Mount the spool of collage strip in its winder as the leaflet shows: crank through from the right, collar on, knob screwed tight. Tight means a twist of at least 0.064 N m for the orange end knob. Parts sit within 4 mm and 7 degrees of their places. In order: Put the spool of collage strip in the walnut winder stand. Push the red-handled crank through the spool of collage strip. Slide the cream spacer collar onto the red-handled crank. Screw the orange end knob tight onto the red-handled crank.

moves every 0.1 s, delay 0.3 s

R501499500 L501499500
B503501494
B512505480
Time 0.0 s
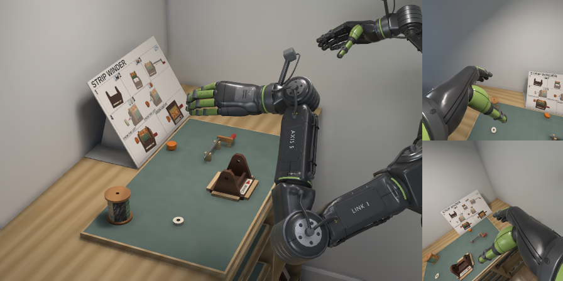C531 R584654645420555474470502595096t515488623i521606624m504606625r487607622l472604602e682674665 L502652551458566562590540519096t515512623i521394624m504394625r487393622l472396602e541677465

B522509462
R497501502 B530512448
L495502503 B534513442
B533513445
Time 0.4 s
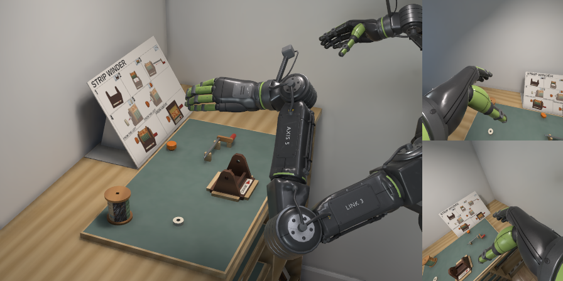C531 R587653648419554477474502597096t515488623i521606624m504606625r487607622l472604602e683674665 L500651557460566564590540516096t515512623i521394624m504394625r487393622l472396602e537677469

B527510456
B516506472
hold
hold
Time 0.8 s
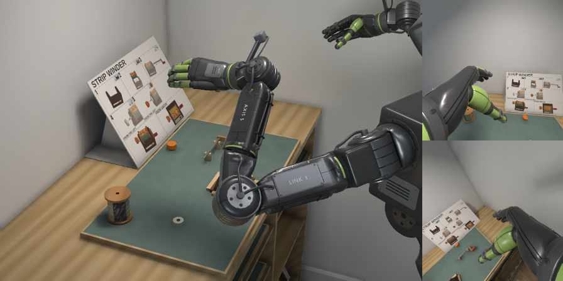C531 R589654665417555491490503600096t515488623i521606624m504606625r487607622l472604602e689674664 L489652590472566569592539500096t515512623i521394624m504394625r487393622l472396602e514677494

hold
hold
hold
hold
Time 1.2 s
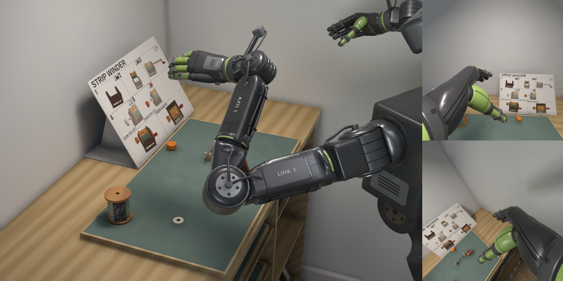C531 R593653667416554493493502600096t515488623i521606624m504606625r487607622l472604602e692673664 L491651594473566570592540498096t515512623i521394624m504394625r487393622l472396602e508677502

hold
hold
hold
hold
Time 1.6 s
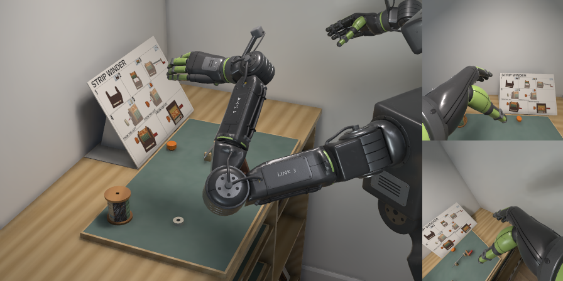C531 R592654668417555493493502600096t515488623i521606624m504606625r487607622l472604602e691674664 L489652595473566570592540497096t515512623i521394624m504394625r487393622l472396602e508677502

hold
Li501500500r500505501
Lm501500500r500528499l501515506
Li502500500m502500500r501560478l505546502
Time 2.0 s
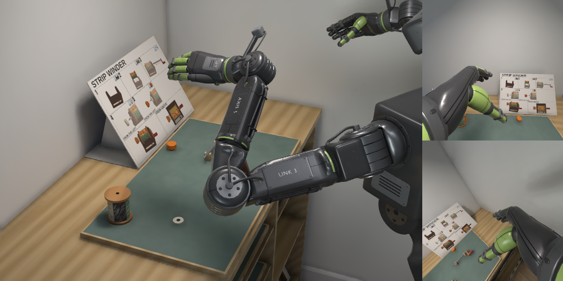C531 R592654667417555493493502600096t515488623i521606624m504606625r487607622l472604602e691673664 L490652595473566570592540498096t515512623i521394624m504394625r487393622l472396602e508677502

Lr502559452l507563478
Lr504535447l506548454
Ll503520458
Ll501502479
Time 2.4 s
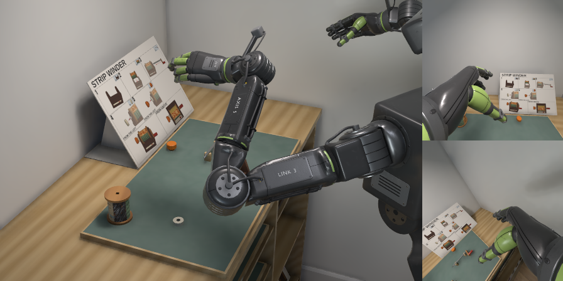C531 R592654667417555493493502600096t515488623i521606624m504606625r487607622l472604602e691674664 L490652595473566570592540498096t515512623i523395624m505394625r486440612l474427609e508677502

Lr500500498l500499493
Lr500500499l500499497
Ri501500500r500495501 Ll500499497
Rm501500500r500472499l501485506 Ll501500499
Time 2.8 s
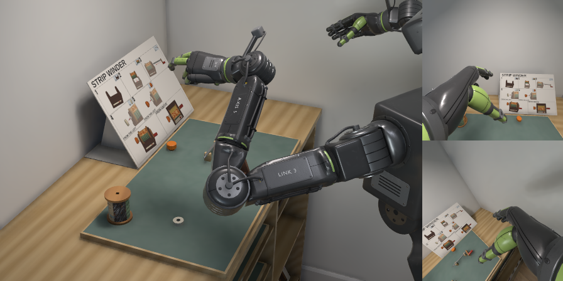C531 R592654667417555493493502600096t515488623i521606624m504606625r487607622l472604602e691674664 L490652595473566570592540498096t515512623i523394624m506394625r490460567l478462563e508677502

Ri502500500m502500500r501440477l505454502
Rr502441452l507437478
Rr505465447l506452454
Rr503491467l505480457
Rr500499491l501498477
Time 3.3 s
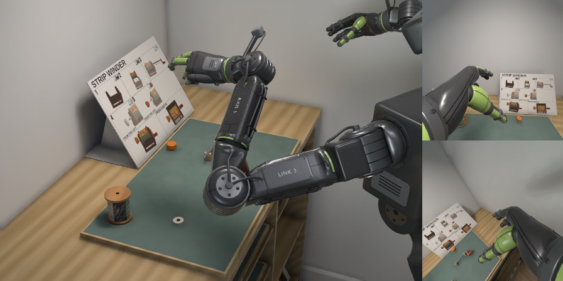C531 R592654667417555493493502600096t515488623i522605624m505606625r485575619l473586609e691674664 L490652595473566570592540498096t515512623i523394624m506394625r490460566l479461560e508677502

Rr500500498l501500496
Rr499501498l500501497
Rl500500499 L501499500
Rl500501498 L500501501500501499500
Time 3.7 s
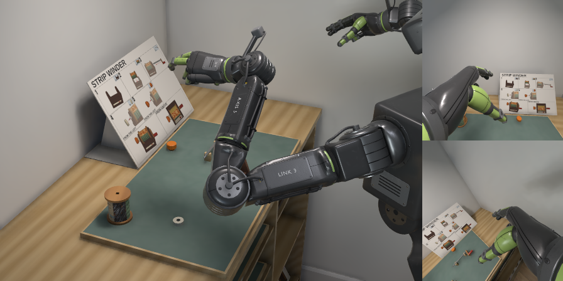C531 R592654667417555493493502600096t515488623i523606624m506606625r491540568l479538562e691674664 L490652595473566570592540498096t515512623i523394624m506394625r490460566l479461560e508677502

L499503502501501498500
L498504502502501498500e501506500
L497506502502501497500e501509500
L496509503502502496500e502509499
L495510504502502496500e502510498
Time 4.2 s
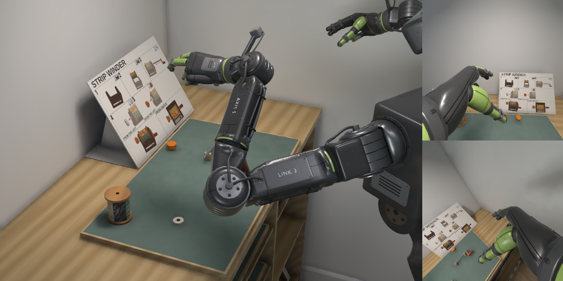C531 R592654667417555493493502600096t515488623i523606624m506606625r490540566l479539560e691674664 L489653596475566571592538497096t515512623i523394624m506394625r490460566l479461560e508677502

L493511503502502495500e503509497
L492513502503502495500e504512496
L491515502504501494500e505513495
L490517501504501493500e505514494
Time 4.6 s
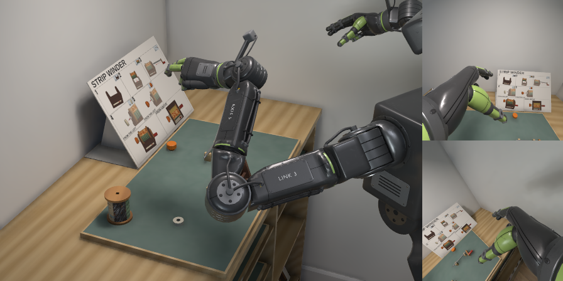C531 R592654667417555493493502600096t515488623i523606624m506606625r490540566l479539560e691674664 L487656597480565573594533496096t515512623i523394624m506394625r490460566l479461560e509681501

L488517499504501493500e506514492
L487520497504500493500
L485520494505499493500
L484522492505499493500e510514487
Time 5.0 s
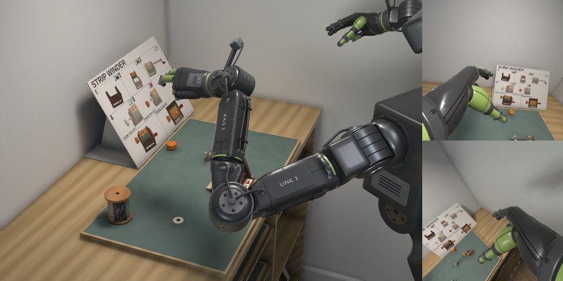C531 R592654667417555493493502600096t515488623i523606624m506606625r490540566l479539560e691674664 L482664599489562577597523495096t515512623i523394624m506394625r490460566l479461560e511688498

L483522489505498493500e511511485
L482522485505497494500e512510484
L481522483505496494500e513510483
L480523480505496494500e513508483
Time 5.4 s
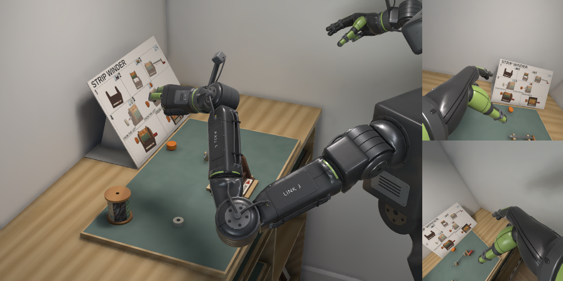C531 R592654667417555493493502600096t515488623i523606624m506606625r490540566l479539560e691674664 L476674596495558582599513497096t515512623i523394624m506394625r490460566l479461560e515694493

L480521477505495495500e514506482
L480521474504494496500e515504480
L481518471504494497500e515502481
L482517470503494497500e515501481
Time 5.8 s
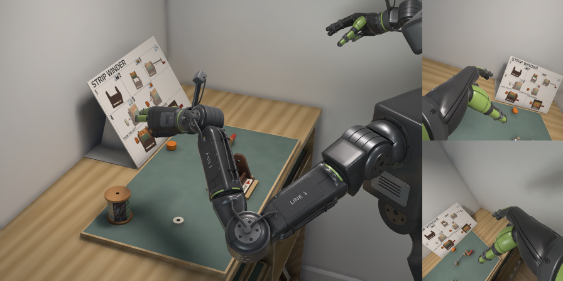C531 R592654667417555493493502600096t515488623i523606624m506606625r490540566l479539560e691674664 L468682590496552585600504502096t515512623i523394624m506394625r490460566l479461560e520697488

L483515468503493498500e514499482
L483513467502493499500e514497482
L485510468502494500500e513495483
L486507468502494500500e512493484
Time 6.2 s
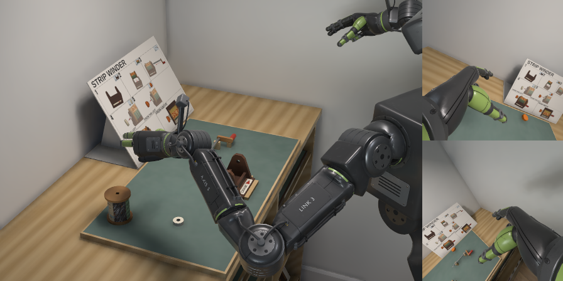C531 R592654667417555493493502600096t515488623i523606624m506606625r490540566l479539560e691674664 L459691578492547588599498510096t515512623i523394624m506394625r490460566l479461560e526698479

L488506469501494500500e512493485
L490503471501495501500e511493487
L491502474501495502500e510493488
L492501476500495502500e508493490
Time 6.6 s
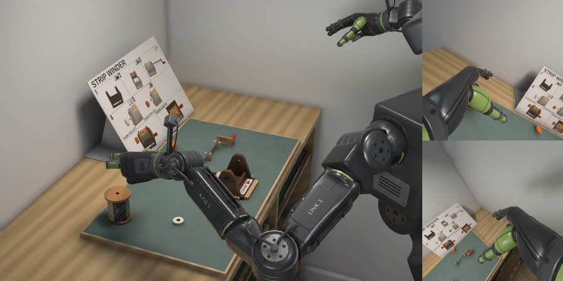C531 R592654667417555493493502600096t515488623i523606624m506606625r490540566l479539560e691674664 L451696565484544588598497520096t515512623i523394624m506394625r490460566l479461560e532696472

L494499479500496501500e507492491
L496498483500497501500e506494493
L497499486500498501500e505496495
L498499489e503498497
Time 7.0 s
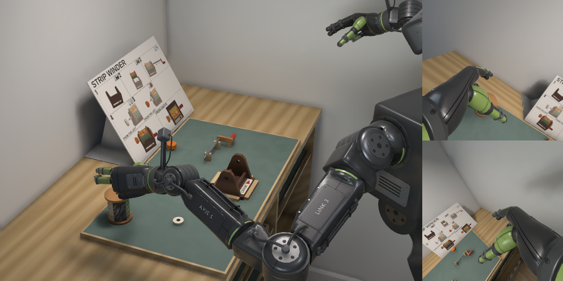C531 R592654667417555493493502600096t515488623i523606624m506606625r490540566l479539560e691674664 L446698553476543587596498527096t515512623i523394624m506394625r490460566l479461560e536693466

L499498494500499501500e501497498
L500498497
hold
hold
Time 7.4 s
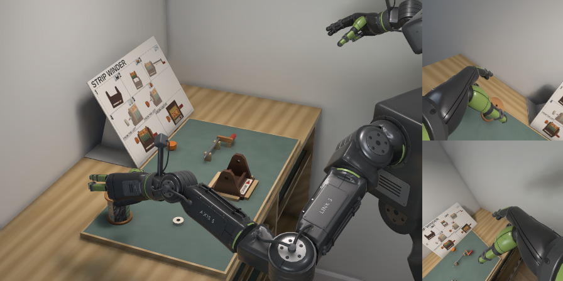C531 R592654667417555493493502600096t515488623i523606624m506606625r490540566l479539560e692674664 L443698547473543586595499530096t515512623i523394624m506394625r490460566l479461560e538691464

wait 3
L502498501
hold
L502498500
hold
hold
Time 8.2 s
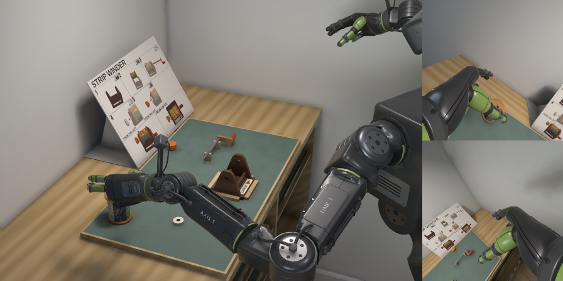C531 R592654667417555493493502600096t515488623i523606624m506606625r490540566l479539560e691674664 L443698546472543586595500531096t515512623i523394624m506394625r490460566l479461560e538691464

R494505501503498498500t500505501i501492501m500494500 L501509500t500495501i501507501m500505500e502508502
R487510503505495496500t500512501i501485501m500488500 L501521501e503517505
R479516504508492495500t500512501i500486501m500488500 L499528505m500505500
R473519504510490493500t500513500i500489500m500488500 L498530508t500497501i500501500m500501500
R470521504511489492500t500512500i500489500m500488500 L498527509t500490502i499504501m500504500r500500499l500500499
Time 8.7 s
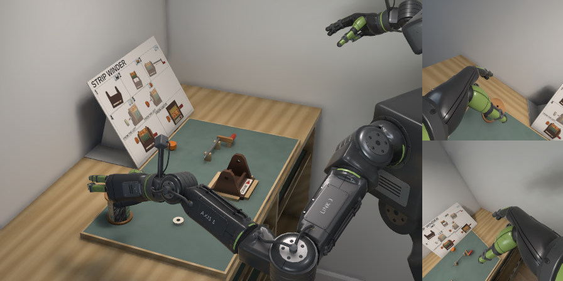C531 R591655667417556493492500600096t515489623i523604625m506605625r490540566l479539560e691674664 L444699546472543586595500531096t515511623i523396625m506395625r490460566l479461560e539692464

R470522504512489492500t500513500i500489500m500488500 L499520508t500498500i500501500m501500500r500501500
R470523504512489493500t500513500i500489500m500488500 L500510504t500491501i500504500m500505500r500500499
R470522503512489493500t500510500i500495500m500489500 Lt500485501i500508501m500508500r500500497l500500498
R470522503512489492500t500503500i500495500m501495500 Lt500503499i500498500m500501500r500500501l500500501
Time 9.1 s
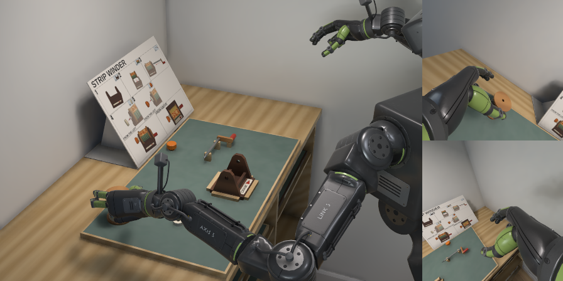C531 R580663669425566490477489597068t515505624i524586626m506589625r490540566l479539560e684676665 L442712549472543586595500531089t515505625i524402626m506399625r490460566l479461560e539698467

R470522503513489492500t500502500m501496500 Lr500500501l500500501
R469522503513489492500t500502500i500497500
R469522503512489492500t501516497i499492498m500491498r500500498l500500498
R469522503512489493500t500505499i500497499m499497499r500500499l500500499
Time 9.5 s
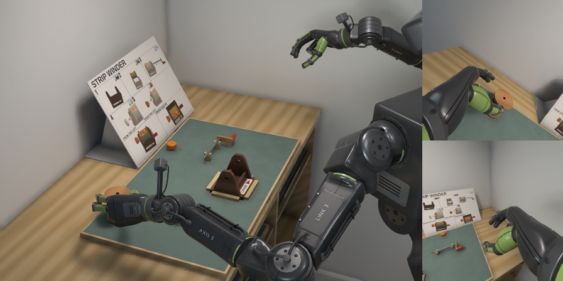C531 R565675671437577491457475587044t515517624i524576626m506576625r490540566l479539560e672679665 L442715550472543586595500531076t515496626i524406626m506405625r490460565l479461559e539700468

R470522503512489493500t500498500i500502500m500501500
R470522503512488492500r500500501l500500501
R469521503512489492500m500503501
R469521502512489493500
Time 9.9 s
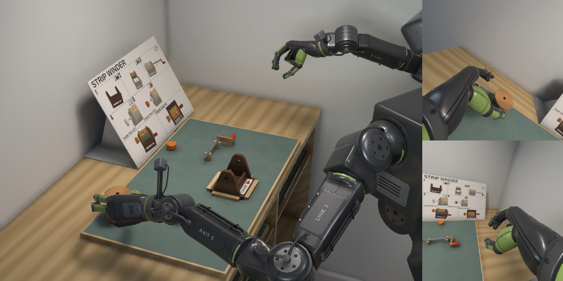C531 R553685672447585495441468574028t516527623i523570624m506570624r490540565l479539559e664679665 L442715550472543586595500531087t515504624i524402626m506402625r490460566l478461560e539700468

R470522502512489493500
R471521502512489493500
R473519502511490493500
R480514502508493495500
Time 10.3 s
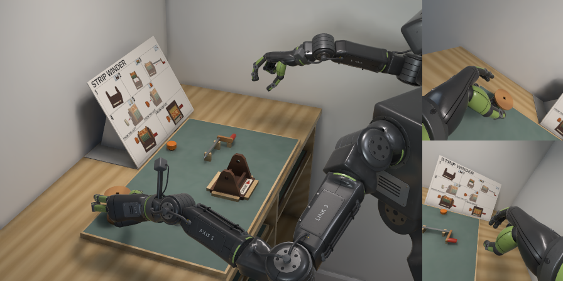C531 R539696674459591503425465556040t515519624i524574625m506574625r490540566l478539560e652678662 L442715550472543586595500531087t515504624i524402626m506402625r490460566l478461560e539700468

R487509501506495497500
R494504500
hold
R502498500500500500500
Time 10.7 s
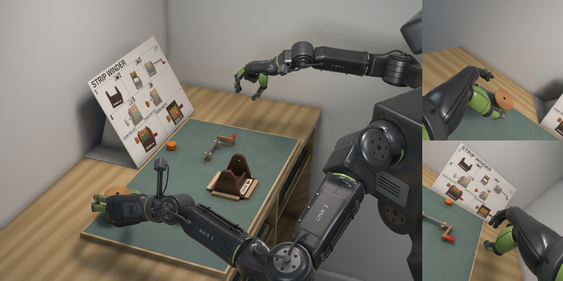C531 R528705676468594511414466539040t515519624i524574625m506574625r490540566l478539560e640676658 L442715550472543586595500531087t515504624i524402626m506402625r490460566l478461560e539700468

hold
R501499500
hold
hold
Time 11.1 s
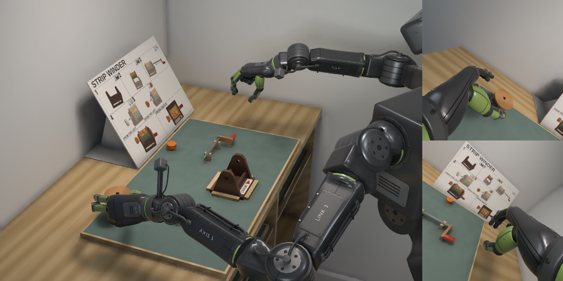C531 R526706676469594513413466536040t515519624i524574625m506574625r490540566l478539560e638676657 L442715550472543586595500531087t515504624i524402626m506402625r490460566l478461560e539700468

hold
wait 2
L501506506t500498500i500501500
L499513513t500491501i500503500m500504500l500500499
L498516516t500498500m500503500l501500500
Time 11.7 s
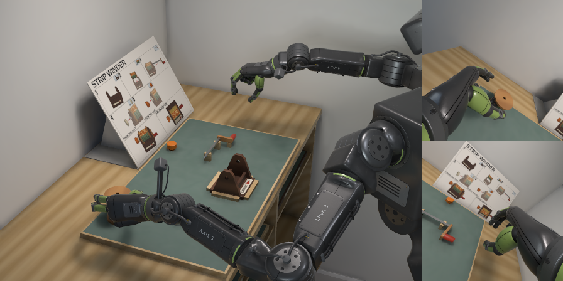C531 R526706676469594513413467536040t515519624i524574625m506574625r490540566l478539560e638676657 L442715550472543586595500531087t515504624i524402626m506402625r490460566l478461560e539700468

L498516516t500490501i500503500m500505500r500500499l501500499
L499514515t500497500i500503500m500504500r500500501l501500500e494508511
L500512513t500496500i500504500m500505500e494506510
L500509510i500504500m500505500r500500501l500500501e495506509
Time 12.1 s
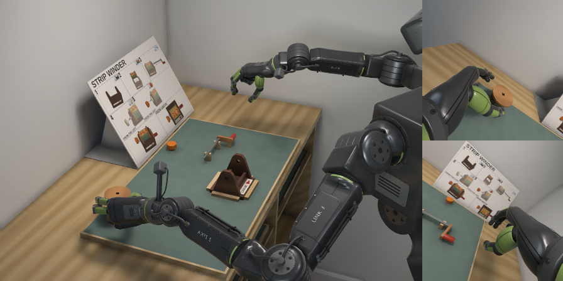C531 R526706676469594513413467536040t515519624i524574625m506574625r490540566l478539560e638676657 L441721555472543586595500531079t515500625i524405626m506405625r490460566l479461559e537704472

L499507508t500498500i500504500m500505500e496506509
L499505508t500497500i500504500m500505500e496505508
L499504507500501500500i500504500m500505500e497505508
L500502504t500497500i500504500m500505500e498503505
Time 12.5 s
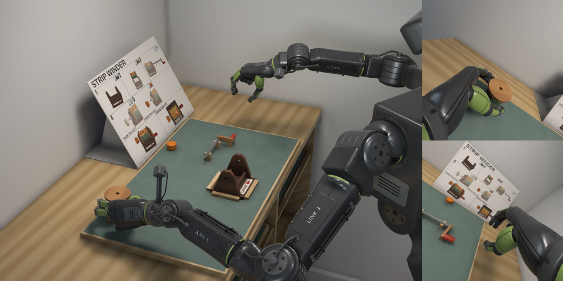C531 R526706676469594513413467536040t515519624i524574625m506574625r490540566l478539560e638676657 L440726560472543586595500531070t515495625i524410626m506411625r490460566l479461560e535708476

Lt500497500i500504500m500505500e498500502
Lt500497500i500504500m500505500
Lt500497500i500504500m500505500
Lt500497500i500504500m500501500
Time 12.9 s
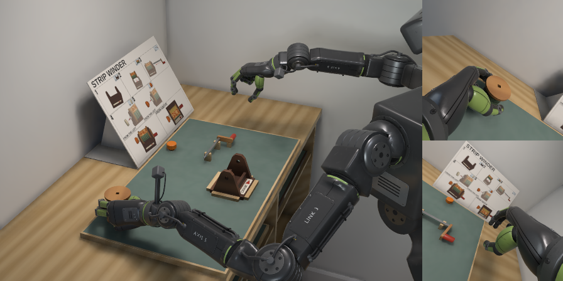C531 R526706676469594513413467536040t515519624i524574625m506574625r490540566l478539560e638676657 L439728563473543586595500530061t515492625i524414626m506417625r490460566l479461560e534710479

Lt500497500i500505500m500499500
Lt500501500i500505500
Li500505500
Lt500499500i500501500m500501500
Lt501487499i499506499m500507499r500500498l500500498
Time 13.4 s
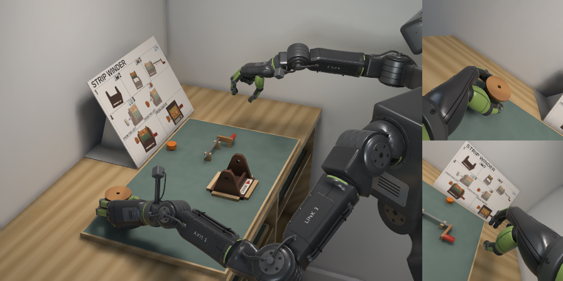C531 R526706676469594513413467536040t515519624i524574625m506574625r490540566l478539560e638676657 L439728563473543586595500530054t515489625i524420626m506420625r490460566l479461560e534710479

Lt501475496i499511498m500512497r500500497
Lt502470494i499515497m500514496l501500497
Lt502472494r500500497l501499497
Lt502471493i499517496m499515496r500500497
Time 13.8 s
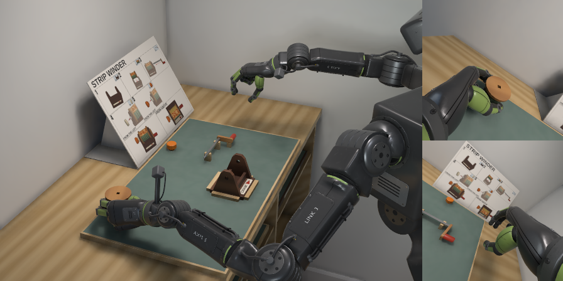C531 R526706676469594513413467536040t515519624i524574625m506574625r490540566l478539560e638676657 L439728563473543586595500530051t515488625i523423626m506421625r490460566l479461559e534710479

L501498499i498517497r500500497l500500498
L501498498r500500497l500500498
Lr500500497l500500498
hold
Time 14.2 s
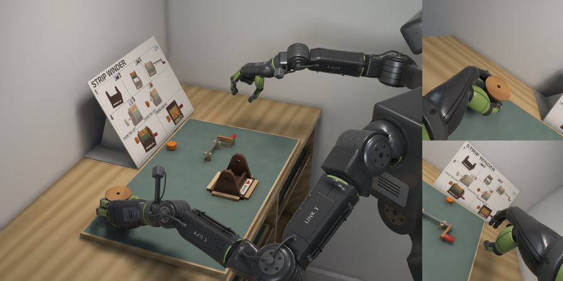C531 R526706676469594513413467536040t515519624i524574625m506574625r490540566l478539560e638676657 L439728563473543586595500530048t515486624i524424625m506422625r490460562l479460556e534710479

Lr500499497l500499498
hold
R503499502 L502493500
R505501507 L502484499
R507503510 L503477502499500501500r499499499l500499499
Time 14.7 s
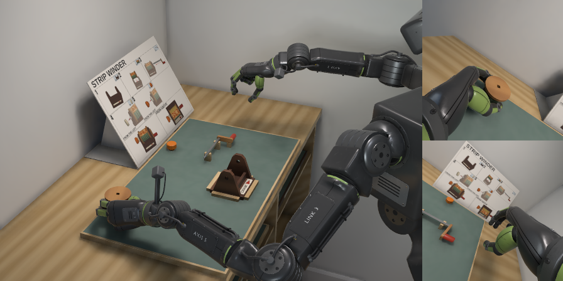C531 R526706676469594513413467536040t515519624i524574625m506574625r490540566l478539560e638676657 L439728562473543586595500530048t515486624i523424626m506422625r490460558l479460553e534709479

R508504511 L506476506496501502500
R508503511 L511479512492503503500
R507503511 L515485518489505505500r500498499e490486500
R506503511 L518490523486506506500e488487503
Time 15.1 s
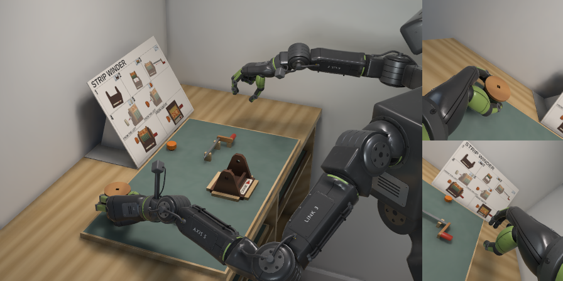C531 R527707678469594513413467536040t515519624i524574625m506574625r490540566l478539560e639677657 L440723563473543586595500530048t515486624i523424626m506422625r490459557l478459552e534708478

R506503510 L519491526485506506500e486487506
R506502508 L520490527485506507500e484484507
L521490527485506507500
L521491527484507506500
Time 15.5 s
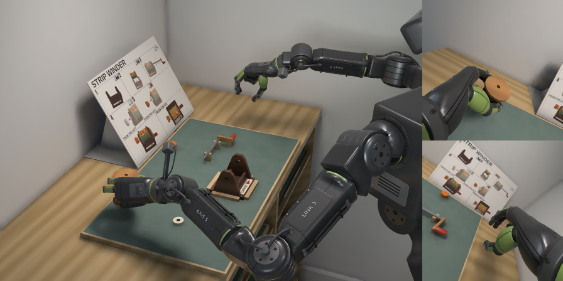C531 R529709683469594513413467536040t515519624i524574625m506574625r490540566l478539560e641677658 L445718570475555580597511523048t515486624i523424626m506422625r490457556l478458551e530703478

L521491527485507506500
L521491527485506507500
L521492526485506507500
L520491525485506506500
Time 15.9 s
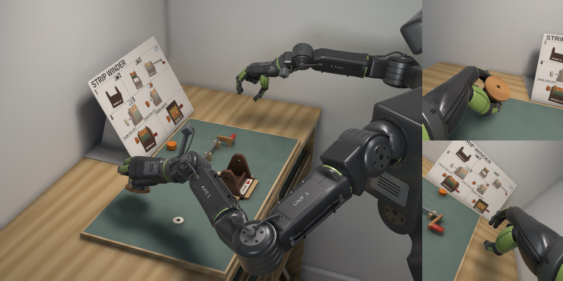C531 R531710685469594513413467536040t515519624i524574625m506574625r490540566l478539560e642678659 L453715581476569568596524510048t515486624i523424626m506422625r490457556l478458551e523695482

L521492526484506506500
L521492527485507507500
L521491528485507507500
L521491527485506507500
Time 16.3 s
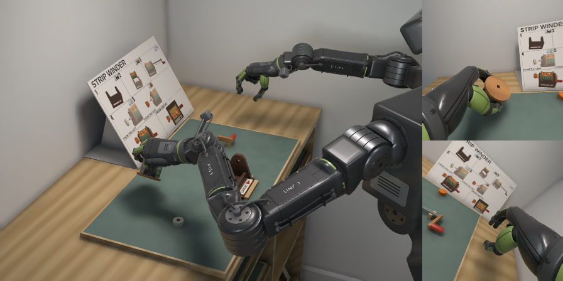C531 R530710685469594513413467536040t515519624i524574625m506574625r490540566l478539560e642678659 L462713591473581552594535495048t515486624i523424626m506422625r490457556l478458551e516691490

L522491527485506506500
L522492527485506506500
L521492527485506507500
L521493527485506507500
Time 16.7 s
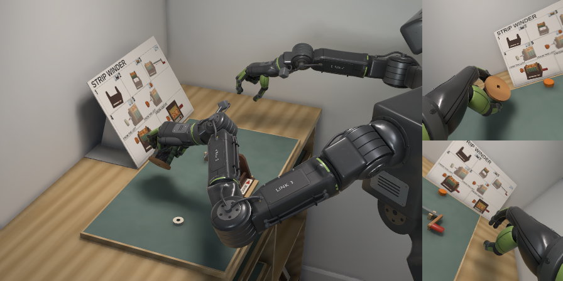C531 R530710685469594513413467536040t515519624i524574625m506574625r490540566l478539560e642678659 L470710602469588535588541477048t515486624i523424626m506422625r490457556l478458551e513698505

L521493526485506507500
L521493526485506507500
L522493526485506506500
L521493526485506506500
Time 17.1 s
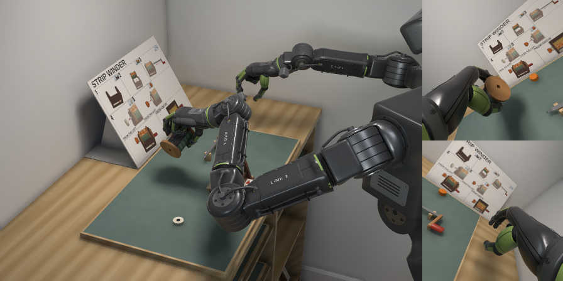C531 R530710685469594513413467536040t515519624i524574625m506574625r490540566l478539560e642678659 L478708614462591518581542460048t515486624i523424626m506422625r490457556l478458551e511701523

L520494524486506506500
L517494520488505505500
L513495515491504504500
L509496509495502503500
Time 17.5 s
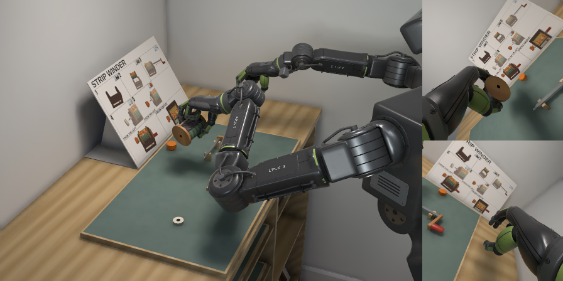C531 R530710685469594513413467536040t515519624i524574625m506574625r490540566l478539560e642678659 L487706624454589501573538443048t515486624i523424626m506422625r490457556l478458551e512700540

L505498503498501501500e500496505
hold
hold
hold
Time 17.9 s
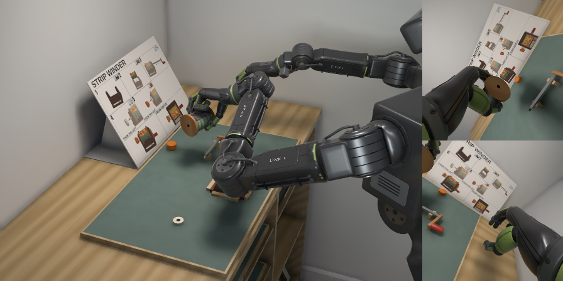C531 R531710685469594513413467536040t515519624i524574625m506574625r490540566l478539560e642678659 L492704631448585491567534434048t515486624i523424626m506422625r490457556l478458551e514698550

Lt501471494
hold
R503498499 L501498500
hold
L502498500
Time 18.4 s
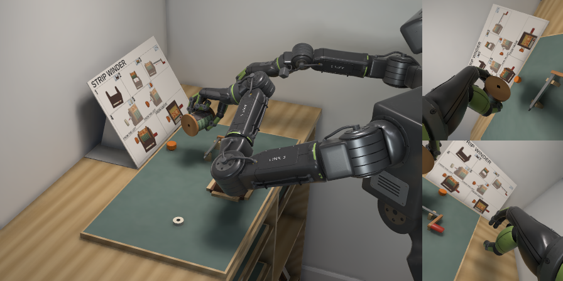C531 R530710685469594513413467536040t515519624i524574625m506574625r490540566l478539560e642678659 L492704631448585491567534434048t515486624i523424626m506422625r490457556l478458551e514697550

hold
hold
R502499499 B500499501
B498493508
B496481520
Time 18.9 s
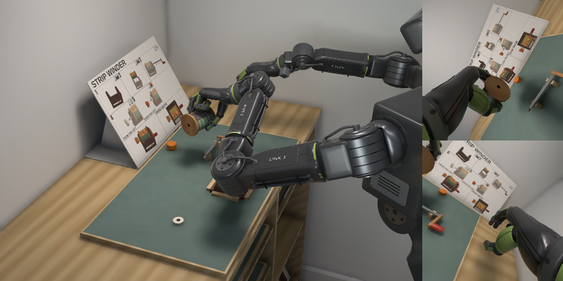C531 R531710685469594513413467536040t515519624i524574625m506574625r490540566l478539560e642678659 L492704631448585491567534434048t514486624i523424626m506422625r490457556l478458551e514697550

B493467534
B491456547
B489447556
B489442561
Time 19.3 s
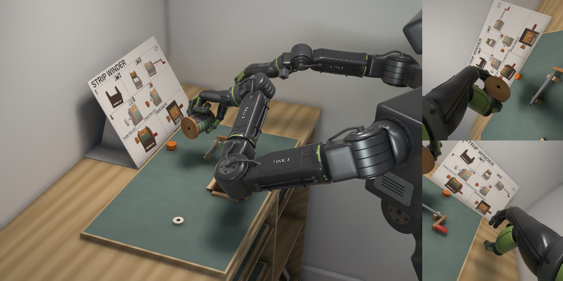C531 R529710682469594512411467533040t515519624i524574625m506574625r490540566l478539560e643678660 L493705627449585489570533437048t514486624i523424626m506422625r490457556l478458551e517697548

B489439563
B490442561
B490448555
B491457546
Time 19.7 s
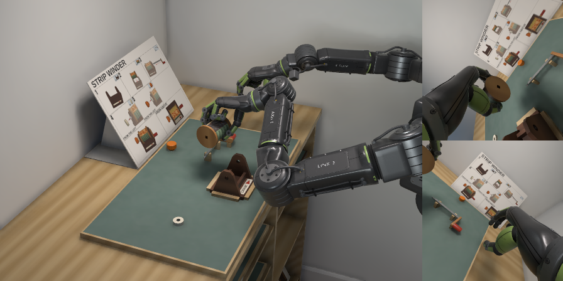C531 R531709673467594506407466517040t515519624i524574625m506574625r490540566l478539560e645678670 L504704612451585481579534449048t514486624i523424626m506422625r490457556l478458551e539697539

B493469534
B496482520
hold
hold
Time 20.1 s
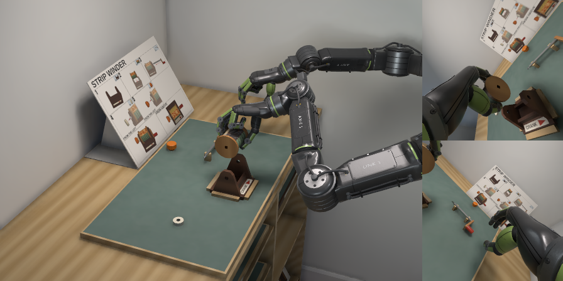C531 R532710666466594501406466503040t515519624i524574625m506574625r490540566l478539560e645678679 L515704601455585473586534462048t514486624i523424626m506422625r490457556l478458551e562697533

hold
hold
hold
hold
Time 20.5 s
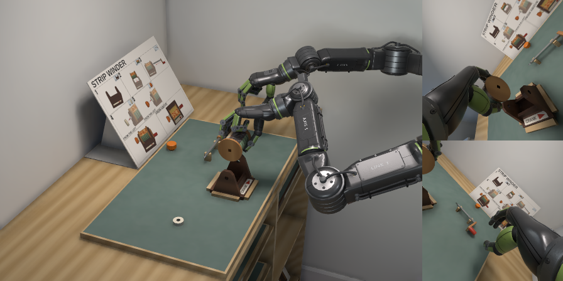C531 R531710663467594501406467500040t515519624i524574625m506574625r490540566l478539560e645678681 L516705598456585472587533464048t514486624i523424626m506422625r490457556l478458551e567697532

hold
hold
hold
hold
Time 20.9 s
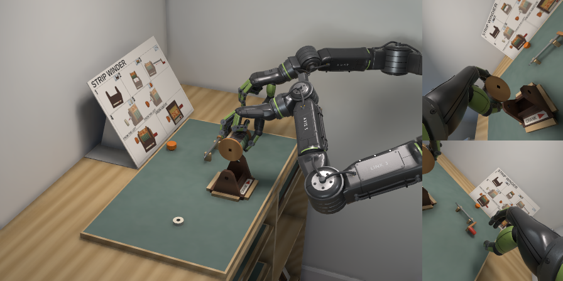C531 R532710664466594501406466501040t515519624i524574625m506574625r490540566l478539560e645678682 L517704599455585472587534464048t514486624i523424626m506422625r490457556l478458551e567697532

L501502502500500501500
L500506503500500502500
L500509504499500502500
L500508503499500502500
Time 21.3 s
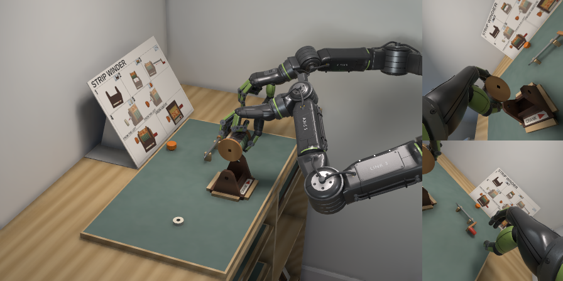C531 R532710664467594501406467501040t515519624i524574625m506574625r490540566l478539560e645678681 L516705599455585472587534464048t514486624i523424626m506422625r490457556l478458551e567697532

L500508502
L501507500
L501507500
L501507500
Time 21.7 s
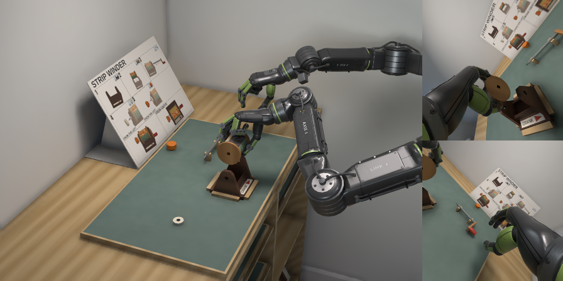C531 R532710664467594501406467501040t515519624i524574625m506574625r490540566l478539560e645678681 L515708600453584471586536464048t514486624i523424626m506422625r490457556l478458551e568699532

L502507500
L502508500
L501511500
L501515500
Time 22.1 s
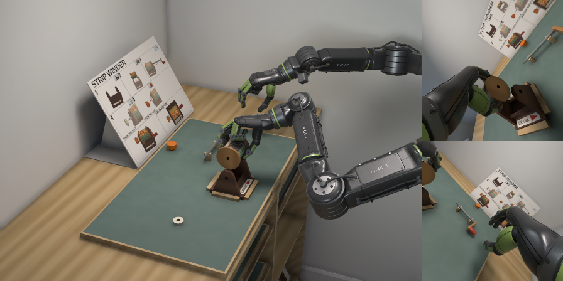C531 R532710664467594501406467501040t515519624i524574625m506574625r490540566l478539560e645678681 L515712600453584471586536464048t514486624i523424626m506422625r490457556l478458551e569701532

L502518500
L502518500
L502515500
L501510500
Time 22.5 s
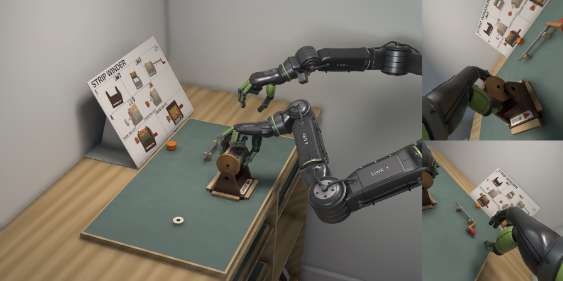C531 R532710664467594501406467501040t515519624i524574625m506574625r490540566l478539560e645678681 L515718600453584471586536464048t514486624i523424626m506422625r490457556l478458551e570703531

L501507500
L502505501
L502502501
hold
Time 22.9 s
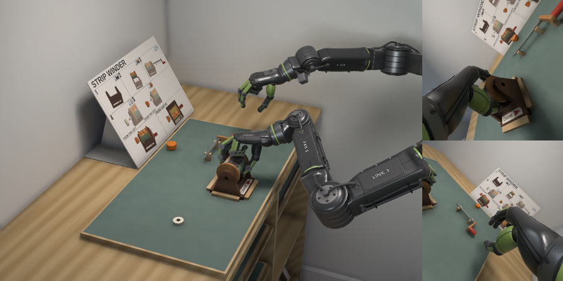C531 R532710664467594501406467501040t515519624i524574625m506574625r490540566l478539560e645678681 L515725600453584471586536464048t514486624i523424626m506422625r490457556l478458551e572706530

Lt503470494m500514497
hold
Lt502477497i499512498m500511498
Lt500492499i500504499m500504499
Lt500501500i500499500m500499500
Lt500503500i500497500m500497500
Lt500504500i500495500m500495500
Lt500509500i500487500m500488500r500502504l500501501
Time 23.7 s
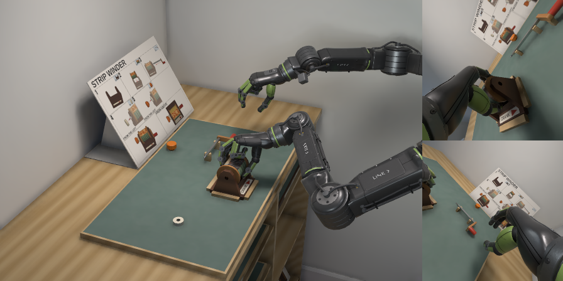C531 R532710664467594501406467501040t515519624i524574625m506574625r490540566l478539560e645678681 L515726600453584471586536464050t514488624i524423625m506421625r490457556l478458551e572707530

Lt500507500i500490500m500492500r500501504l501502505
Lt500504500r500502507l500501504
L502497500t501500500l500501503
L506490503t501499500r500500504l500500502e497495503
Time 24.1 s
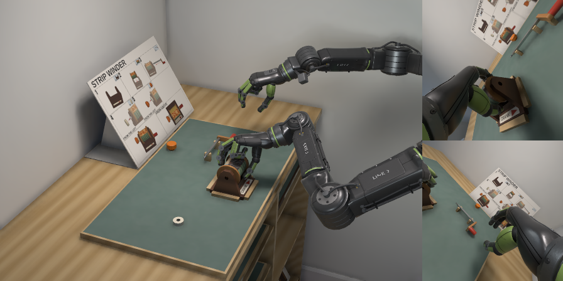C531 R532710664467594501406467501040t515519624i524574625m506574625r490540566l478539560e645678681 L515726600453584471586536464069t514496624i524412626m506411625r490459558l478460553e572707530

L511481505r500500502
L513474507501500500500t500499500r500500502l501500502
R500499501 L511471505t500494500i500505500m500506500r500501502l501501503
R492500501500503500500t501511498i500495499m500494498r500500499l501500499 L499469498503500499500t500488500i500511500m500512500
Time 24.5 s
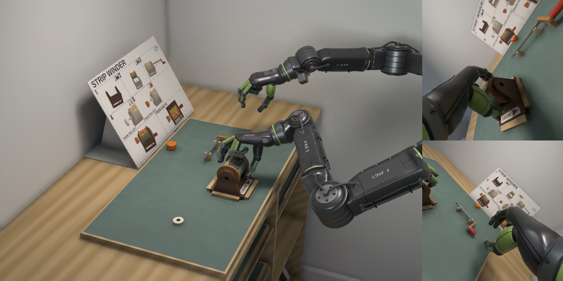C531 R532710664467594501406467501040t515519624i524574625m506574625r490540566l478539560e645678681 L517724601453584472586536464069t515496624i523411626m506411625r490459563l478460556e572706531

R481501501500507501500t500503500i500497500m500497500r501500500l501500500 L485469489505499498500t500488500i500511500m500512500
R470503500500511501500t501516497i499492499m500492498r500500499l501500499 L472470479507499497500t499500500i500502500m500503500
R468505498501515500500t499497501i500501501m500501501r500500501l500500501 L465471474508500497500t500493499i500503499m500503499r500500499e494483480
R484507490501517500500i500501501 L463471473509500497500t500498500i500504500m500503500r500500501e495482480
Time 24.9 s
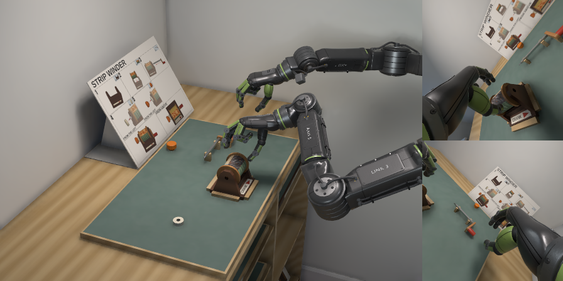C531 R529710664467594501406467504033t516524623i524572625m506571624r490540566l479539559e644678680 L518712602454585474586536465054t515488624i523419626m506419625r490460566l479461559e570703533

R503508483501517501500 L463470473509499497500t500496500
R513512483501515502500 L464470474509499498500t500496500i500502500m500502500r500500501
R514518487500511501500 L465471476509499498500t501484497i500507499m500507498r500500498l500499498
R507521493500506500500e498506494 L463471474509499497500t500495499i500503499m500503499r500500499l500499500
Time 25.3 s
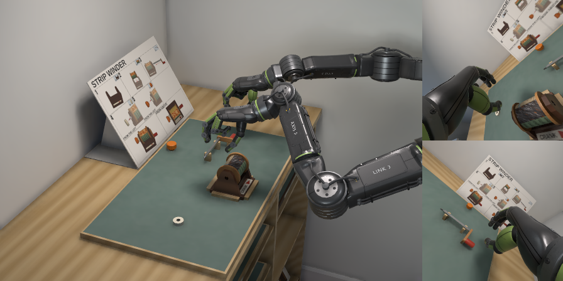C531 R519713662468594509409467524031t515524624i523571626m506571625r490540566l479539560e633676666 L502700591459590485589536471043t515482624i523424625m506424625r490460566l479461559e567696525

R499518499500502500500e494501491 L463472474509500497500t500503500i500499500m500499500l500500501
R497509501 L465473475508500498500i500497501r500500501
L469475478507499498500
L478480483506499499500t500502501
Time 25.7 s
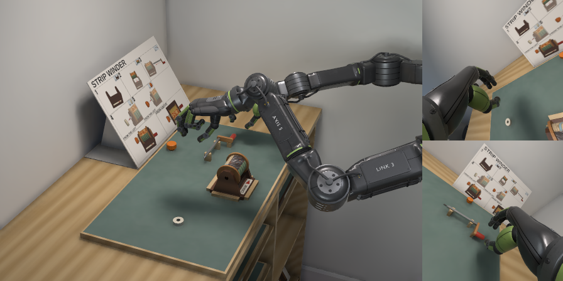C531 R523721657468594514413465535034t515522624i523571626m506571625r490540566l479539560e634680666 L486688581464593496591534477029t516473623i523429625m506429624r490460565l479461559e566689522

L486485489504500500500
R502499501 L493492495502500500500
hold
hold
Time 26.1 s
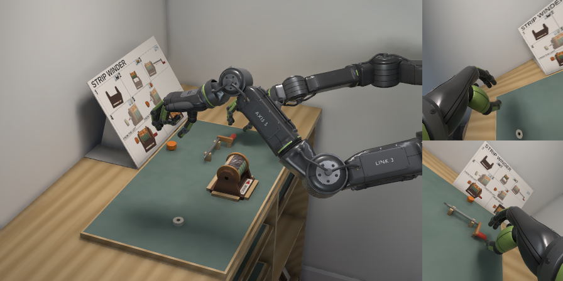C531 R522723657468594514413465535034t515522624i523571626m506571625r490540566l479539560e633680664 L474679572467594506592534481040t515481624i524426626m506426625r490460566l479461560e564681523

L502499500
hold
hold
hold
hold
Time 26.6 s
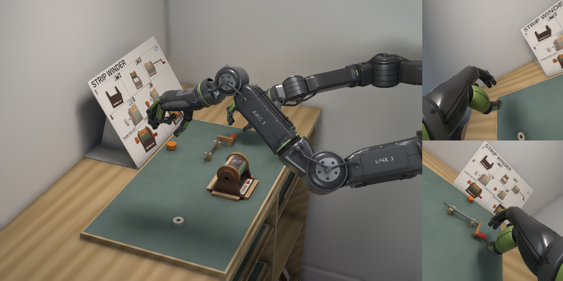C531 R522723657468594514413465535034t515522624i523571626m506571625r490540566l479539560e633680664 L472678571467594507592534481040t515481625i523426626m506426625r490460566l479461560e563680524

R499507501t500503500i500497499m500499500r500500499l500500499
R497514502t501507499i500495499m500497499r500500498l500500498e494502489
R496517502t500502500i500497500m500499500r500500499l500500499e494501487
R496513502t501505499i500497499m500497499r500500499l501500499
R498511502500501500500t500497501i500502501m500500501r500500501l501500501
R499507501t500502500i500496500m500496500
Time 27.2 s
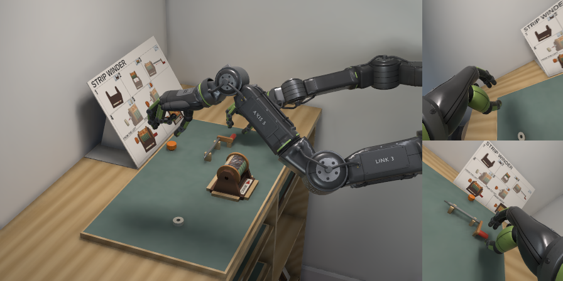C531 R521727658468594514413466535029t515525624i523569625m506570625r490540566l478539559e632680663 L472678571467594507592534481040t515481625i524426626m506426625r490460566l479461560e563680524

R500506501t500502501m500496501l500500501
R500506501t500504500i500494500m500495500
Rt500504500i500495500m500495500
Rt500504500i500495500m500495500
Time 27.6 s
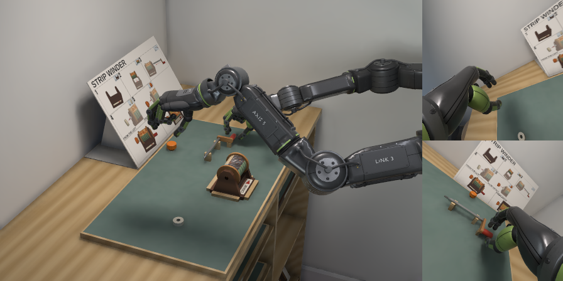C531 R519732658469594514413466536027t515526624i523568626m506568625r490540566l479539559e630682659 L472678571467594507592534481040t515481625i524426626m506426625r490460566l479461560e563680524

Rt500504500i500494500m500495500
Rt500504500i500498500m500495500
Rt499499500i500500499m500497500
Rt500505499i499497499m500498499
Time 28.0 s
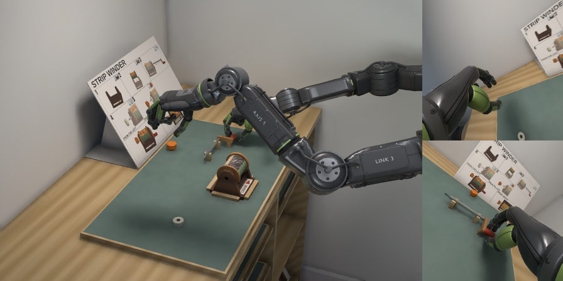C531 R518734659469594514413466536015t515531624i524561626m506562625r490540566l479539560e630683657 L472678571467594507592534481040t515481625i524426626m506426625r490460566l479461560e563680524

Rt500509497i499494498m500497498r500500497l500500498
Rt501513496i499493498m500496497l501500497
Rr500500497
Ri499493498m500495498r500500497l501501497
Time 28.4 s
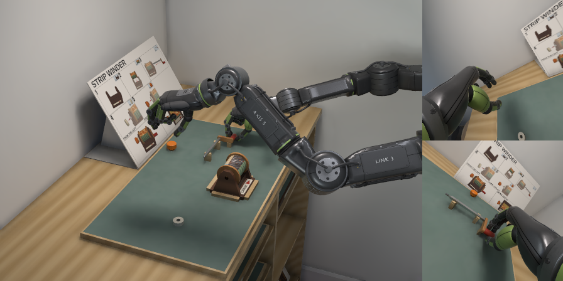C531 R518734659468594514413466536013t515531625i523559626m506559626r490540566l479539560e630683657 L472678571467594507592534481040t515481625i523426626m506426625r490460566l479461560e563680524

Rr500500497
Rl500500498
Rt501512497r500500497l500500498
hold
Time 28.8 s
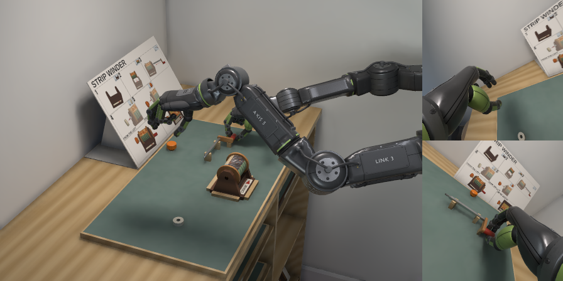C531 R518734659469594514413466536011t515533624i524559626m507559625r490540562l479540556e630683657 L472678571467594507592534481040t515481625i523426626m506426625r490460566l479461560e563680524

Rm499495498r500501497l500501498
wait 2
R503491500r499501499l500501498
R503484500
R505480499
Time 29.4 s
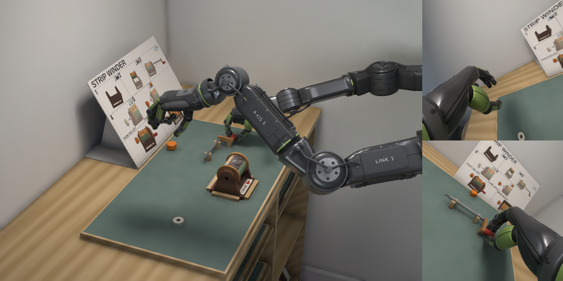C531 R518734659468594514413466536011t515533624i524559626m506559625r490541557l479541552e630683657 L472678571467594507592534481040t515481625i524426626m506426625r490460566l479461560e563680524

R509482497r500501499
R517483493499500501500
R526486490
R535488485498500501500
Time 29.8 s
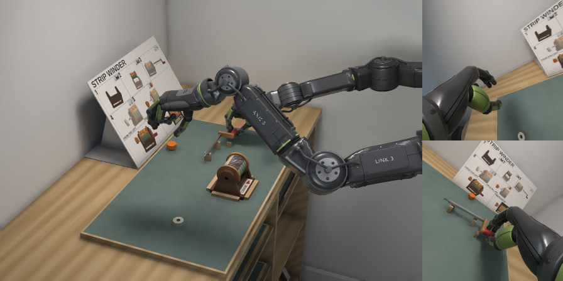C531 R519728658468594514413465536011t515532625i524558626m506559625r490542557l478541551e630680659 L472678571467594507592534481040t515481625i523426626m506426625r490460566l479461560e563680524

R541489482497499501500
R541495482497499501500
R536501485498499501500e515509517
R527507488
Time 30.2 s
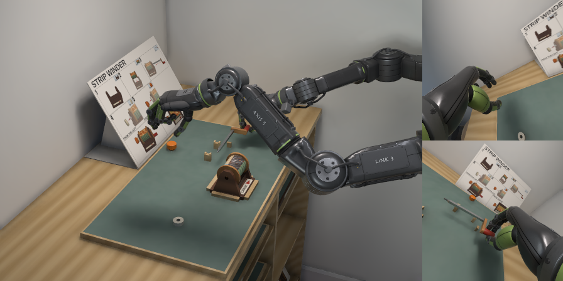C531 R531722653466593512414464537011t515532625i524558626m506559625r490542556l478541551e636677671 L472678571467594507592534481040t515481625i523426626m506426625r490460566l479461560e563680524

R519507491499500500500
R511505495
hold
hold
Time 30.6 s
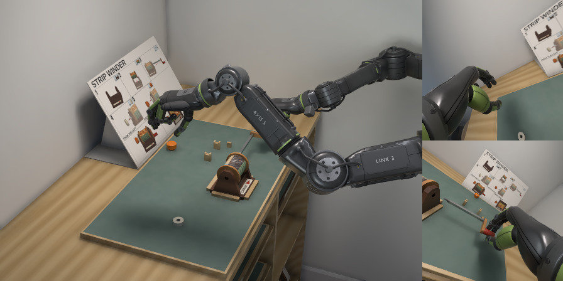C531 R544723646465593510414464537011t515532625i524558626m506559625r490542556l478541551e643680679 L472678571467594507592534481040t515481625i523426626m506426625r490460566l479461560e563680524

hold
hold
hold
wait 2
R501499500
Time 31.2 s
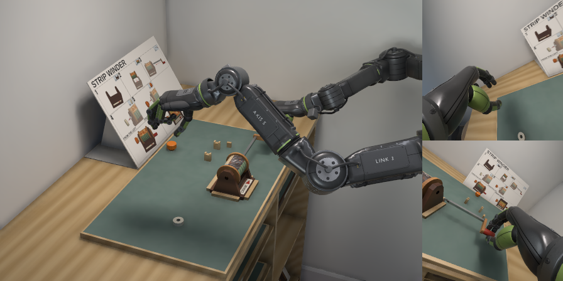C531 R545724645465593509414464537011t515532625i524558626m506559625r490542556l478541551e644681680 L472678571467594507592534481040t515481625i524426626m506426625r490460566l479461560e563680524

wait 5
R499499499497499501500t503512496r500501500
R498499497495498501500
R498499495
R498499493499500501500
R498499491
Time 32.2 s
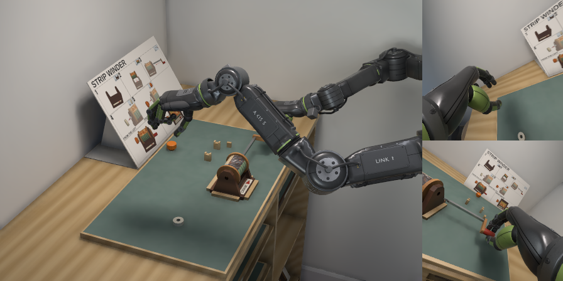C531 R544724645464593506414465537011t515532624i524558626m506559625r490543556l478541551e644681680 L472678571467594507592534481040t515481625i523426626m506426625r490460566l479461560e563680524

R498499491
R498499492
R498499492
R498498492
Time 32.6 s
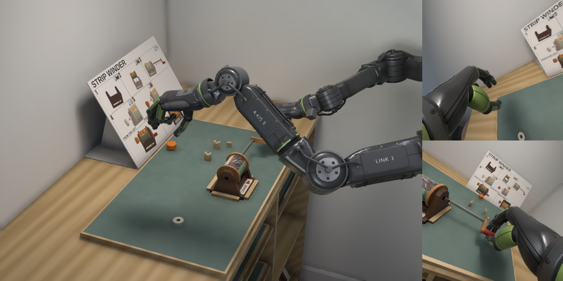C531 R543724641464593504414465537011t516532624i524558626m506559625r490543556l478541551e643682678 L472678571467594507592534481040t515481625i523426626m506426625r490460566l479461560e563680524

R499498492
R499498492
R498498492
R497498490
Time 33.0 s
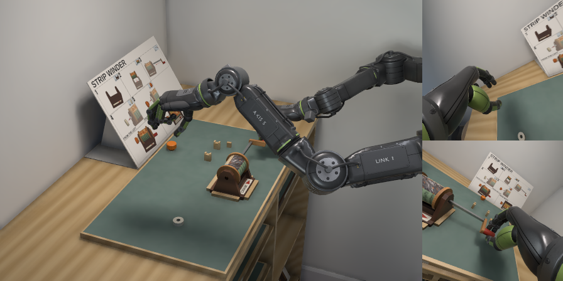C531 R541724637464593504414465537011t516532624i524558626m506559625r490543556l478541551e640682675 L472678571467594507592534481040t515481625i524426626m506426625r490460566l479461560e563680524

R497498488
R496498485
R494498483
R494499482
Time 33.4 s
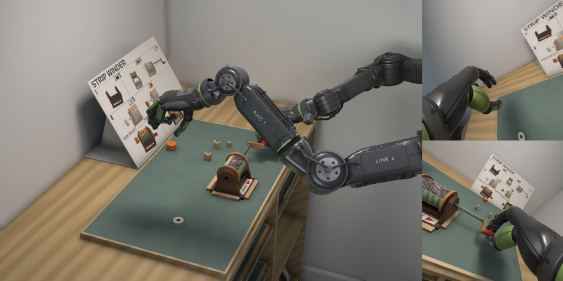C531 R540724634464593504414465537011t516532624i524558626m506559625r490543556l478541551e638682673 L472678571467594507592534481040t515481625i523426626m506426625r490460566l479461560e563680524

R494499482
R495499483
R496498485
R497498487
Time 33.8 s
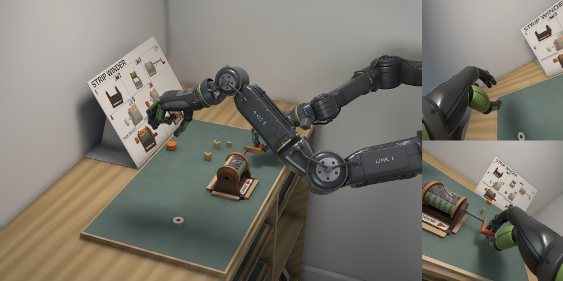C531 R536724626464593504414465537011t515532624i524558626m506559625r490543556l478541551e634682665 L472678571467594507592534481040t515481625i524426626m506426625r490460566l479461560e563680524

R497499489
R497499490
R497499490
R498498490
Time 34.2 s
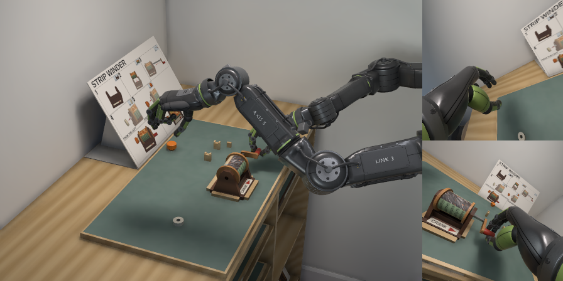C531 R534724620464593504414465537011t515532624i524558626m506559625r490543556l478541551e631682660 L472678571467594507592534481040t515481625i524426626m506426625r490460566l479461560e563680524

R498499491
R498499491
R498498491
hold
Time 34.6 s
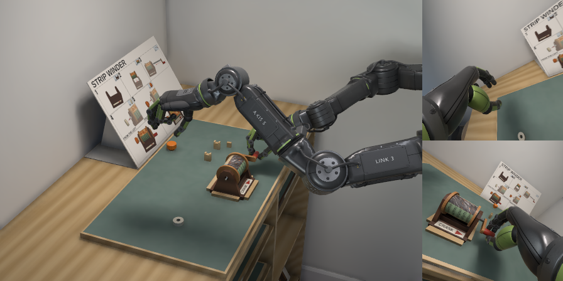C531 R532724616464593504414465537011t515532624i524558626m506559625r490543556l478541551e629682657 L472678571467594507592534481040t515481625i524426626m506426625r490460566l479461560e563680524

hold
hold
hold
R501499500
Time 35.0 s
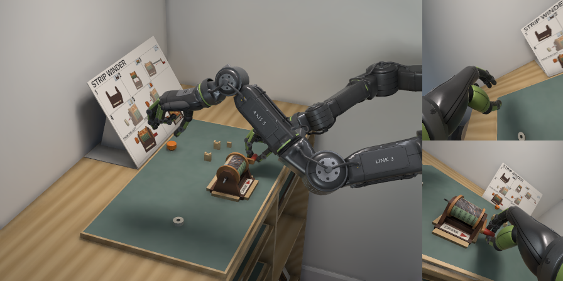C531 R531724613464593504414465537011t516532624i524558626m506559625r490543556l478541551e628681653 L472678571467594507592534481040t515481625i524426626m506426625r490460566l479461560e563680524

Rt501506498i499497499m500498499 L503504498499499499500t500499500i500501500m500501501
Rt500501500i500501500m500500501 L504513494499498497500
R504493500t500498500i500502500m500502500 L505525490498497494500
R508484500t500496500i500504500m500504500 L506535486498496491500
R510477500498500499500t500490500i500512500m500511499r500499502l500499501e500482508 L507542484497494489500
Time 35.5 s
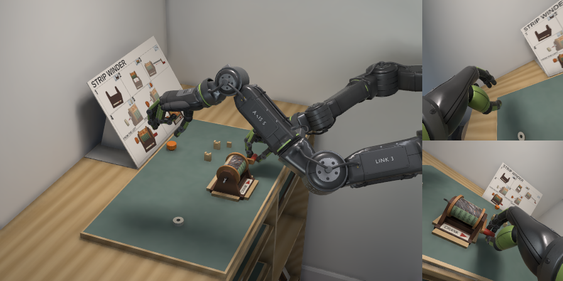C531 R531724613464593504414465537011t516532624i524558626m506559625r490543556l478541551e628681653 L472678571468594506593533482040t515481625i523426626m506426625r490460566l479461560e563680524

R512475501495501498500i500512500m500512500r500500504l500498505e501480509 L508545482497494488500e503510494
R512480502492503497500r500499504l500499504 L508547482497494488500e504510494
R508489503488504495500r500497504l500499503e502494506 L507546482497494489500e504510496
R506498503485505494500r500497504l501499504e502493506 L506544486497495491500
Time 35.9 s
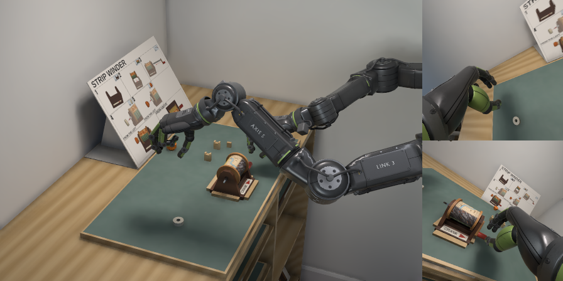C531 R533719613464593503414465537021t515528624i524563626m506564625r490543556l478541551e628678656 L474693565479598501597521487038t515480625i523427626m506427626r490460566l479461560e565684521

R505499504485505494500r500499505l501499504e502493506 L505537489498496493500
R505499503488504495500l501500504 L504530494498498496500
R504499503491503496500r500500502 L503524498
R503500501494502497500r500500501e500498500 L502516500
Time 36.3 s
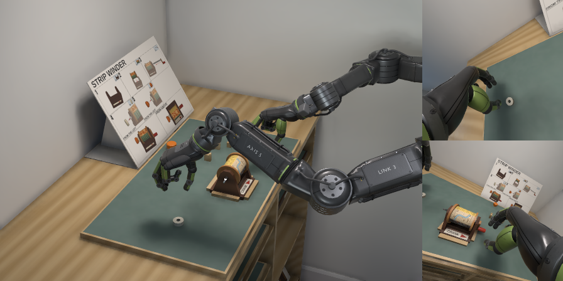C531 R537714613470595489415478547036t515521624i524572626m506573625r490540562l478539556e630673660 L477714557496600496600504495038t515480625i523427626m506427626r490460566l479461560e566689519

L502506500
L502500500
R502499500
hold
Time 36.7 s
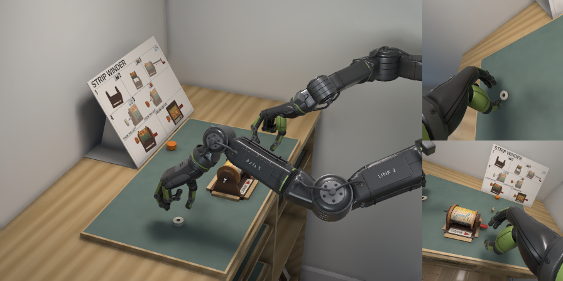C531 R538714614475594477416491554036t515521624i524572626m506573625r490540566l479539560e630672662 L478726556499600494600501496038t515480625i523427626m506427626r490460566l479461560e568693518

hold
hold
R502499501
hold
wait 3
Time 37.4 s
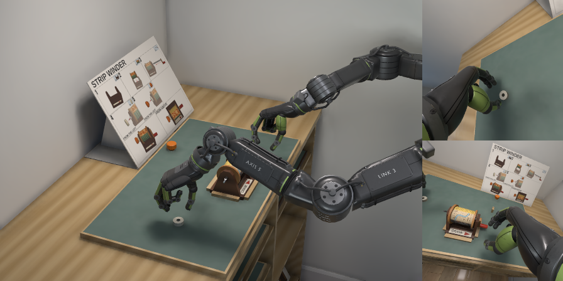C531 R538714614475594477416491554036t515521624i524572626m506573625r490540566l479539560e630672662 L478726556499600494600501496038t515480625i523427626m506427626r490460566l479461560e568693518

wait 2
L502508501
L502516501
L501517500501500500500
L501512500
L502509500
L502507500t500494500i500506500m500506500
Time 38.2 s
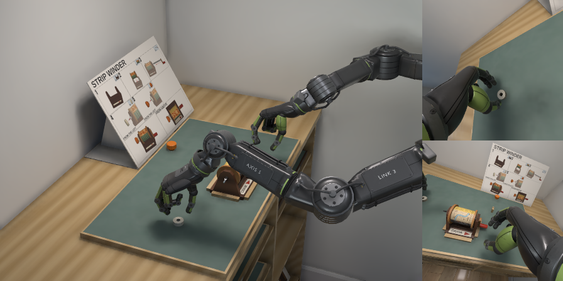C531 R538714614475594477416491554036t515521624i524572626m506573625r490540566l479539560e630672662 L478729556499600494600501496038t515480625i523427626m506427626r490460566l479461560e568695519

L502507500
L502506501i500506500m500506500
L502503500t500495500i500506500m500506500
Lt500495500i500506500m500506500
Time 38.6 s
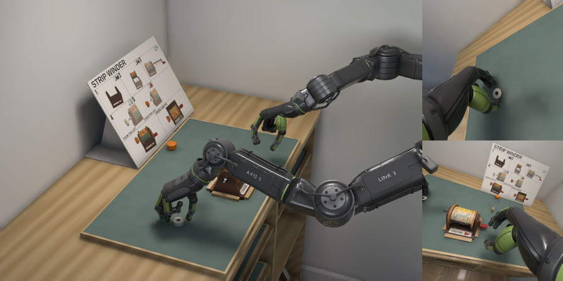C531 R538714614475594477416491554036t515521624i524572626m506573625r490540566l479539560e630672662 L478735556499600495600500496036t515479625i523428626m506428626r490460566l479461560e569697519

Lt500495500i500506500m500506500
L501499500t500497499i500502499m500502499
Lt500493498i500503499m500503498r500500498l500500498
Lr500500497
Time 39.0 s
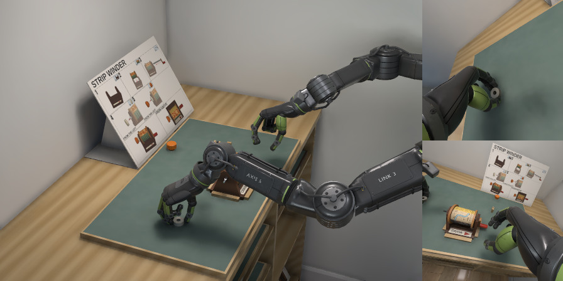C531 R538714614475594477416491554036t515521624i524572626m506573625r490540566l479539560e630672662 L478737556499600495600501496023t515474625i524436626m506435626r490460566l479461560e569698519

Lt500491498i499504499l501500497
Lm500503499r500500497
Lr500500497l501499497
hold
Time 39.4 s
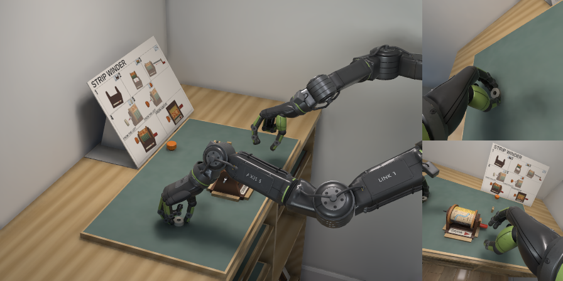C531 R538714614475594477416491554036t515521624i524572626m506573625r490540566l479539560e630672662 L478737556499600495600500496021t515473625i524437626m506437625r490460564l479461559e569698519

R502499501499500500500 L501497500
R502499501497501499500 L501490500r500499498l500499498
R503499502493502497500 L502482501501500500500
R505500503489504496500e502500504 L504481502505500498500
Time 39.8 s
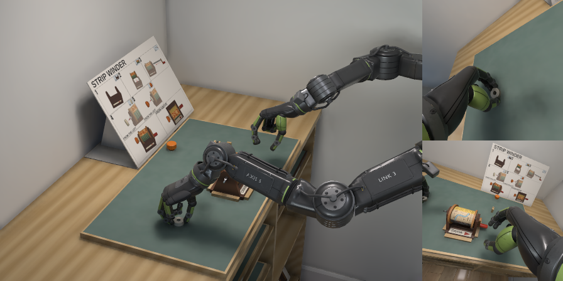C531 R538714614475594477416491554036t515521624i524572626m506573625r490540566l479539560e630672662 L478737556499600495600500496021t515473625i524437626m506437625r490460561l479460555e569698519

R506500504487505495500e503496506 L507486502508499495500
R506500504485505494500e503500506 L508491502512498493500
R505500503484505494500 L509495503515498492500
R506500503484506493500 L510496503516497491500
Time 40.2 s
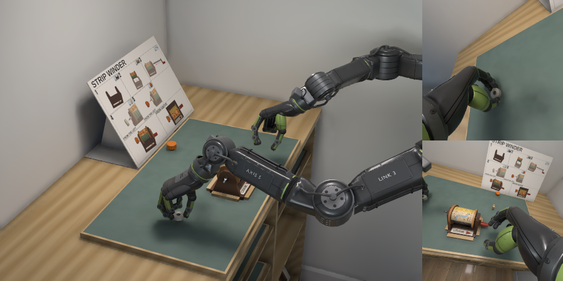C531 R539714614477592468418500557036t515521624i524572626m506573625r490540566l479539560e631672663 L479732556501600498600499496021t515473625i524437626m506437625r491459559l479459554e569696518

R506500503484506493500 L511496504516497491500
R506501503484505494500 L511496504516498491500
R506501504484505494500 L511496503516498491500
R506501503484505494500 L511496503516498491500
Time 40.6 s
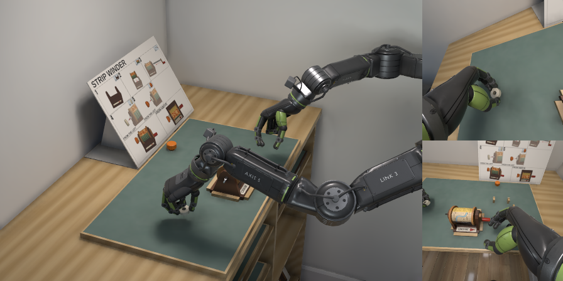C531 R541715614483583447425524562036t515521624i524572626m506573625r490540566l479539560e634675667 L483729559514597522599486499021t515473625i524437626m506437625r491459559l479459553e569696516

R506501503484505494500 L511497503516497491500
R507501503484505493500 L511497504516497491500
R507501503484506493500 L511497504516498491500
R506502503484506494500 L511497504516498491500
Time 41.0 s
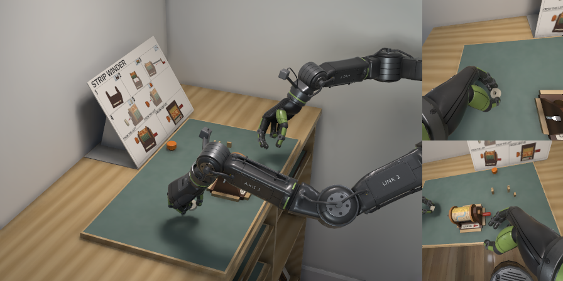C531 R543715615485570430433545559036t515521624i524572626m506573625r490540566l479539560e636680670 L487727561525586544596473497021t515473625i524437626m506437625r491459559l479459553e570697515

R506502502484505494500 L511497504516498491500
R507502502484505494500 L511498504516498491500
R507501503483505494500 L511498505516498491500t502492498r499499500
R507501503484505494500 L512498505516497491500
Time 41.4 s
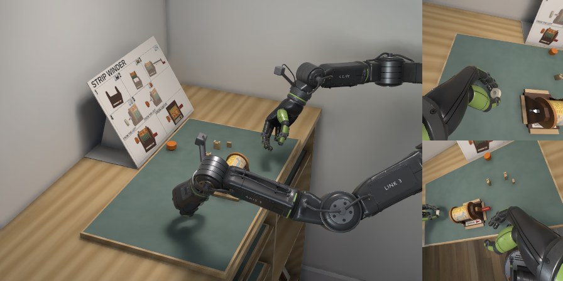C531 R545716616484555418442562553036t515521624i524572626m506573625r490540566l479539560e638684672 L491726563533571562593463493021t515473625i524437626m506437625r491459559l479459553e571699514

R507502502484505493500 L512498505516497491500
R507502501485505494500 L512498504516498491500
R506502502486505494500 L512498505516498491500
R505501501489504496500 L512498506516498491500e507511499
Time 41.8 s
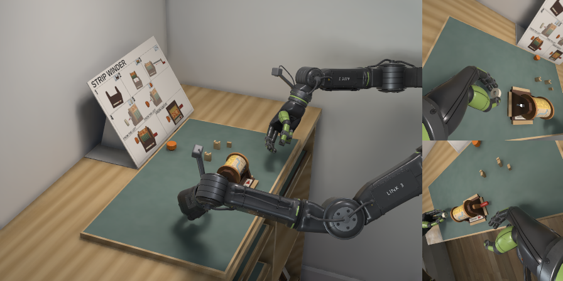C531 R547716616481535408452578539036t515521624i524572626m506573625r490540566l479539560e642690674 L496725566539549578587453486021t516473624i524437626m506437625r490459559l479459553e574703513

R504500501492502497500 L512498506515498491500
L511499505514498492500
L510500507511498494500
L509502511507499497500
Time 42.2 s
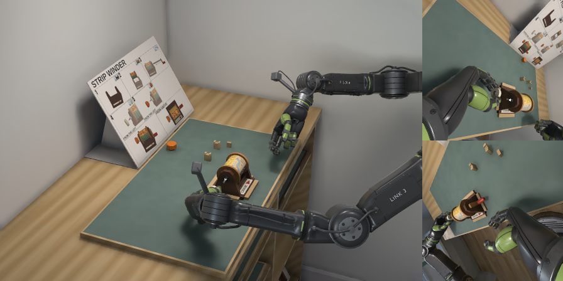C531 R549717617476517404461589525036t515521624i524572626m506573625r490540566l479539560e645696674 L500724568541523588581445477021t516472624i524437626m506437625r490459559l479459553e577709513

L509504514
L506503510501500500500
hold
R501499500500501500500 Lt500493499
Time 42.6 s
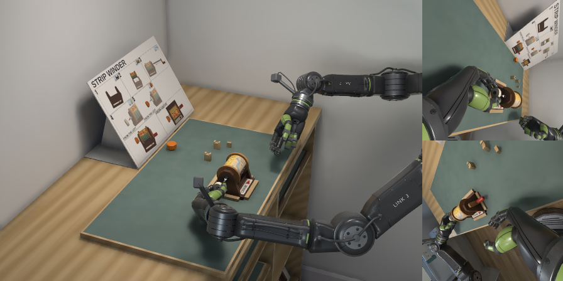C531 R549717617476514404463590523036t515521624i524572626m506573625r490540566l479539560e645697674 L504724572540505592576442470021t516472624i524437626m506437625r490459559l479459553e580714514

hold
R502499500
hold
hold
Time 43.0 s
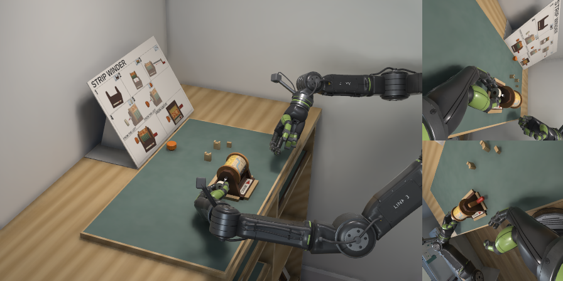C531 R549717616476514404463590523036t515521624i524572626m506573625r490540566l479539560e645697674 L505725574540504592576443469021t516473625i524437626m506437625r490459559l479459553e581716514

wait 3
L504498505501500499500
L506498508
L506498509
L505499509
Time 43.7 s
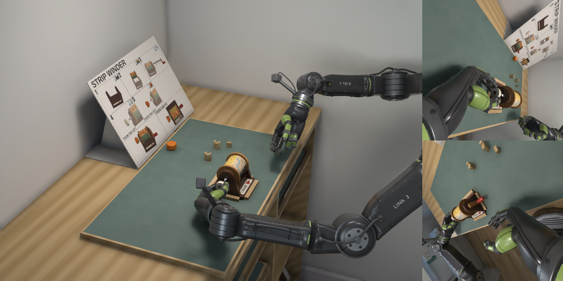C531 R549717616475514404463590523036t515521624i524572626m506573625r490540566l479539560e645697674 L505725574540504592576443469021t516473625i524437626m506437625r490459559l479459553e581716514

L505499509
L504499508
L504498507
L504498506
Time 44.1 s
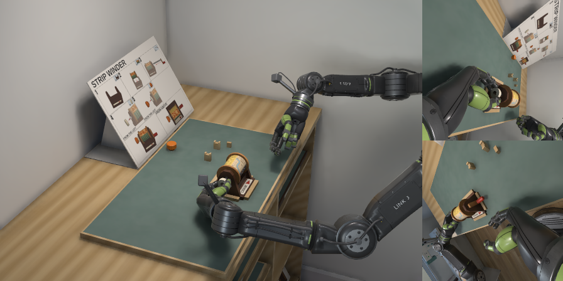C531 R549717617475514404463590523036t515521624i524572626m506573625r490540566l479539560e645697674 L507725578540503592575442469021t516473625i524437626m506437625r490459559l479459553e582717515

L504499506
L504499506
hold
L502498502
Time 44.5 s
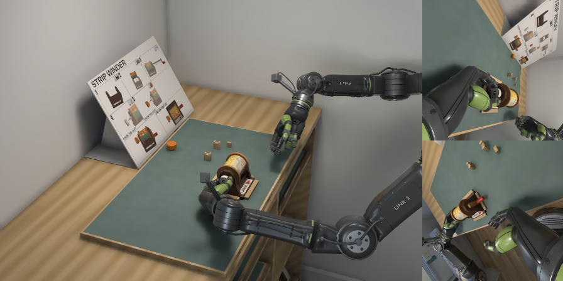C531 R549717617475514404463590523036t515521624i524572626m506573625r490540566l479539560e645697674 L508725581540503592575442469021t516473625i524437626m506437625r490459559l479459553e583718516

hold
hold
Lt500494499i500503499m500502500
Lt500498500i500501500m500501500
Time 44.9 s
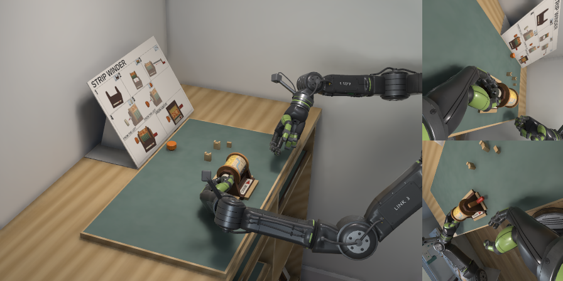C531 R549717617475514404463590523036t515521624i524572626m506573625r490540566l479539560e645697674 L508725582540503592575442469021t516473625i524437626m506437625r490459559l479459553e583719516

Lt500501500i500499500m500499500
Lt500503500i500497500m500497500
Lt500505500i500495500m500495500
Lt500508499i500491499m500491499r500500502l500501502
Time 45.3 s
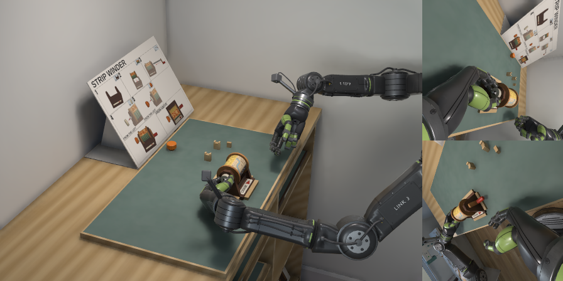C531 R549717616475514404463590523036t515521624i524572626m506573625r490540566l479539560e645697674 L508725582540503592575442469022t515473625i524436626m506436626r490459559l479459553e583719516

Lt500504500i500493500l500501504
Lm500496500
L501498499t500499500r500500502l500501504
L498497491r500500502
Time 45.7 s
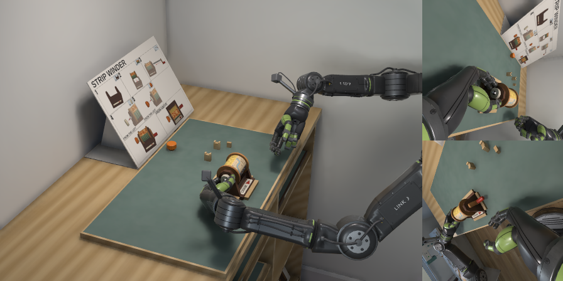C531 R549717616475514404463590523036t515521624i524572626m506573625r490540566l479539560e645697674 L508725582540503592575442469035t515479625i524429625m506429625r490459560l479460554e583719517

L495495484t500502500i500498500m500498500r500500502
L492491484498501502500r500500502l501500501
L490488488495502504500t500502500r500500502
L490486500491503507500
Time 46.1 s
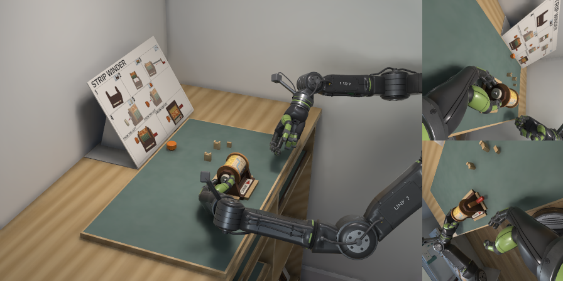C531 R549717617475514404463590523036t515521624i524572626m506573625r490540566l479539560e645697674 L507724580540503592575442469038t515479625i524427626m506427626r490459563l478461559e583718516

L490484510488504509500
L490482515487505510500r500501501
L490482516487506511500
L490483516486506512500
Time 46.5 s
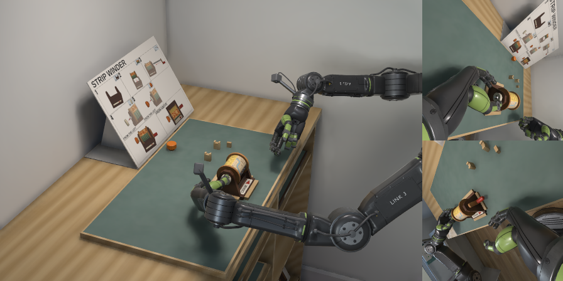C531 R549717616475514404463590523036t515521624i524572626m506573625r490540566l479539560e645697674 L503720577543514589579445471042t515481625i524425626m506425626r490459565l479461560e578712516

L491484516486505512500
L493487517486505511500
L495490518487505511500
L497493518487505511500
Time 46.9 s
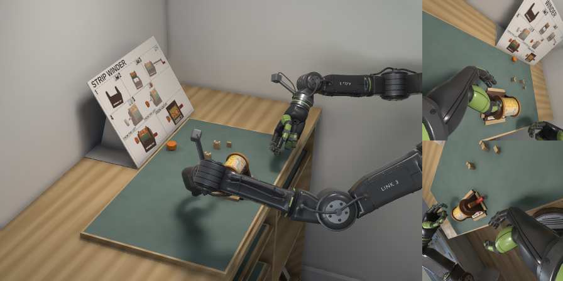C531 R549717617475514404463590523036t515521624i524572626m506573625r490540566l479539560e645697674 L498714583545539580585453475042t515481625i524425626m506425626r490460566l479461560e571702521

L498496519486506511500
L499497520486506512500
L500499520487505512500
L501500520487505511500
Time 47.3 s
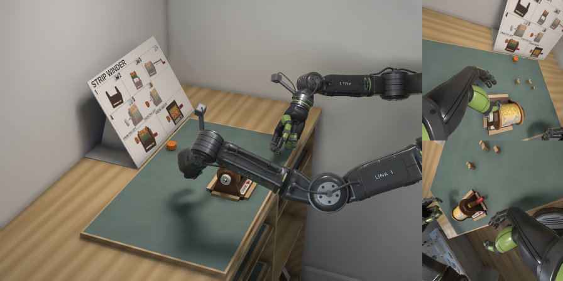C531 R549717616475514404463590523036t515521624i524572626m506573625r490540566l479539560e645697674 L495712590543561567590463476042t515481625i524425626m506425626r490460566l479461560e567695528

L500500520487505511500
L500500520487505511500
L501501519486506511500
L502501520486506511500
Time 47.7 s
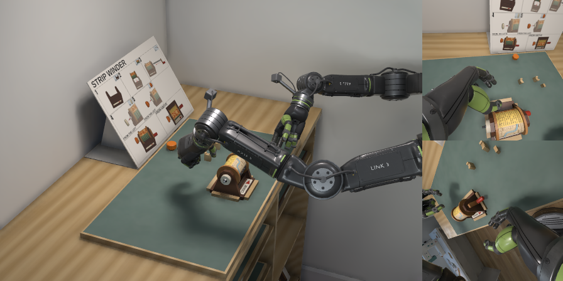C531 R549717616475514404463590523036t515521624i524572626m506573625r490540566l479539560e645697674 L494713598536579549593473475042t515481625i524425626m506425626r490460566l479461560e565691534

L501501521487505511500
L501501520487505511500
L501501520487506511500
L501502520487506511500
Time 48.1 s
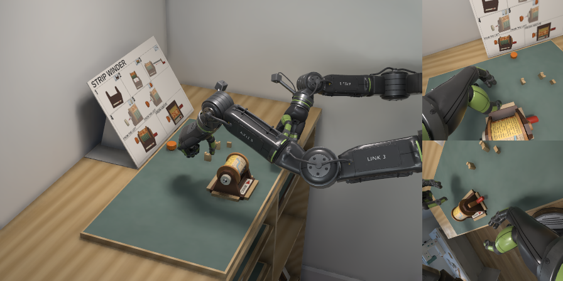C531 R549717617475514404463590523036t515521624i524572626m506573625r490540566l479539560e645697674 L493715606525592528594483471042t515481625i524425626m506425626r490460566l479461560e564688542

L501501520486505512500
L502501518487505511500
L502501517489505510500
L502501513491504508500
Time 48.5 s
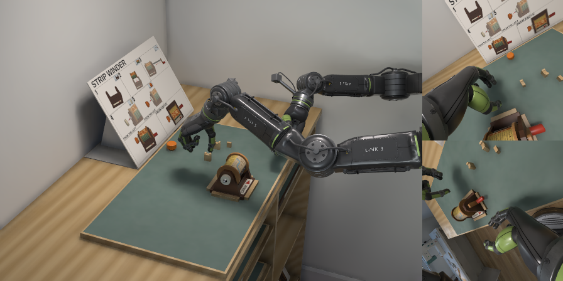C531 R549717617475514404463590523036t515521624i524572626m506573625r490540566l479539560e645697674 L492717614511599508593492465042t515481625i524425626m506425626r490460566l479461560e565685551

L502500509494502505500
L502499504497501503500
hold
hold
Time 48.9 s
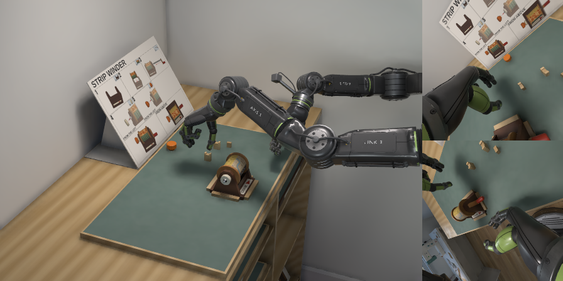C531 R549717617475514404463590523036t515521624i524572626m506573625r490540566l479539560e645697674 L491718619498600492592499460042t515481625i524425626m506425626r490460566l479461560e567683558

hold
L502499500
hold
L502500500
hold
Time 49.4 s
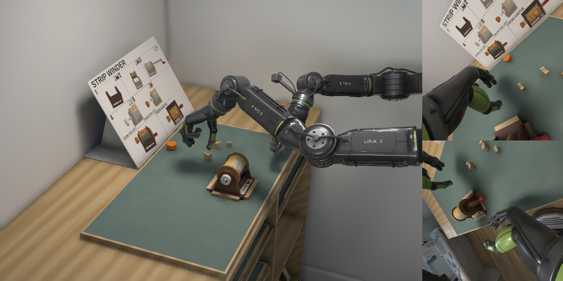C531 R549717616475514404463590523036t515521624i524572626m506573625r490540566l479539560e645697674 L491718620496599490592500460042t515481625i524425626m506425626r490460566l479461560e567683559

hold
hold
B503502498
B512507491
B524514481
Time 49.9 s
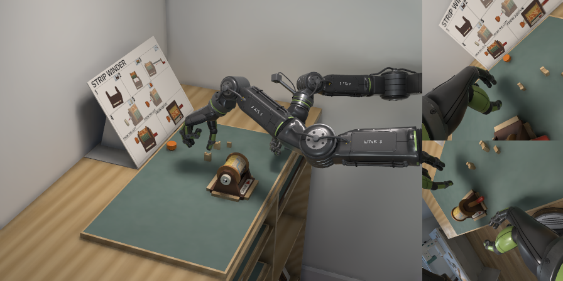C531 R549717617475514404463590523036t515521624i524572626m506573625r490540566l479539560e645697674 L491718620496599490592500460042t515481625i524425626m506425626r490460566l479461560e567683559

B535520474
B542523470
B542523469
B537521472
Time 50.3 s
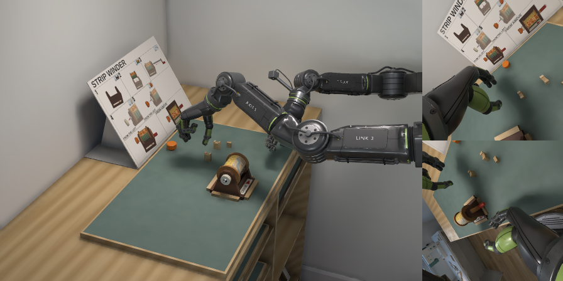C531 R544716622472514405464590524036t515521624i524572626m506573625r490540566l479539560e642697675 L486717628495599491590500456042t515481625i524425626m506425626r490460566l479461560e561683563

B529516478
B517509487
hold
hold
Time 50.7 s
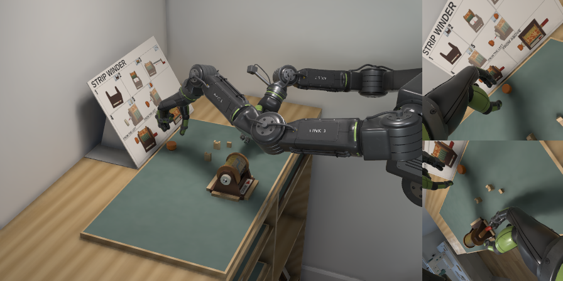C531 R527718636464514408466590527036t515521624i524572626m506573625r490540566l479539560e631697680 L470719647496599491586499449042t515481625i524425626m506425626r490460566l479461560e540683576

hold
hold
hold
hold
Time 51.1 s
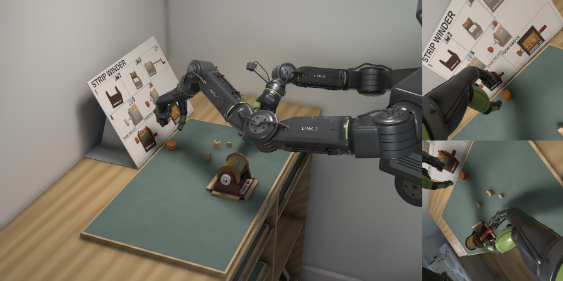C531 R527717638462514408466590528036t515521624i524572626m506573625r490540566l479539560e630697683 L470717649494599491585500447042t515481625i524425626m506425626r490460566l479461560e535684578

hold
hold
hold
hold
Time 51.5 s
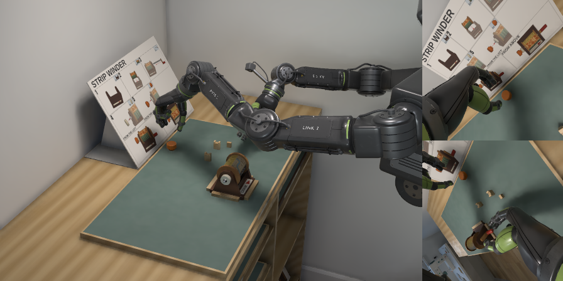C531 R526717638462514408467590528036t515521624i524572626m506573625r490540566l479539560e629697682 L469718650495599491585499447042t515481625i524425626m506425626r490460566l479461560e536683579

L501508500
R501499500 L501517500
L501522499
L501522498
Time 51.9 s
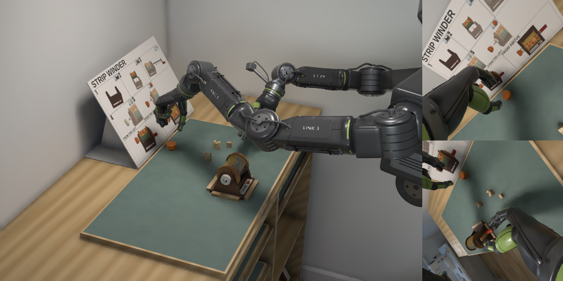C531 R526717638462514408466590528036t515521624i524572626m506573625r490540566l479539560e629697682 L469718649495599491585500447042t515481625i524425626m506425626r490460566l479461560e535684579

L501518499
L502513499
L502509499
L501507499t500494500i500506500m500505500
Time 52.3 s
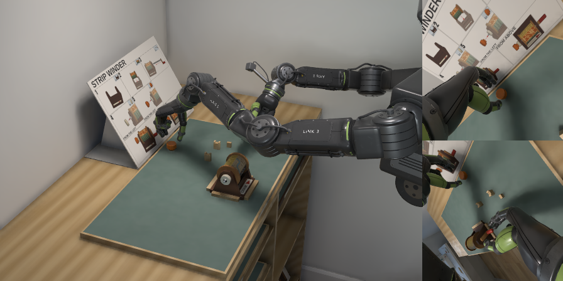C531 R526717638462514408467590528036t515521624i524572626m506573625r490540566l479539560e629697682 L469728649495599491585500447042t515481625i524425626m506425626r490460566l479461560e536687579

L502506500
L502506500i500506500m500505500
L502504499t500495500i500506500m500505500
Lt500495500i500506500m500505500
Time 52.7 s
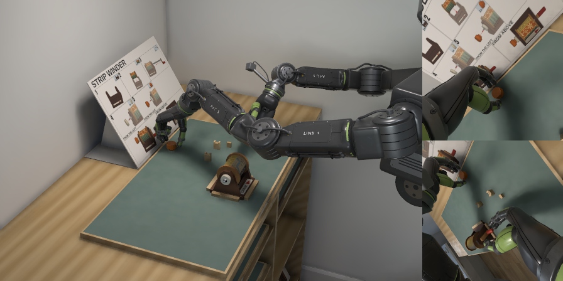C531 R526717638462514408466590528036t515521624i524572626m506573625r490540566l479539560e629697682 L469733649495599491585500447034t515477625i524429626m506428626r490460566l479461560e537690579

Lt500495500i500507500m500505500
Lt500498499i499503499m500501499
L502498500t500493498i499504498m500502498r500500499l500500499
Lt501488497i499505498m500504498r500500497l500500497
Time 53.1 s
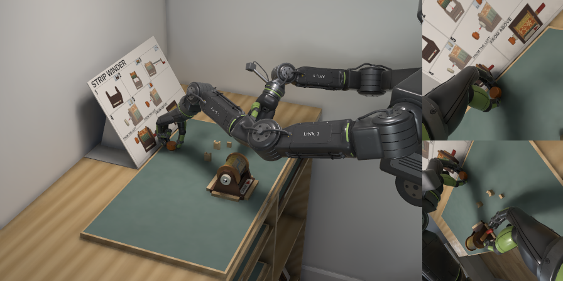C531 R526717638462514408467590528036t515521624i524572626m506573625r490540566l479539560e629697682 L469735649495599491585500447026t515474625i524434626m506433626r490460566l479461560e538691579

Lt501486497l501500497
Li499506499m500505499r500500497
Lt501488497i499507498r500500497l501499497
Lt501489497
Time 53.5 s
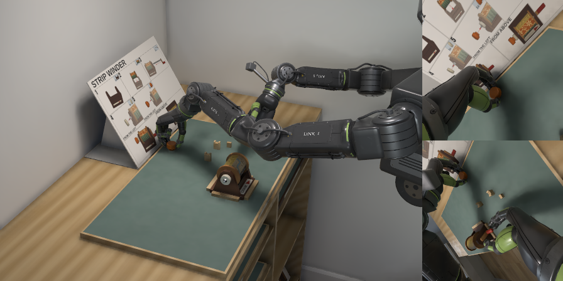C531 R526717638462514408467590528036t515521624i524572626m506573625r490540566l479539560e629697682 L469735649495599491585500447025t515473624i524434626m506433625r490460563l479461557e538690579

Lr500500497
L501497499r500499497l500500498
hold
Lr500499498l500500498
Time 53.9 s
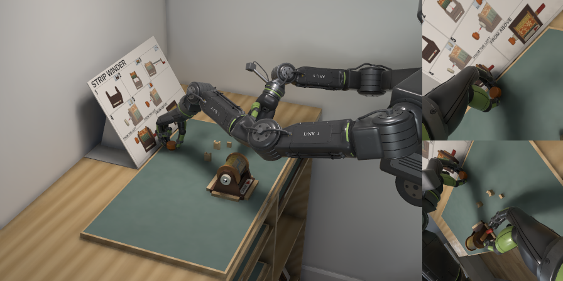C531 R526717638462514408467590528036t515521624i524572626m506573625r490540566l479539560e629697682 L469734649495599491585500447024t515473624i524434625m506433625r490460561l479460555e538690579

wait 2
Rt504502500i500504500 Lt502488497r500499499l500499499
Rt529516498i502523499m500512502r500499505l500500501
Rt548537485i503545492m500532503r498509535l499500516
Rt547555468i503561475m499565488r494551554l493521540 Lr499499499l500499499
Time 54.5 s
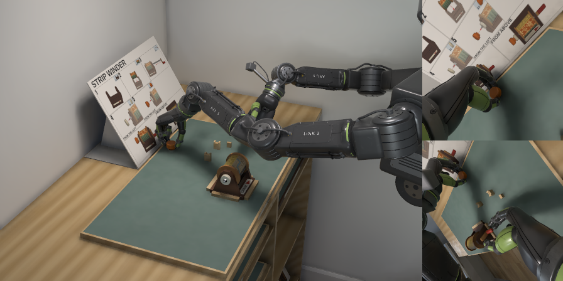C531 R526717638462514408467590528036t515521624i524572626m506573625r490540566l479539560e629697682 L468734649495599491585500447024t515473624i524434625m506433625r490459557l479460552e537690579

Rt521563456i501545476m498565477r492596531l483564537
Rt493551462i500523483m498546475r494595497l481578512
Rt489528478i500508492r498558477
Rt493507495i500502498m500504497r500518486l496523487
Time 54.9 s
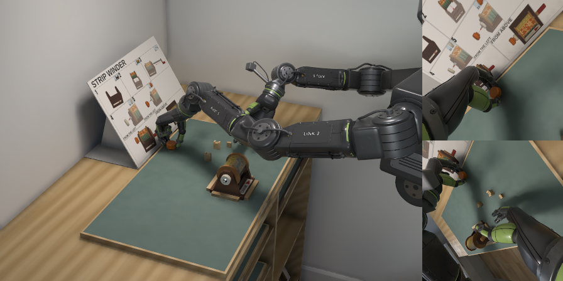C531 R526717638462514408467590528043t562553612i527616618m506607628r488548602l478540578e629697682 L468734649495599491585500447024t515473624i524434625m506433625r490458557l478459551e537690579

Rt499495507i501494506m500483511r500497503l500504497
Rt492488514i502484514m500425515r503451519l503478512
Rt482483517i502479516m500395479r506406497l512436506
Rt476483512i501478514m501416444r507408457l517423474
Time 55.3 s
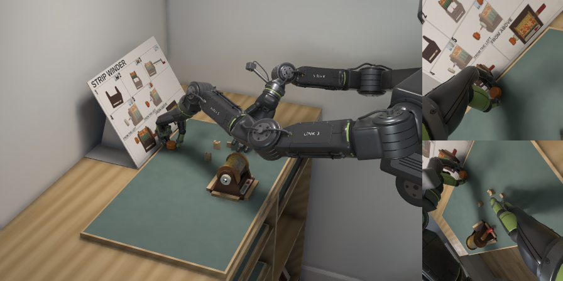C531 R526716637462514408466590527028t561601575i527640600m505648608r483640602l460616591e629697682 L468734649495599491585500447024t515473624i524434625m506433625r490457556l478458551e537690579

Rt481489506m500464443r507446442l513446452
Rt489494502i500490504l508481461
Rt495498501m500501491r499499487l503499485
Rt499498500i500498501m500500497r500501494l501501495
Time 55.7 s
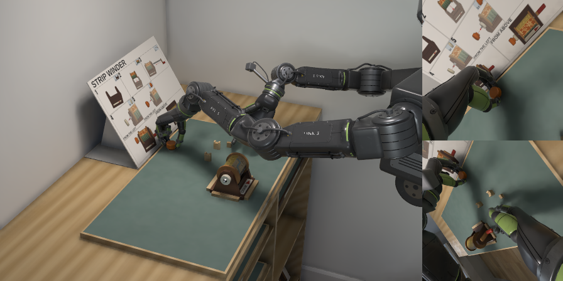C531 R526717638462514408467590528000t540583594i529616619m505540581r490540586l473542585e629697682 L468734649495599491585500447024t515473624i524434625m506433625r490457556l478458551e537690579

R502500496r500502495l500501496 L502494500
R504502489r500501497l500500498 L502485500
R507504481l500500499 L502479496501499499500
R509505476 L503481490503498496500
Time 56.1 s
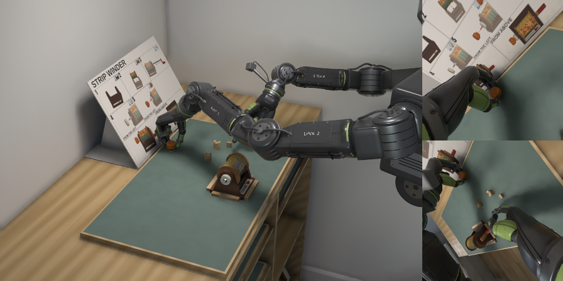C531 R526717638462514408467590528000t532580595i529610621m505540564r490536562l478536558e629697682 L468734649495599491585500447024t515473624i524434625m506433625r490457556l478458551e537690579

R508505476 L504487483505495493500
R506504480 L505493476507493490500
R504502487 L505496471509492488500
L505496468510492487500
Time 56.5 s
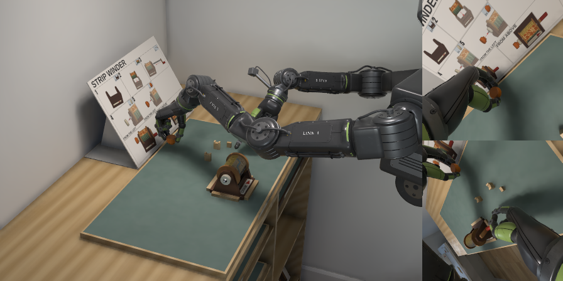C531 R528719631462514408466590528000t533578595i529610622m505540564r490538559l478537555e630699682 L469728648497600493586499449024t515473624i524434625m506433625r490457556l478458551e536689577

L506497468509491486500
R502499501 L506497469509491486500
L506497469510491486500e497506472
L506497468510492486500
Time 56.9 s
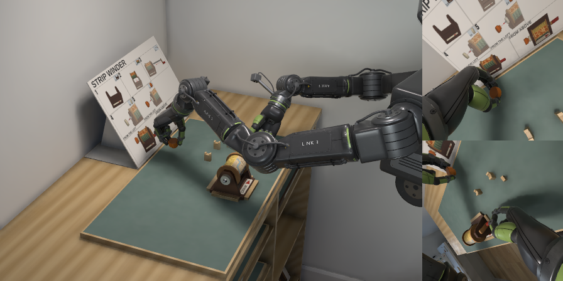C531 R529720625462514408466590528000t533578595i529610622m505540564r490538559l478537555e630700681 L471726636514599506590490458024t515473624i524434625m506433625r490457556l478458551e533693565

L506497468510492486500
L506498469509491486500
L506498469509491486500
L507498469510491487500
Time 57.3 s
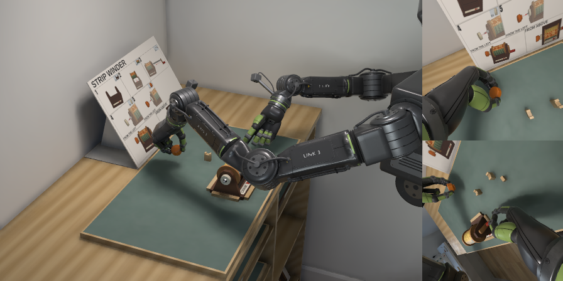C531 R529720625462514408466590528000t533578595i529610622m505540564r490538559l478537555e630700681 L474725624532592523592476468024t515473624i524434625m506433625r490457556l478458551e532697551

L507498468510491487500
L507498468510492486500
L507498468510492486500
L507499469509491486500
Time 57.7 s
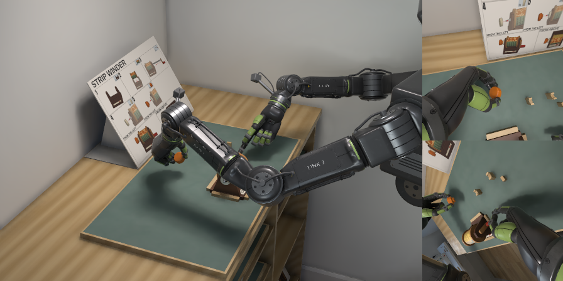C531 R529720625462514408466590528000t533578595i529610622m505540564r490538559l478537555e630700681 L476724611545579541589462475024t515473624i524434625m506433625r490457556l478458551e534701539

L508499469509491486500
L510499469510492486500
L512499469510492487500
L515500470509492487500
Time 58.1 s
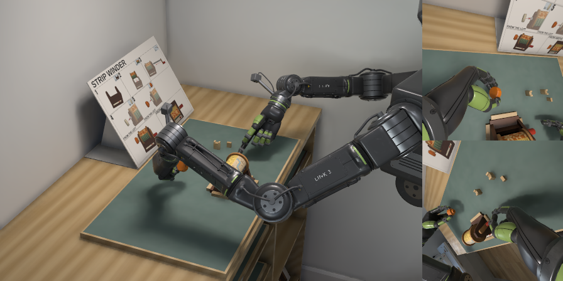C531 R529720625462514408466590528000t533578595i529610622m505540564r490538559l478537555e630700681 L479723596554559560581445481024t515473624i524434625m506433625r490457556l478458551e538705525

L520501471510491486500e520509471
L524501472510491486500
L528501472510492487500
L531502473510492487500
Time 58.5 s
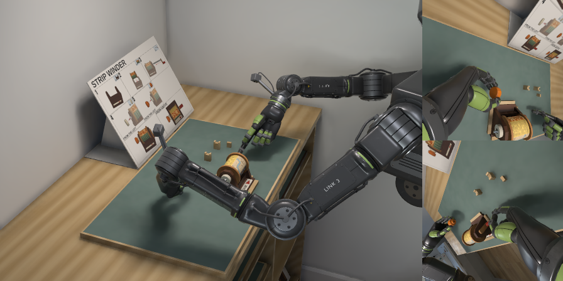C531 R529720625462514408466590528000t533578595i529610622m505540564r490538559l478537555e630700681 L483722585555541572573434482024t515473624i524434625m506433625r490457556l478458551e543708516

L531502477509493487500
L529502483508494489500
L523503493505496492500
L516504505503498496500
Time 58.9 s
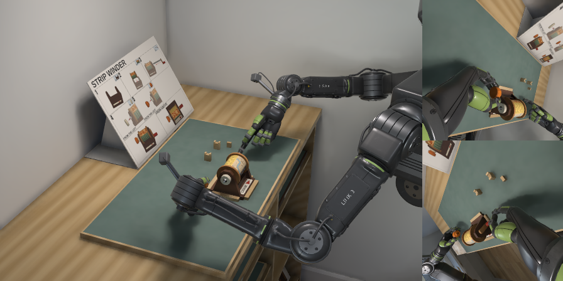C531 R529720625462514408466590528000t533578595i529610622m505540564r490538559l478537555e630700681 L494723573551518584561423480024t515473624i524434625m506433625r490457556l478458551e556714503

L509503510
L504502507
hold
hold
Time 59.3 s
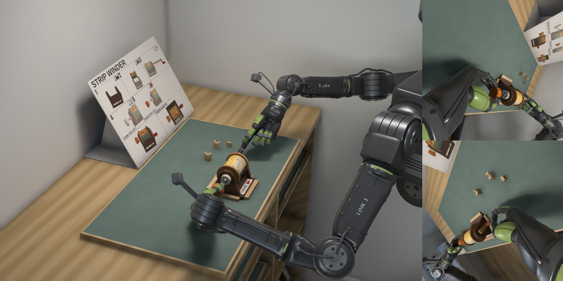C531 R529720625462514408466590528000t533578595i529610622m505540564r490538559l478537555e630700681 L504724570546505589553418478024t515473624i524434625m506433625r490457556l478458551e567720499

hold
hold
hold
L501499501
hold
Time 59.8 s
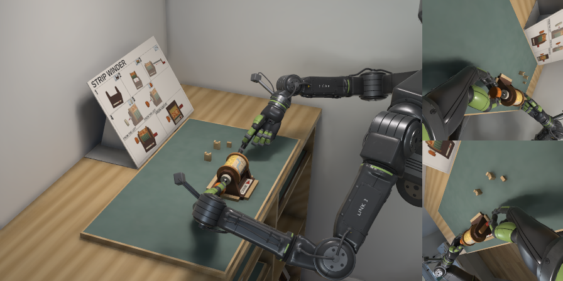C531 R529720625462514408466590528000t533578595i529610622m505540564r490538559l478537555e630700681 L504724572546505589553418477024t515473624i524434625m506433625r490457556l478458551e567721500

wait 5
R498498493 L504499505499500500500
R495498486500501501500 L505499509
R495498483 L505499510499500500500
R496498485 L504498508
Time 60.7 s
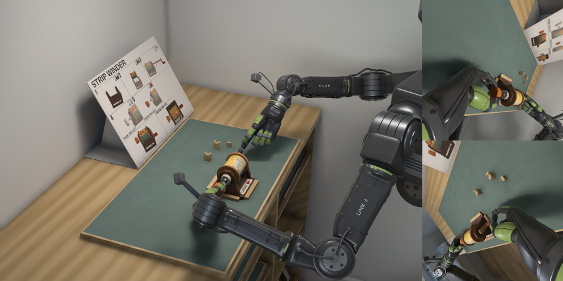C531 R529720625462514408466590528000t533578595i529610622m505540564r490538559l478537555e630700681 L504725572546505589553418477024t515473624i524434625m506433625r490457556l478458551e567721500

R497498488 L504498506
R497499490 L504499505
R498499491 L504499505
R498498492 L503499504
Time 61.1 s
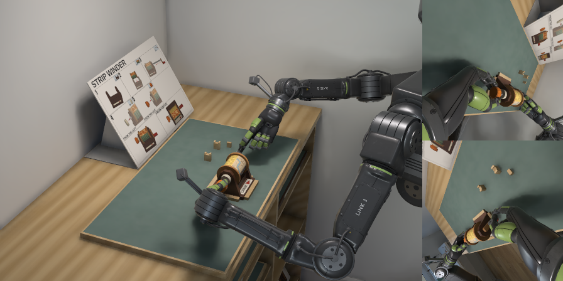C531 R527720619462514409466590528000t533578595i529610622m505540564r490538559l478537555e627700678 L506725575546506588552418478024t515473624i524434625m506433625r490457556l478458551e567721501

R499499495
L502499501
R502499500
hold
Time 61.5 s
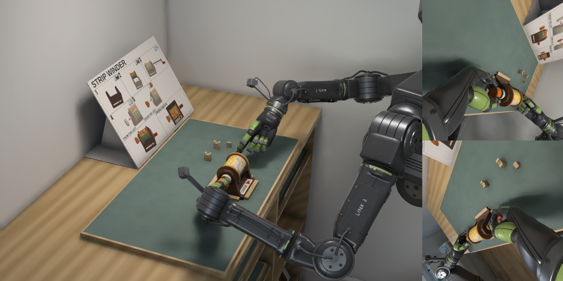C531 R525720615462514409466590528000t533578595i529610622m505540564r490538559l478537555e625700676 L507725577546506589553418479024t516473624i524434625m506433625r490457556l478458551e567722501

hold
R506503499
R510506496
R515507494
R520504493
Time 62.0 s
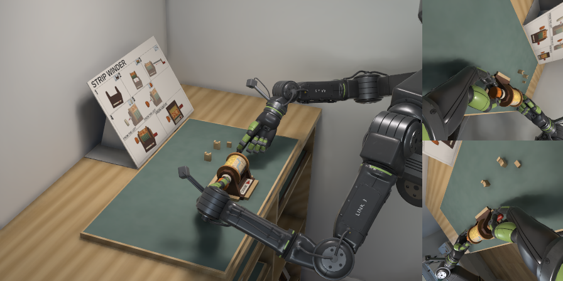C531 R525720614461514409466590528000t533578595i529610622m505540564r490538559l478537555e624700675 L507725577546506589552418478024t516473624i524434625m506433625r490457556l478458551e567722501

R524499492
R525492491
R522484491
R517478493
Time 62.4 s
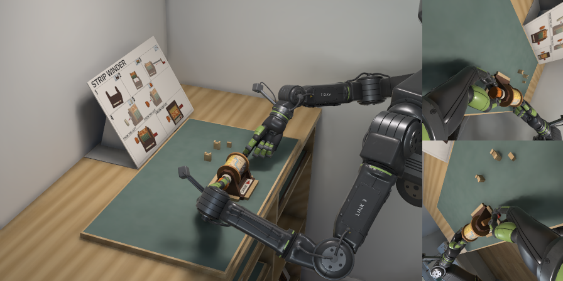C531 R530723612461514409466590528000t533578595i529610622m505540564r490538559l478537555e628702678 L507725578546506588552418478024t516473624i524434625m506434625r490457556l478458551e567722501

R508474497i499499500 Lt499489497
R501472500500499500500
R493473503
R486478506i500499500
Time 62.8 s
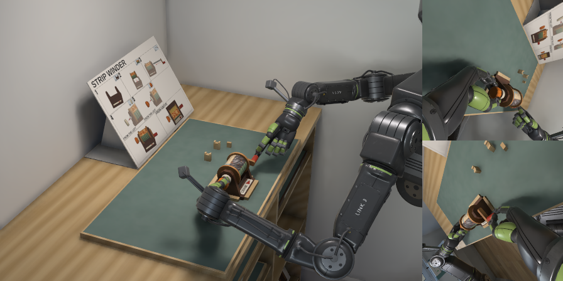C531 R539717609461514409466590528000t533578595i529611621m505540564r490538559l478537555e632701682 L507725578546506588552418478024t516473624i524434625m506433625r490457556l478458551e567722501

R479485508
R476493510i501499500
R477502510
R479510510i501499500
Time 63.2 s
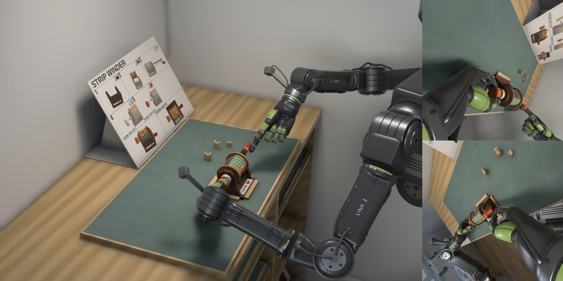C531 R535706610462514409466590528000t533578595i528610621m505540564r490538559l478537555e627694681 L507725578546506588552418478024t515473624i524434625m506433625r490457556l478458551e567722501

R485518508
R491523505
R499525501i501500501
R507525498i501502500
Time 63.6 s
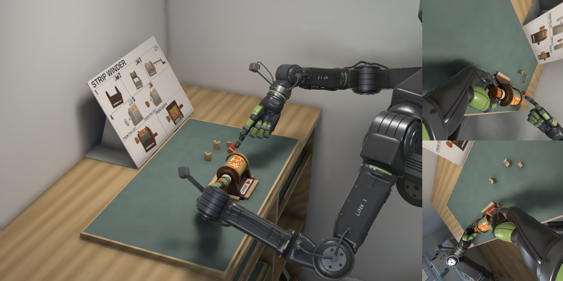C531 R525707614462514408466590528000t533578595i528608621m505540564r490538559l478537555e623693677 L507725578546506589552418478024t515473624i524434625m506433625r490457556l478458551e567722501

R515521495
R521516492i500502499
R525508491i499502499
R526499490
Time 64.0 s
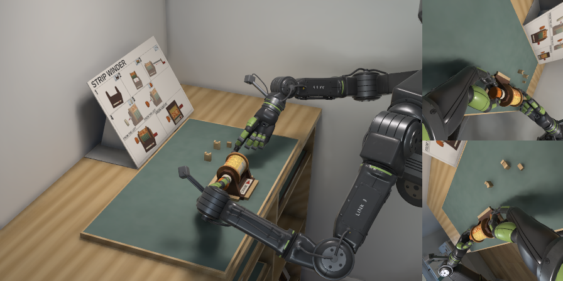C531 R524718615462514409466590528000t533578595i529608622m505540564r490538559l478537555e624698675 L507725578546506589552418479024t515473624i524434625m506434625r490457556l478458551e567722501

R525491491
R521483492
R515476494i499500501
R508473497i499499501 L502498500
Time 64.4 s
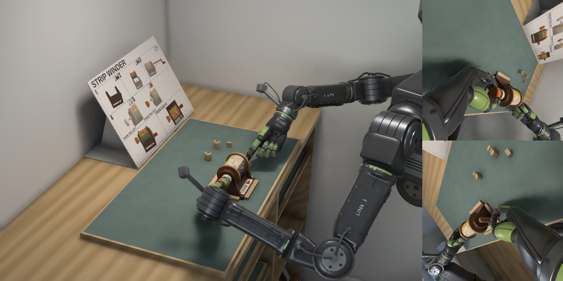C531 R533722611462514409466590528000t533578595i530610621m505540564r490538559l478537555e630702679 L507725578546506588552418478024t515473624i524434625m506434625r490457556l478458551e567722501

R499472500
R491474504i499497501
R484479507i500499500
R479486509i500499500
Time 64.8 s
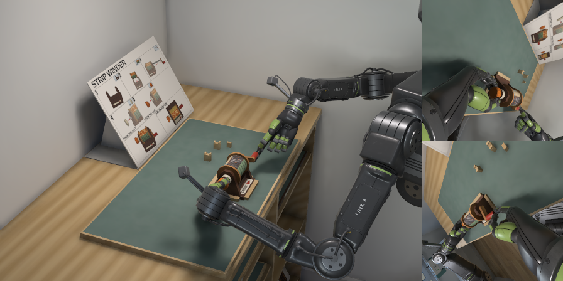C531 R539714608461514409466590528000t533578595i529612621m505540564r490538559l478537555e631699682 L507725578546506588552418478024t515473624i524434625m506433625r490457556l478458551e567722501

R477495510i501499500
R477504510 Lt502488498m500505498
R480512509 L502499501
R485518507i501500500
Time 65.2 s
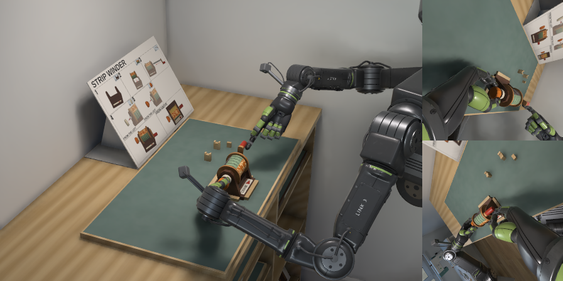C531 R533705611462514409466590528000t533578595i528610621m505540564r490538559l478537555e626694681 L507725578546506588552418479024t515473624i524434625m506433625r490457556l478458551e567722501

R493524504
R500526501i501501500
R509524497
R516520495
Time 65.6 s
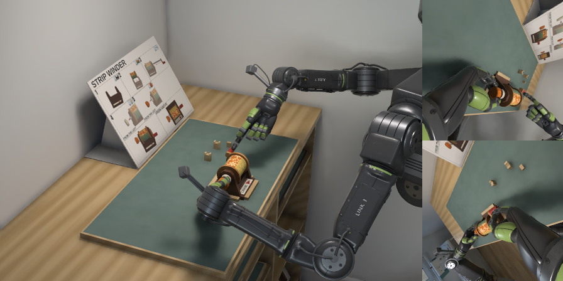C531 R524710615462514408466590528000t533578595i528609622m505540564r490538559l478537555e622694676 L507725578546506588552418478024t516473625i524434625m506434625r490457556l478458551e567722501

R522514492 L501498500
R526507491e515513507
R526497490i499501500
R524489490
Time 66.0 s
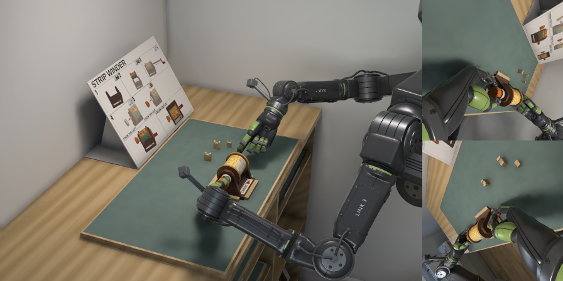C531 R526721614462514409466590528000t533578595i530610622m505540564r490538559l478537555e625700676 L507725578546506588552418478024t516473625i524434625m506434625r490457556l478458551e567722501

R520481492 Lt500488497i498507499
R514476495i499500500
R505473498i499500500
R498472501
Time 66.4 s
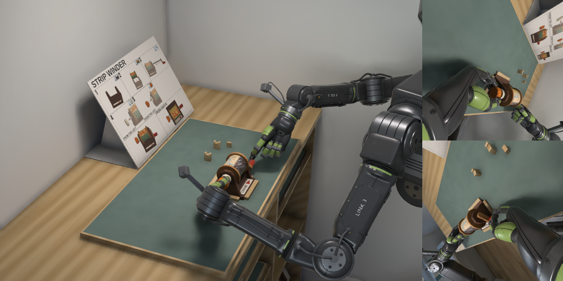C531 R536721610461514409466590528000t533578595i530611621m505540564r490538559l478537555e631703680 L507725578546506588552418478024t516473625i524434625m506434625r490457556l478458551e567722501

R489475504
R483480507i500499500
R478488509i500498500 L502499501
R477497510i501498500
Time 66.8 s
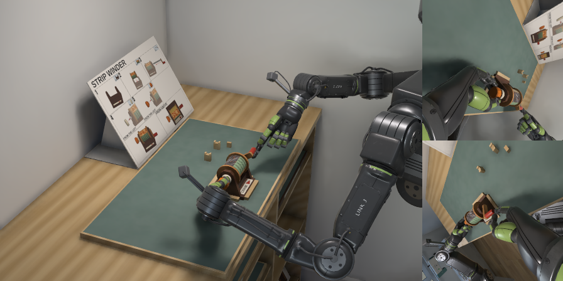C531 R539710609461514409466590528000t533578595i528612621m505540564r490538559l478537555e630698682 L507725578546506588552418478024t516473625i524434626m506433625r490457556l478458551e567722501

R478506510i501497500
R481513509
R487520507i501498500
R494524504i500498501
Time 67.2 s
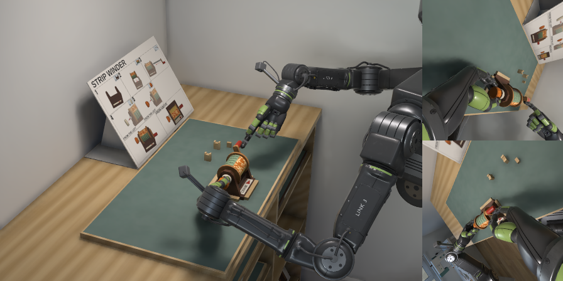C531 R529706612462514409466590528000t533578595i528611621m505540564r490538559l478537555e625694679 L507725578546506589552418478024t516473625i524434626m506433625r490457556l478458551e567722501

R502525500
R510524497
R518519494
R523513491i500504499 Lt499489497i499507498
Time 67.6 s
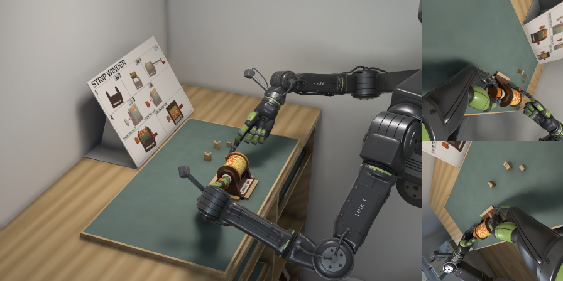C531 R523715615462514408466590528000t533578595i529606622m505540564r490538559l478537555e623698675 L507725578546506589552418478024t516473625i524434626m506433625r490457556l478458551e567722501

R526504490i500505499
R526497490i500505499
R523487491
R519480493
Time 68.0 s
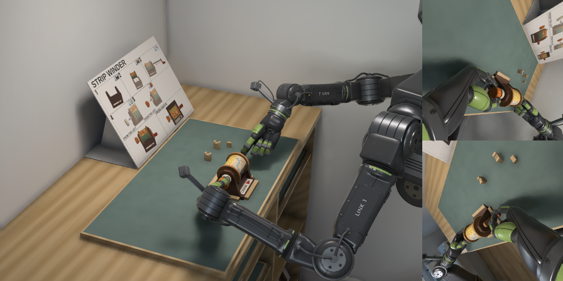C531 R529722613462514409465590528000t533578595i529606622m505540564r490538559l478537555e627702677 L507725578546506588552418478024t516473625i524434626m506433625r490457556l478458551e567722501

R512474496i499500500
R505472498
R496473501i499499500
R488475504
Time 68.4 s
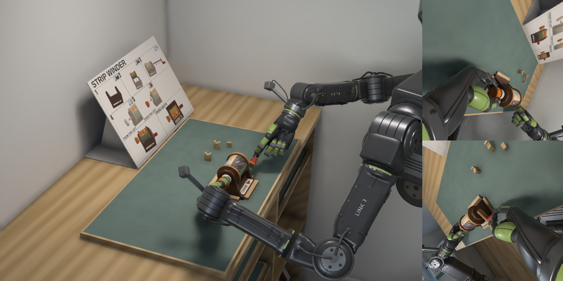C531 R538718609461514409466590528000t533578595i530612621m505540564r490538559l478537555e632702681 L507725578546506589552418478024t515473624i524434626m506433625r490457556l478458551e567722501

R482483508i500497501
R478489510
R477498510i501498501
R478507510
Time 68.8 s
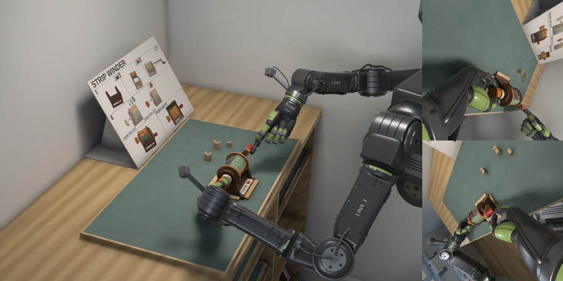C531 R537707609462514409466590528000t533578595i528612621m505540564r490538559l478537555e629696682 L507725578546506589552418478024t515473624i524434626m506433625r490457556l478458551e567722501

R482515508i501499500
R488521506
R496525503i501501500
R503525500 L502499501
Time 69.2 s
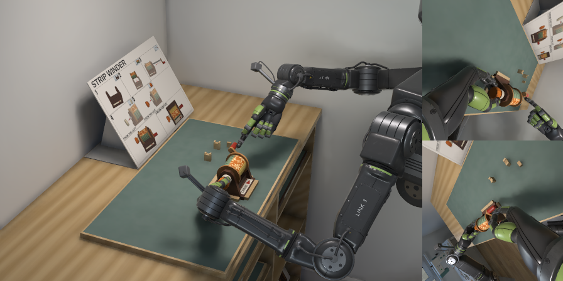C531 R526707614462514409466590528000t533578595i528609622m505540564r490538559l478537555e623694678 L507725578546506589552418478024t515473624i524434626m506433625r490457556l478458551e567722501

R509521498i500502499
R512515496
R512509496
R510506496
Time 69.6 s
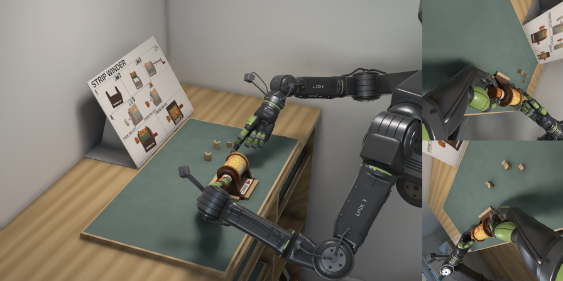C531 R524718615462514409466590528000t533578595i530609622m505540564r490538559l478537555e624700675 L507725578546506589552418479024t515473624i524434626m506433625r490457556l478458551e567722501

Ri498502500
Ri497502500 L501498500
Ri497502500
Ri496501500
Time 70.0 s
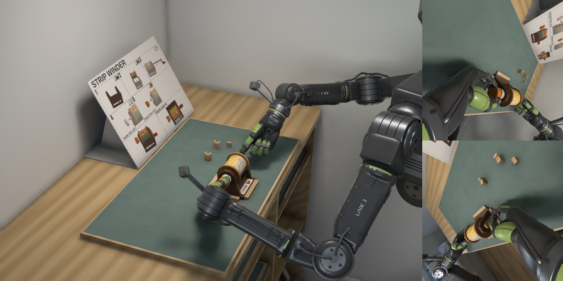C531 R527722613462514409465589528000t533578595i531608621m505540564r490538559l478537555e626702676 L507725578546506588552417479024t516473624i524434626m506434625r490457556l478458551e567722501

L502498500500500502500t498485496i499508498m500505498
L502498500501500505500t499476492i499513496m500509496r500500501l501500501
Ri496501499 L502499500503500508500t500472490i498515495m500512495
L502499500505500511500t500471489i498516494m500513495r500499500
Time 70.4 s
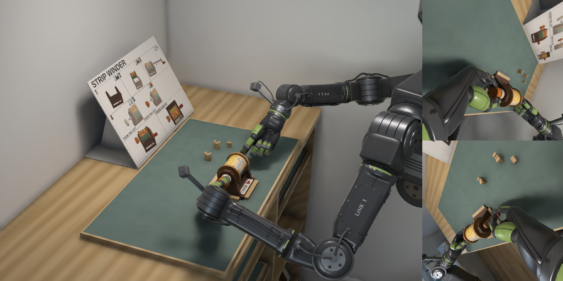C531 R527722613462514409465589528000t533578595i530610621m505540564r490538559l478537555e626702676 L507725578546506588552418479024t517473624i524434626m506434625r490457556l478458551e567722501

Ri495501499 L501499499505500513500i497516495
L501498499505500514500t499472490l500500499
Ri495500500 L502498500506500514500r500500499
L502499500505500512500
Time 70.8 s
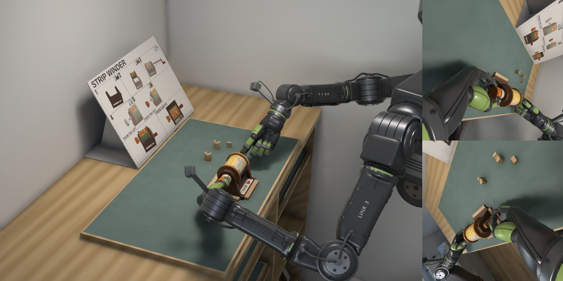C531 R527722613462514409465589528000t533578595i530610621m505540564r490538559l478537555e626702676 L507725578545507589562426474023t517472624i524434625m506434625r490457557l479458552e570724502

Ri495499501 L502499500503500508500
L501498500502500505500t495472489
hold
hold
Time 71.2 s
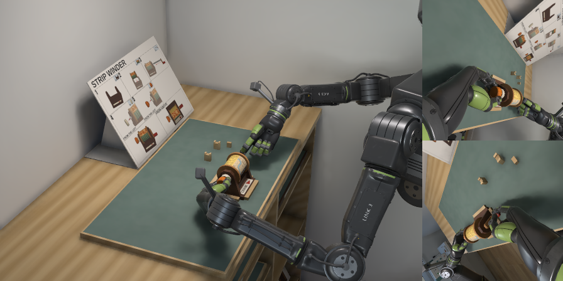C531 R527722613462514409464589529000t533578595i530611621m505540564r490538559l478537555e626702676 L507725578544509589574440469023t520472624i523434626m505435625r490457556l478458551e575728504

L502498500499500497500t493473489
Ri494499501 L501499500497500493500
R503501501 L501499500495500489500
R502500504 L501499500494500486500
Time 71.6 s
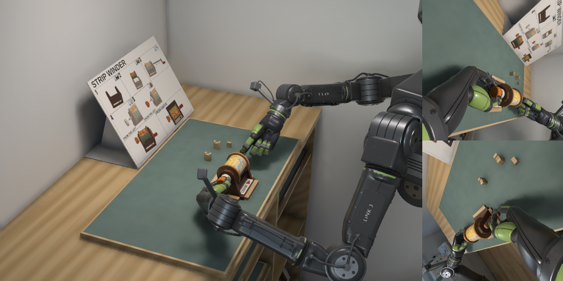C531 R527722613461514409464589529000t533578595i530610621m505540564r490538559l478537555e626702676 L507725578544509589575441469022t520472624i523433626m505435625r490457556l478458551e575729504

R503500509 L501499500494500485500t493472490
R506500514i496499500 L501499499494500486500
R507499516 L502499499495500489500
R506498513i498499500 L502499500497500492500t500472490i499514495
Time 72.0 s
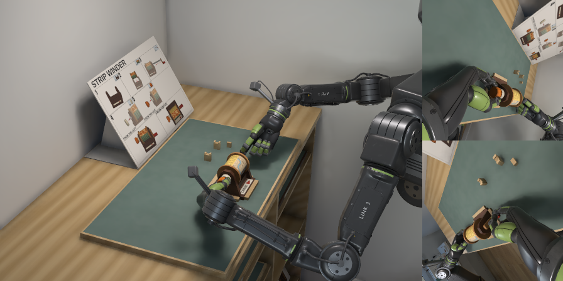C531 R527722614462514409465589528000t533578595i527609622m505540564r490538559l478537555e627702676 L507725578546507589562426474023t516472624i523434626m505434625r490457556l478458551e571725503

R504497507i503501499
Ri505502499 L502499500499501499500t506471490i498512496
hold
R501499500 L502499500
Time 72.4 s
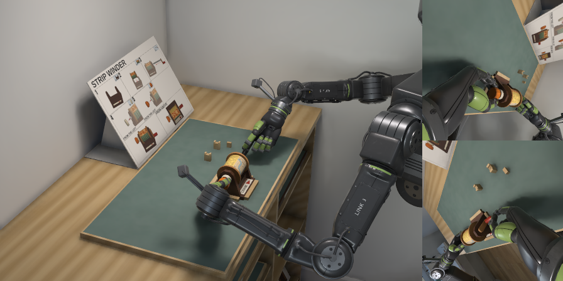C531 R529723620462514409466590528000t533578595i524608622m505540564r490538559l478537555e629702679 L507725578546506589550416479022t508473624i524437625m506434625r490457556l478458551e567722501

Lt507471490
hold
hold
hold
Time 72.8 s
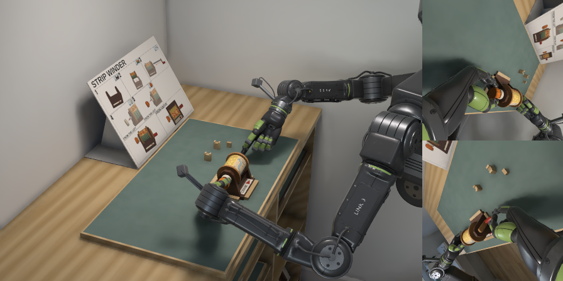C531 R529723621462514409466590528000t533578595i529610621m505540564r490538559l478537555e630702679 L507725578546507588550416480022t510473624i524437625m506434625r490457556l478458551e566721501

L502499500t506471490
hold
hold
Lt506471489i497514495
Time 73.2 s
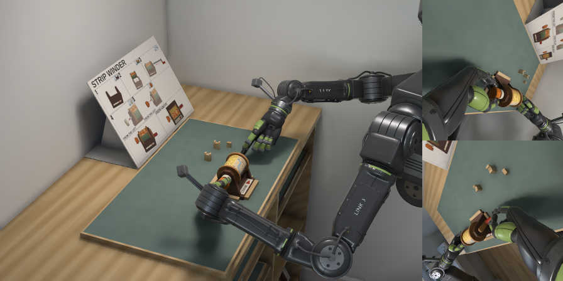C531 R529723621462514409466590528000t533578595i529610621m505540564r490538559l478537555e630702679 L507725578547507588550416480023t512473624i524436625m506434625r490457556l478458551e566721501

L502499500500500499500
L502499500499500497500
L502499500498500494500
L501499500497500492500
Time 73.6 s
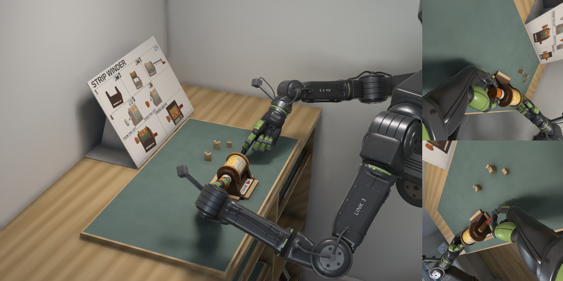C531 R529723621462514409466590528000t533578595i529610621m505540564r490538559l478537555e630702679 L507725578547506588550416480023t514473624i524436625m506434625r490457556l478458551e566721501

L501499500496500491500
L501499500497500493500
L501499500498500495500
hold
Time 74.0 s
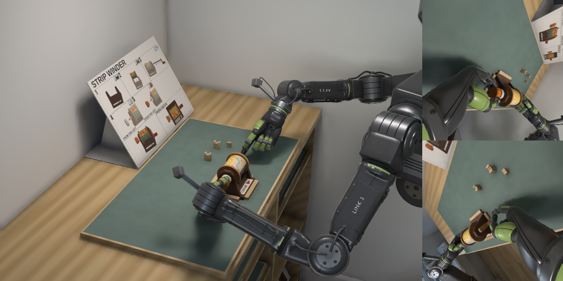C531 R529723621462514409466590528000t533578595i529610621m505540564r490538559l478537555e630702679 L507725578547505588540410484023t515472624i524435625m506434625r490457556l478458551e563719501

hold
hold
R503492505 Lt502482495i498509497m500508497
R505485510 L501498499t500497500i500502500m500501500
R507481512 L498497491t500502500i500498500m500498500
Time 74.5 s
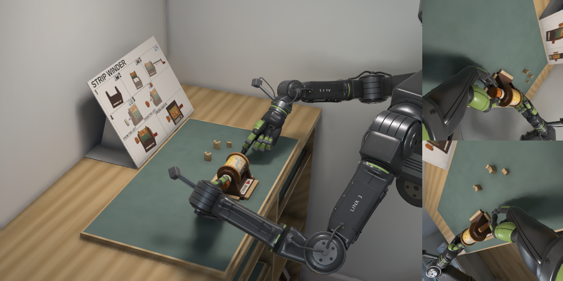C531 R529723621462514409466590528000t533578595i529610621m505540564r490538559l478537555e630702679 L507725578547504588536408485023t515472624i524435625m506434625r490457556l478458551e562718501

R507480513 L494495481t500503500i500496500m500496500
R507479513 L490490473500500500500t500507499i500492499m500493499r500501501l500501501
R507480513 L489484470t500518500i500482500m500482500r500501502
R506482512 L489479468t500515500m500486500r500502506l501502505
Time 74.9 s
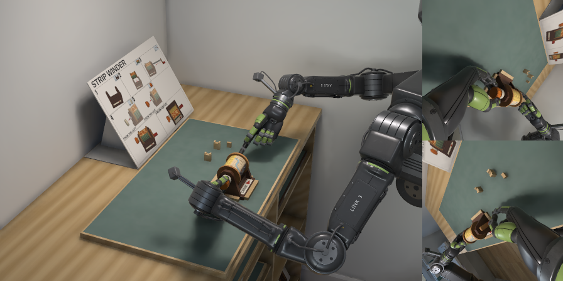C531 R531718624462514409466590528000t533578595i529610621m505540564r490538559l478537555e631700682 L506725577547504588536408486026t514474625i524434626m506433626r490457556l478458551e562718501

R506484510 L488475467i499490500r500501504l501501504
R504490506 L490478472r500501507l501502504
L494484481l501502503
L498491491r500501504l501501503
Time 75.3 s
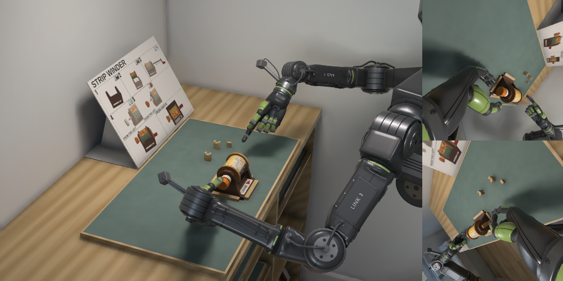C531 R533710629462514409466590528000t533578595i529610621m505540564r490538559l478537555e633696686 L501719564547504588536408486055t514488625i524418626m506418625r490458558l478460552e560712497

L500496497r500500502
Lr500500501
Ll500499501
hold
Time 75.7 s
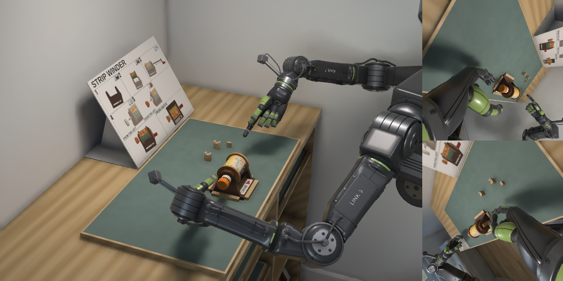C531 R534707631462514409466590528000t533578595i529610621m505540564r490538559l478537555e633695686 L497712555547504588536408486061t514491624i523415625m506416625r490460565l479462558e557707495

hold
Ll500500501
hold
hold
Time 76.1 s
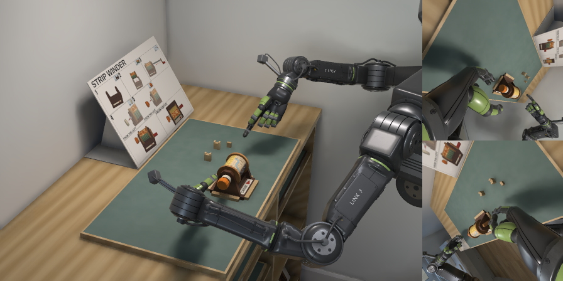C531 R534707631462514409466590528000t533578595i529610621m505540564r490538559l478537555e633695686 L497712555547504588536408485061t514491624i523415625m506416625r490460566l479461559e557707495

hold
hold
hold
hold
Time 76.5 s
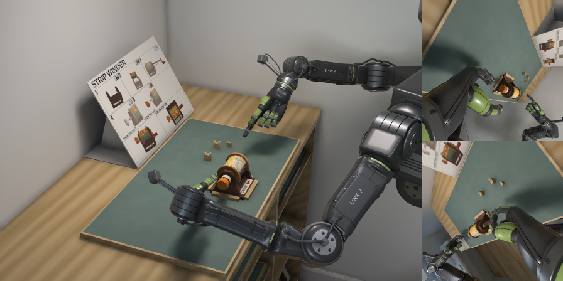C531 R534707631462514409466590528000t533578595i529610621m505540564r490538559l478537555e633695686 L497712555547504588536408485061t514491624i523415625m506416625r490460566l479461560e557707495

done
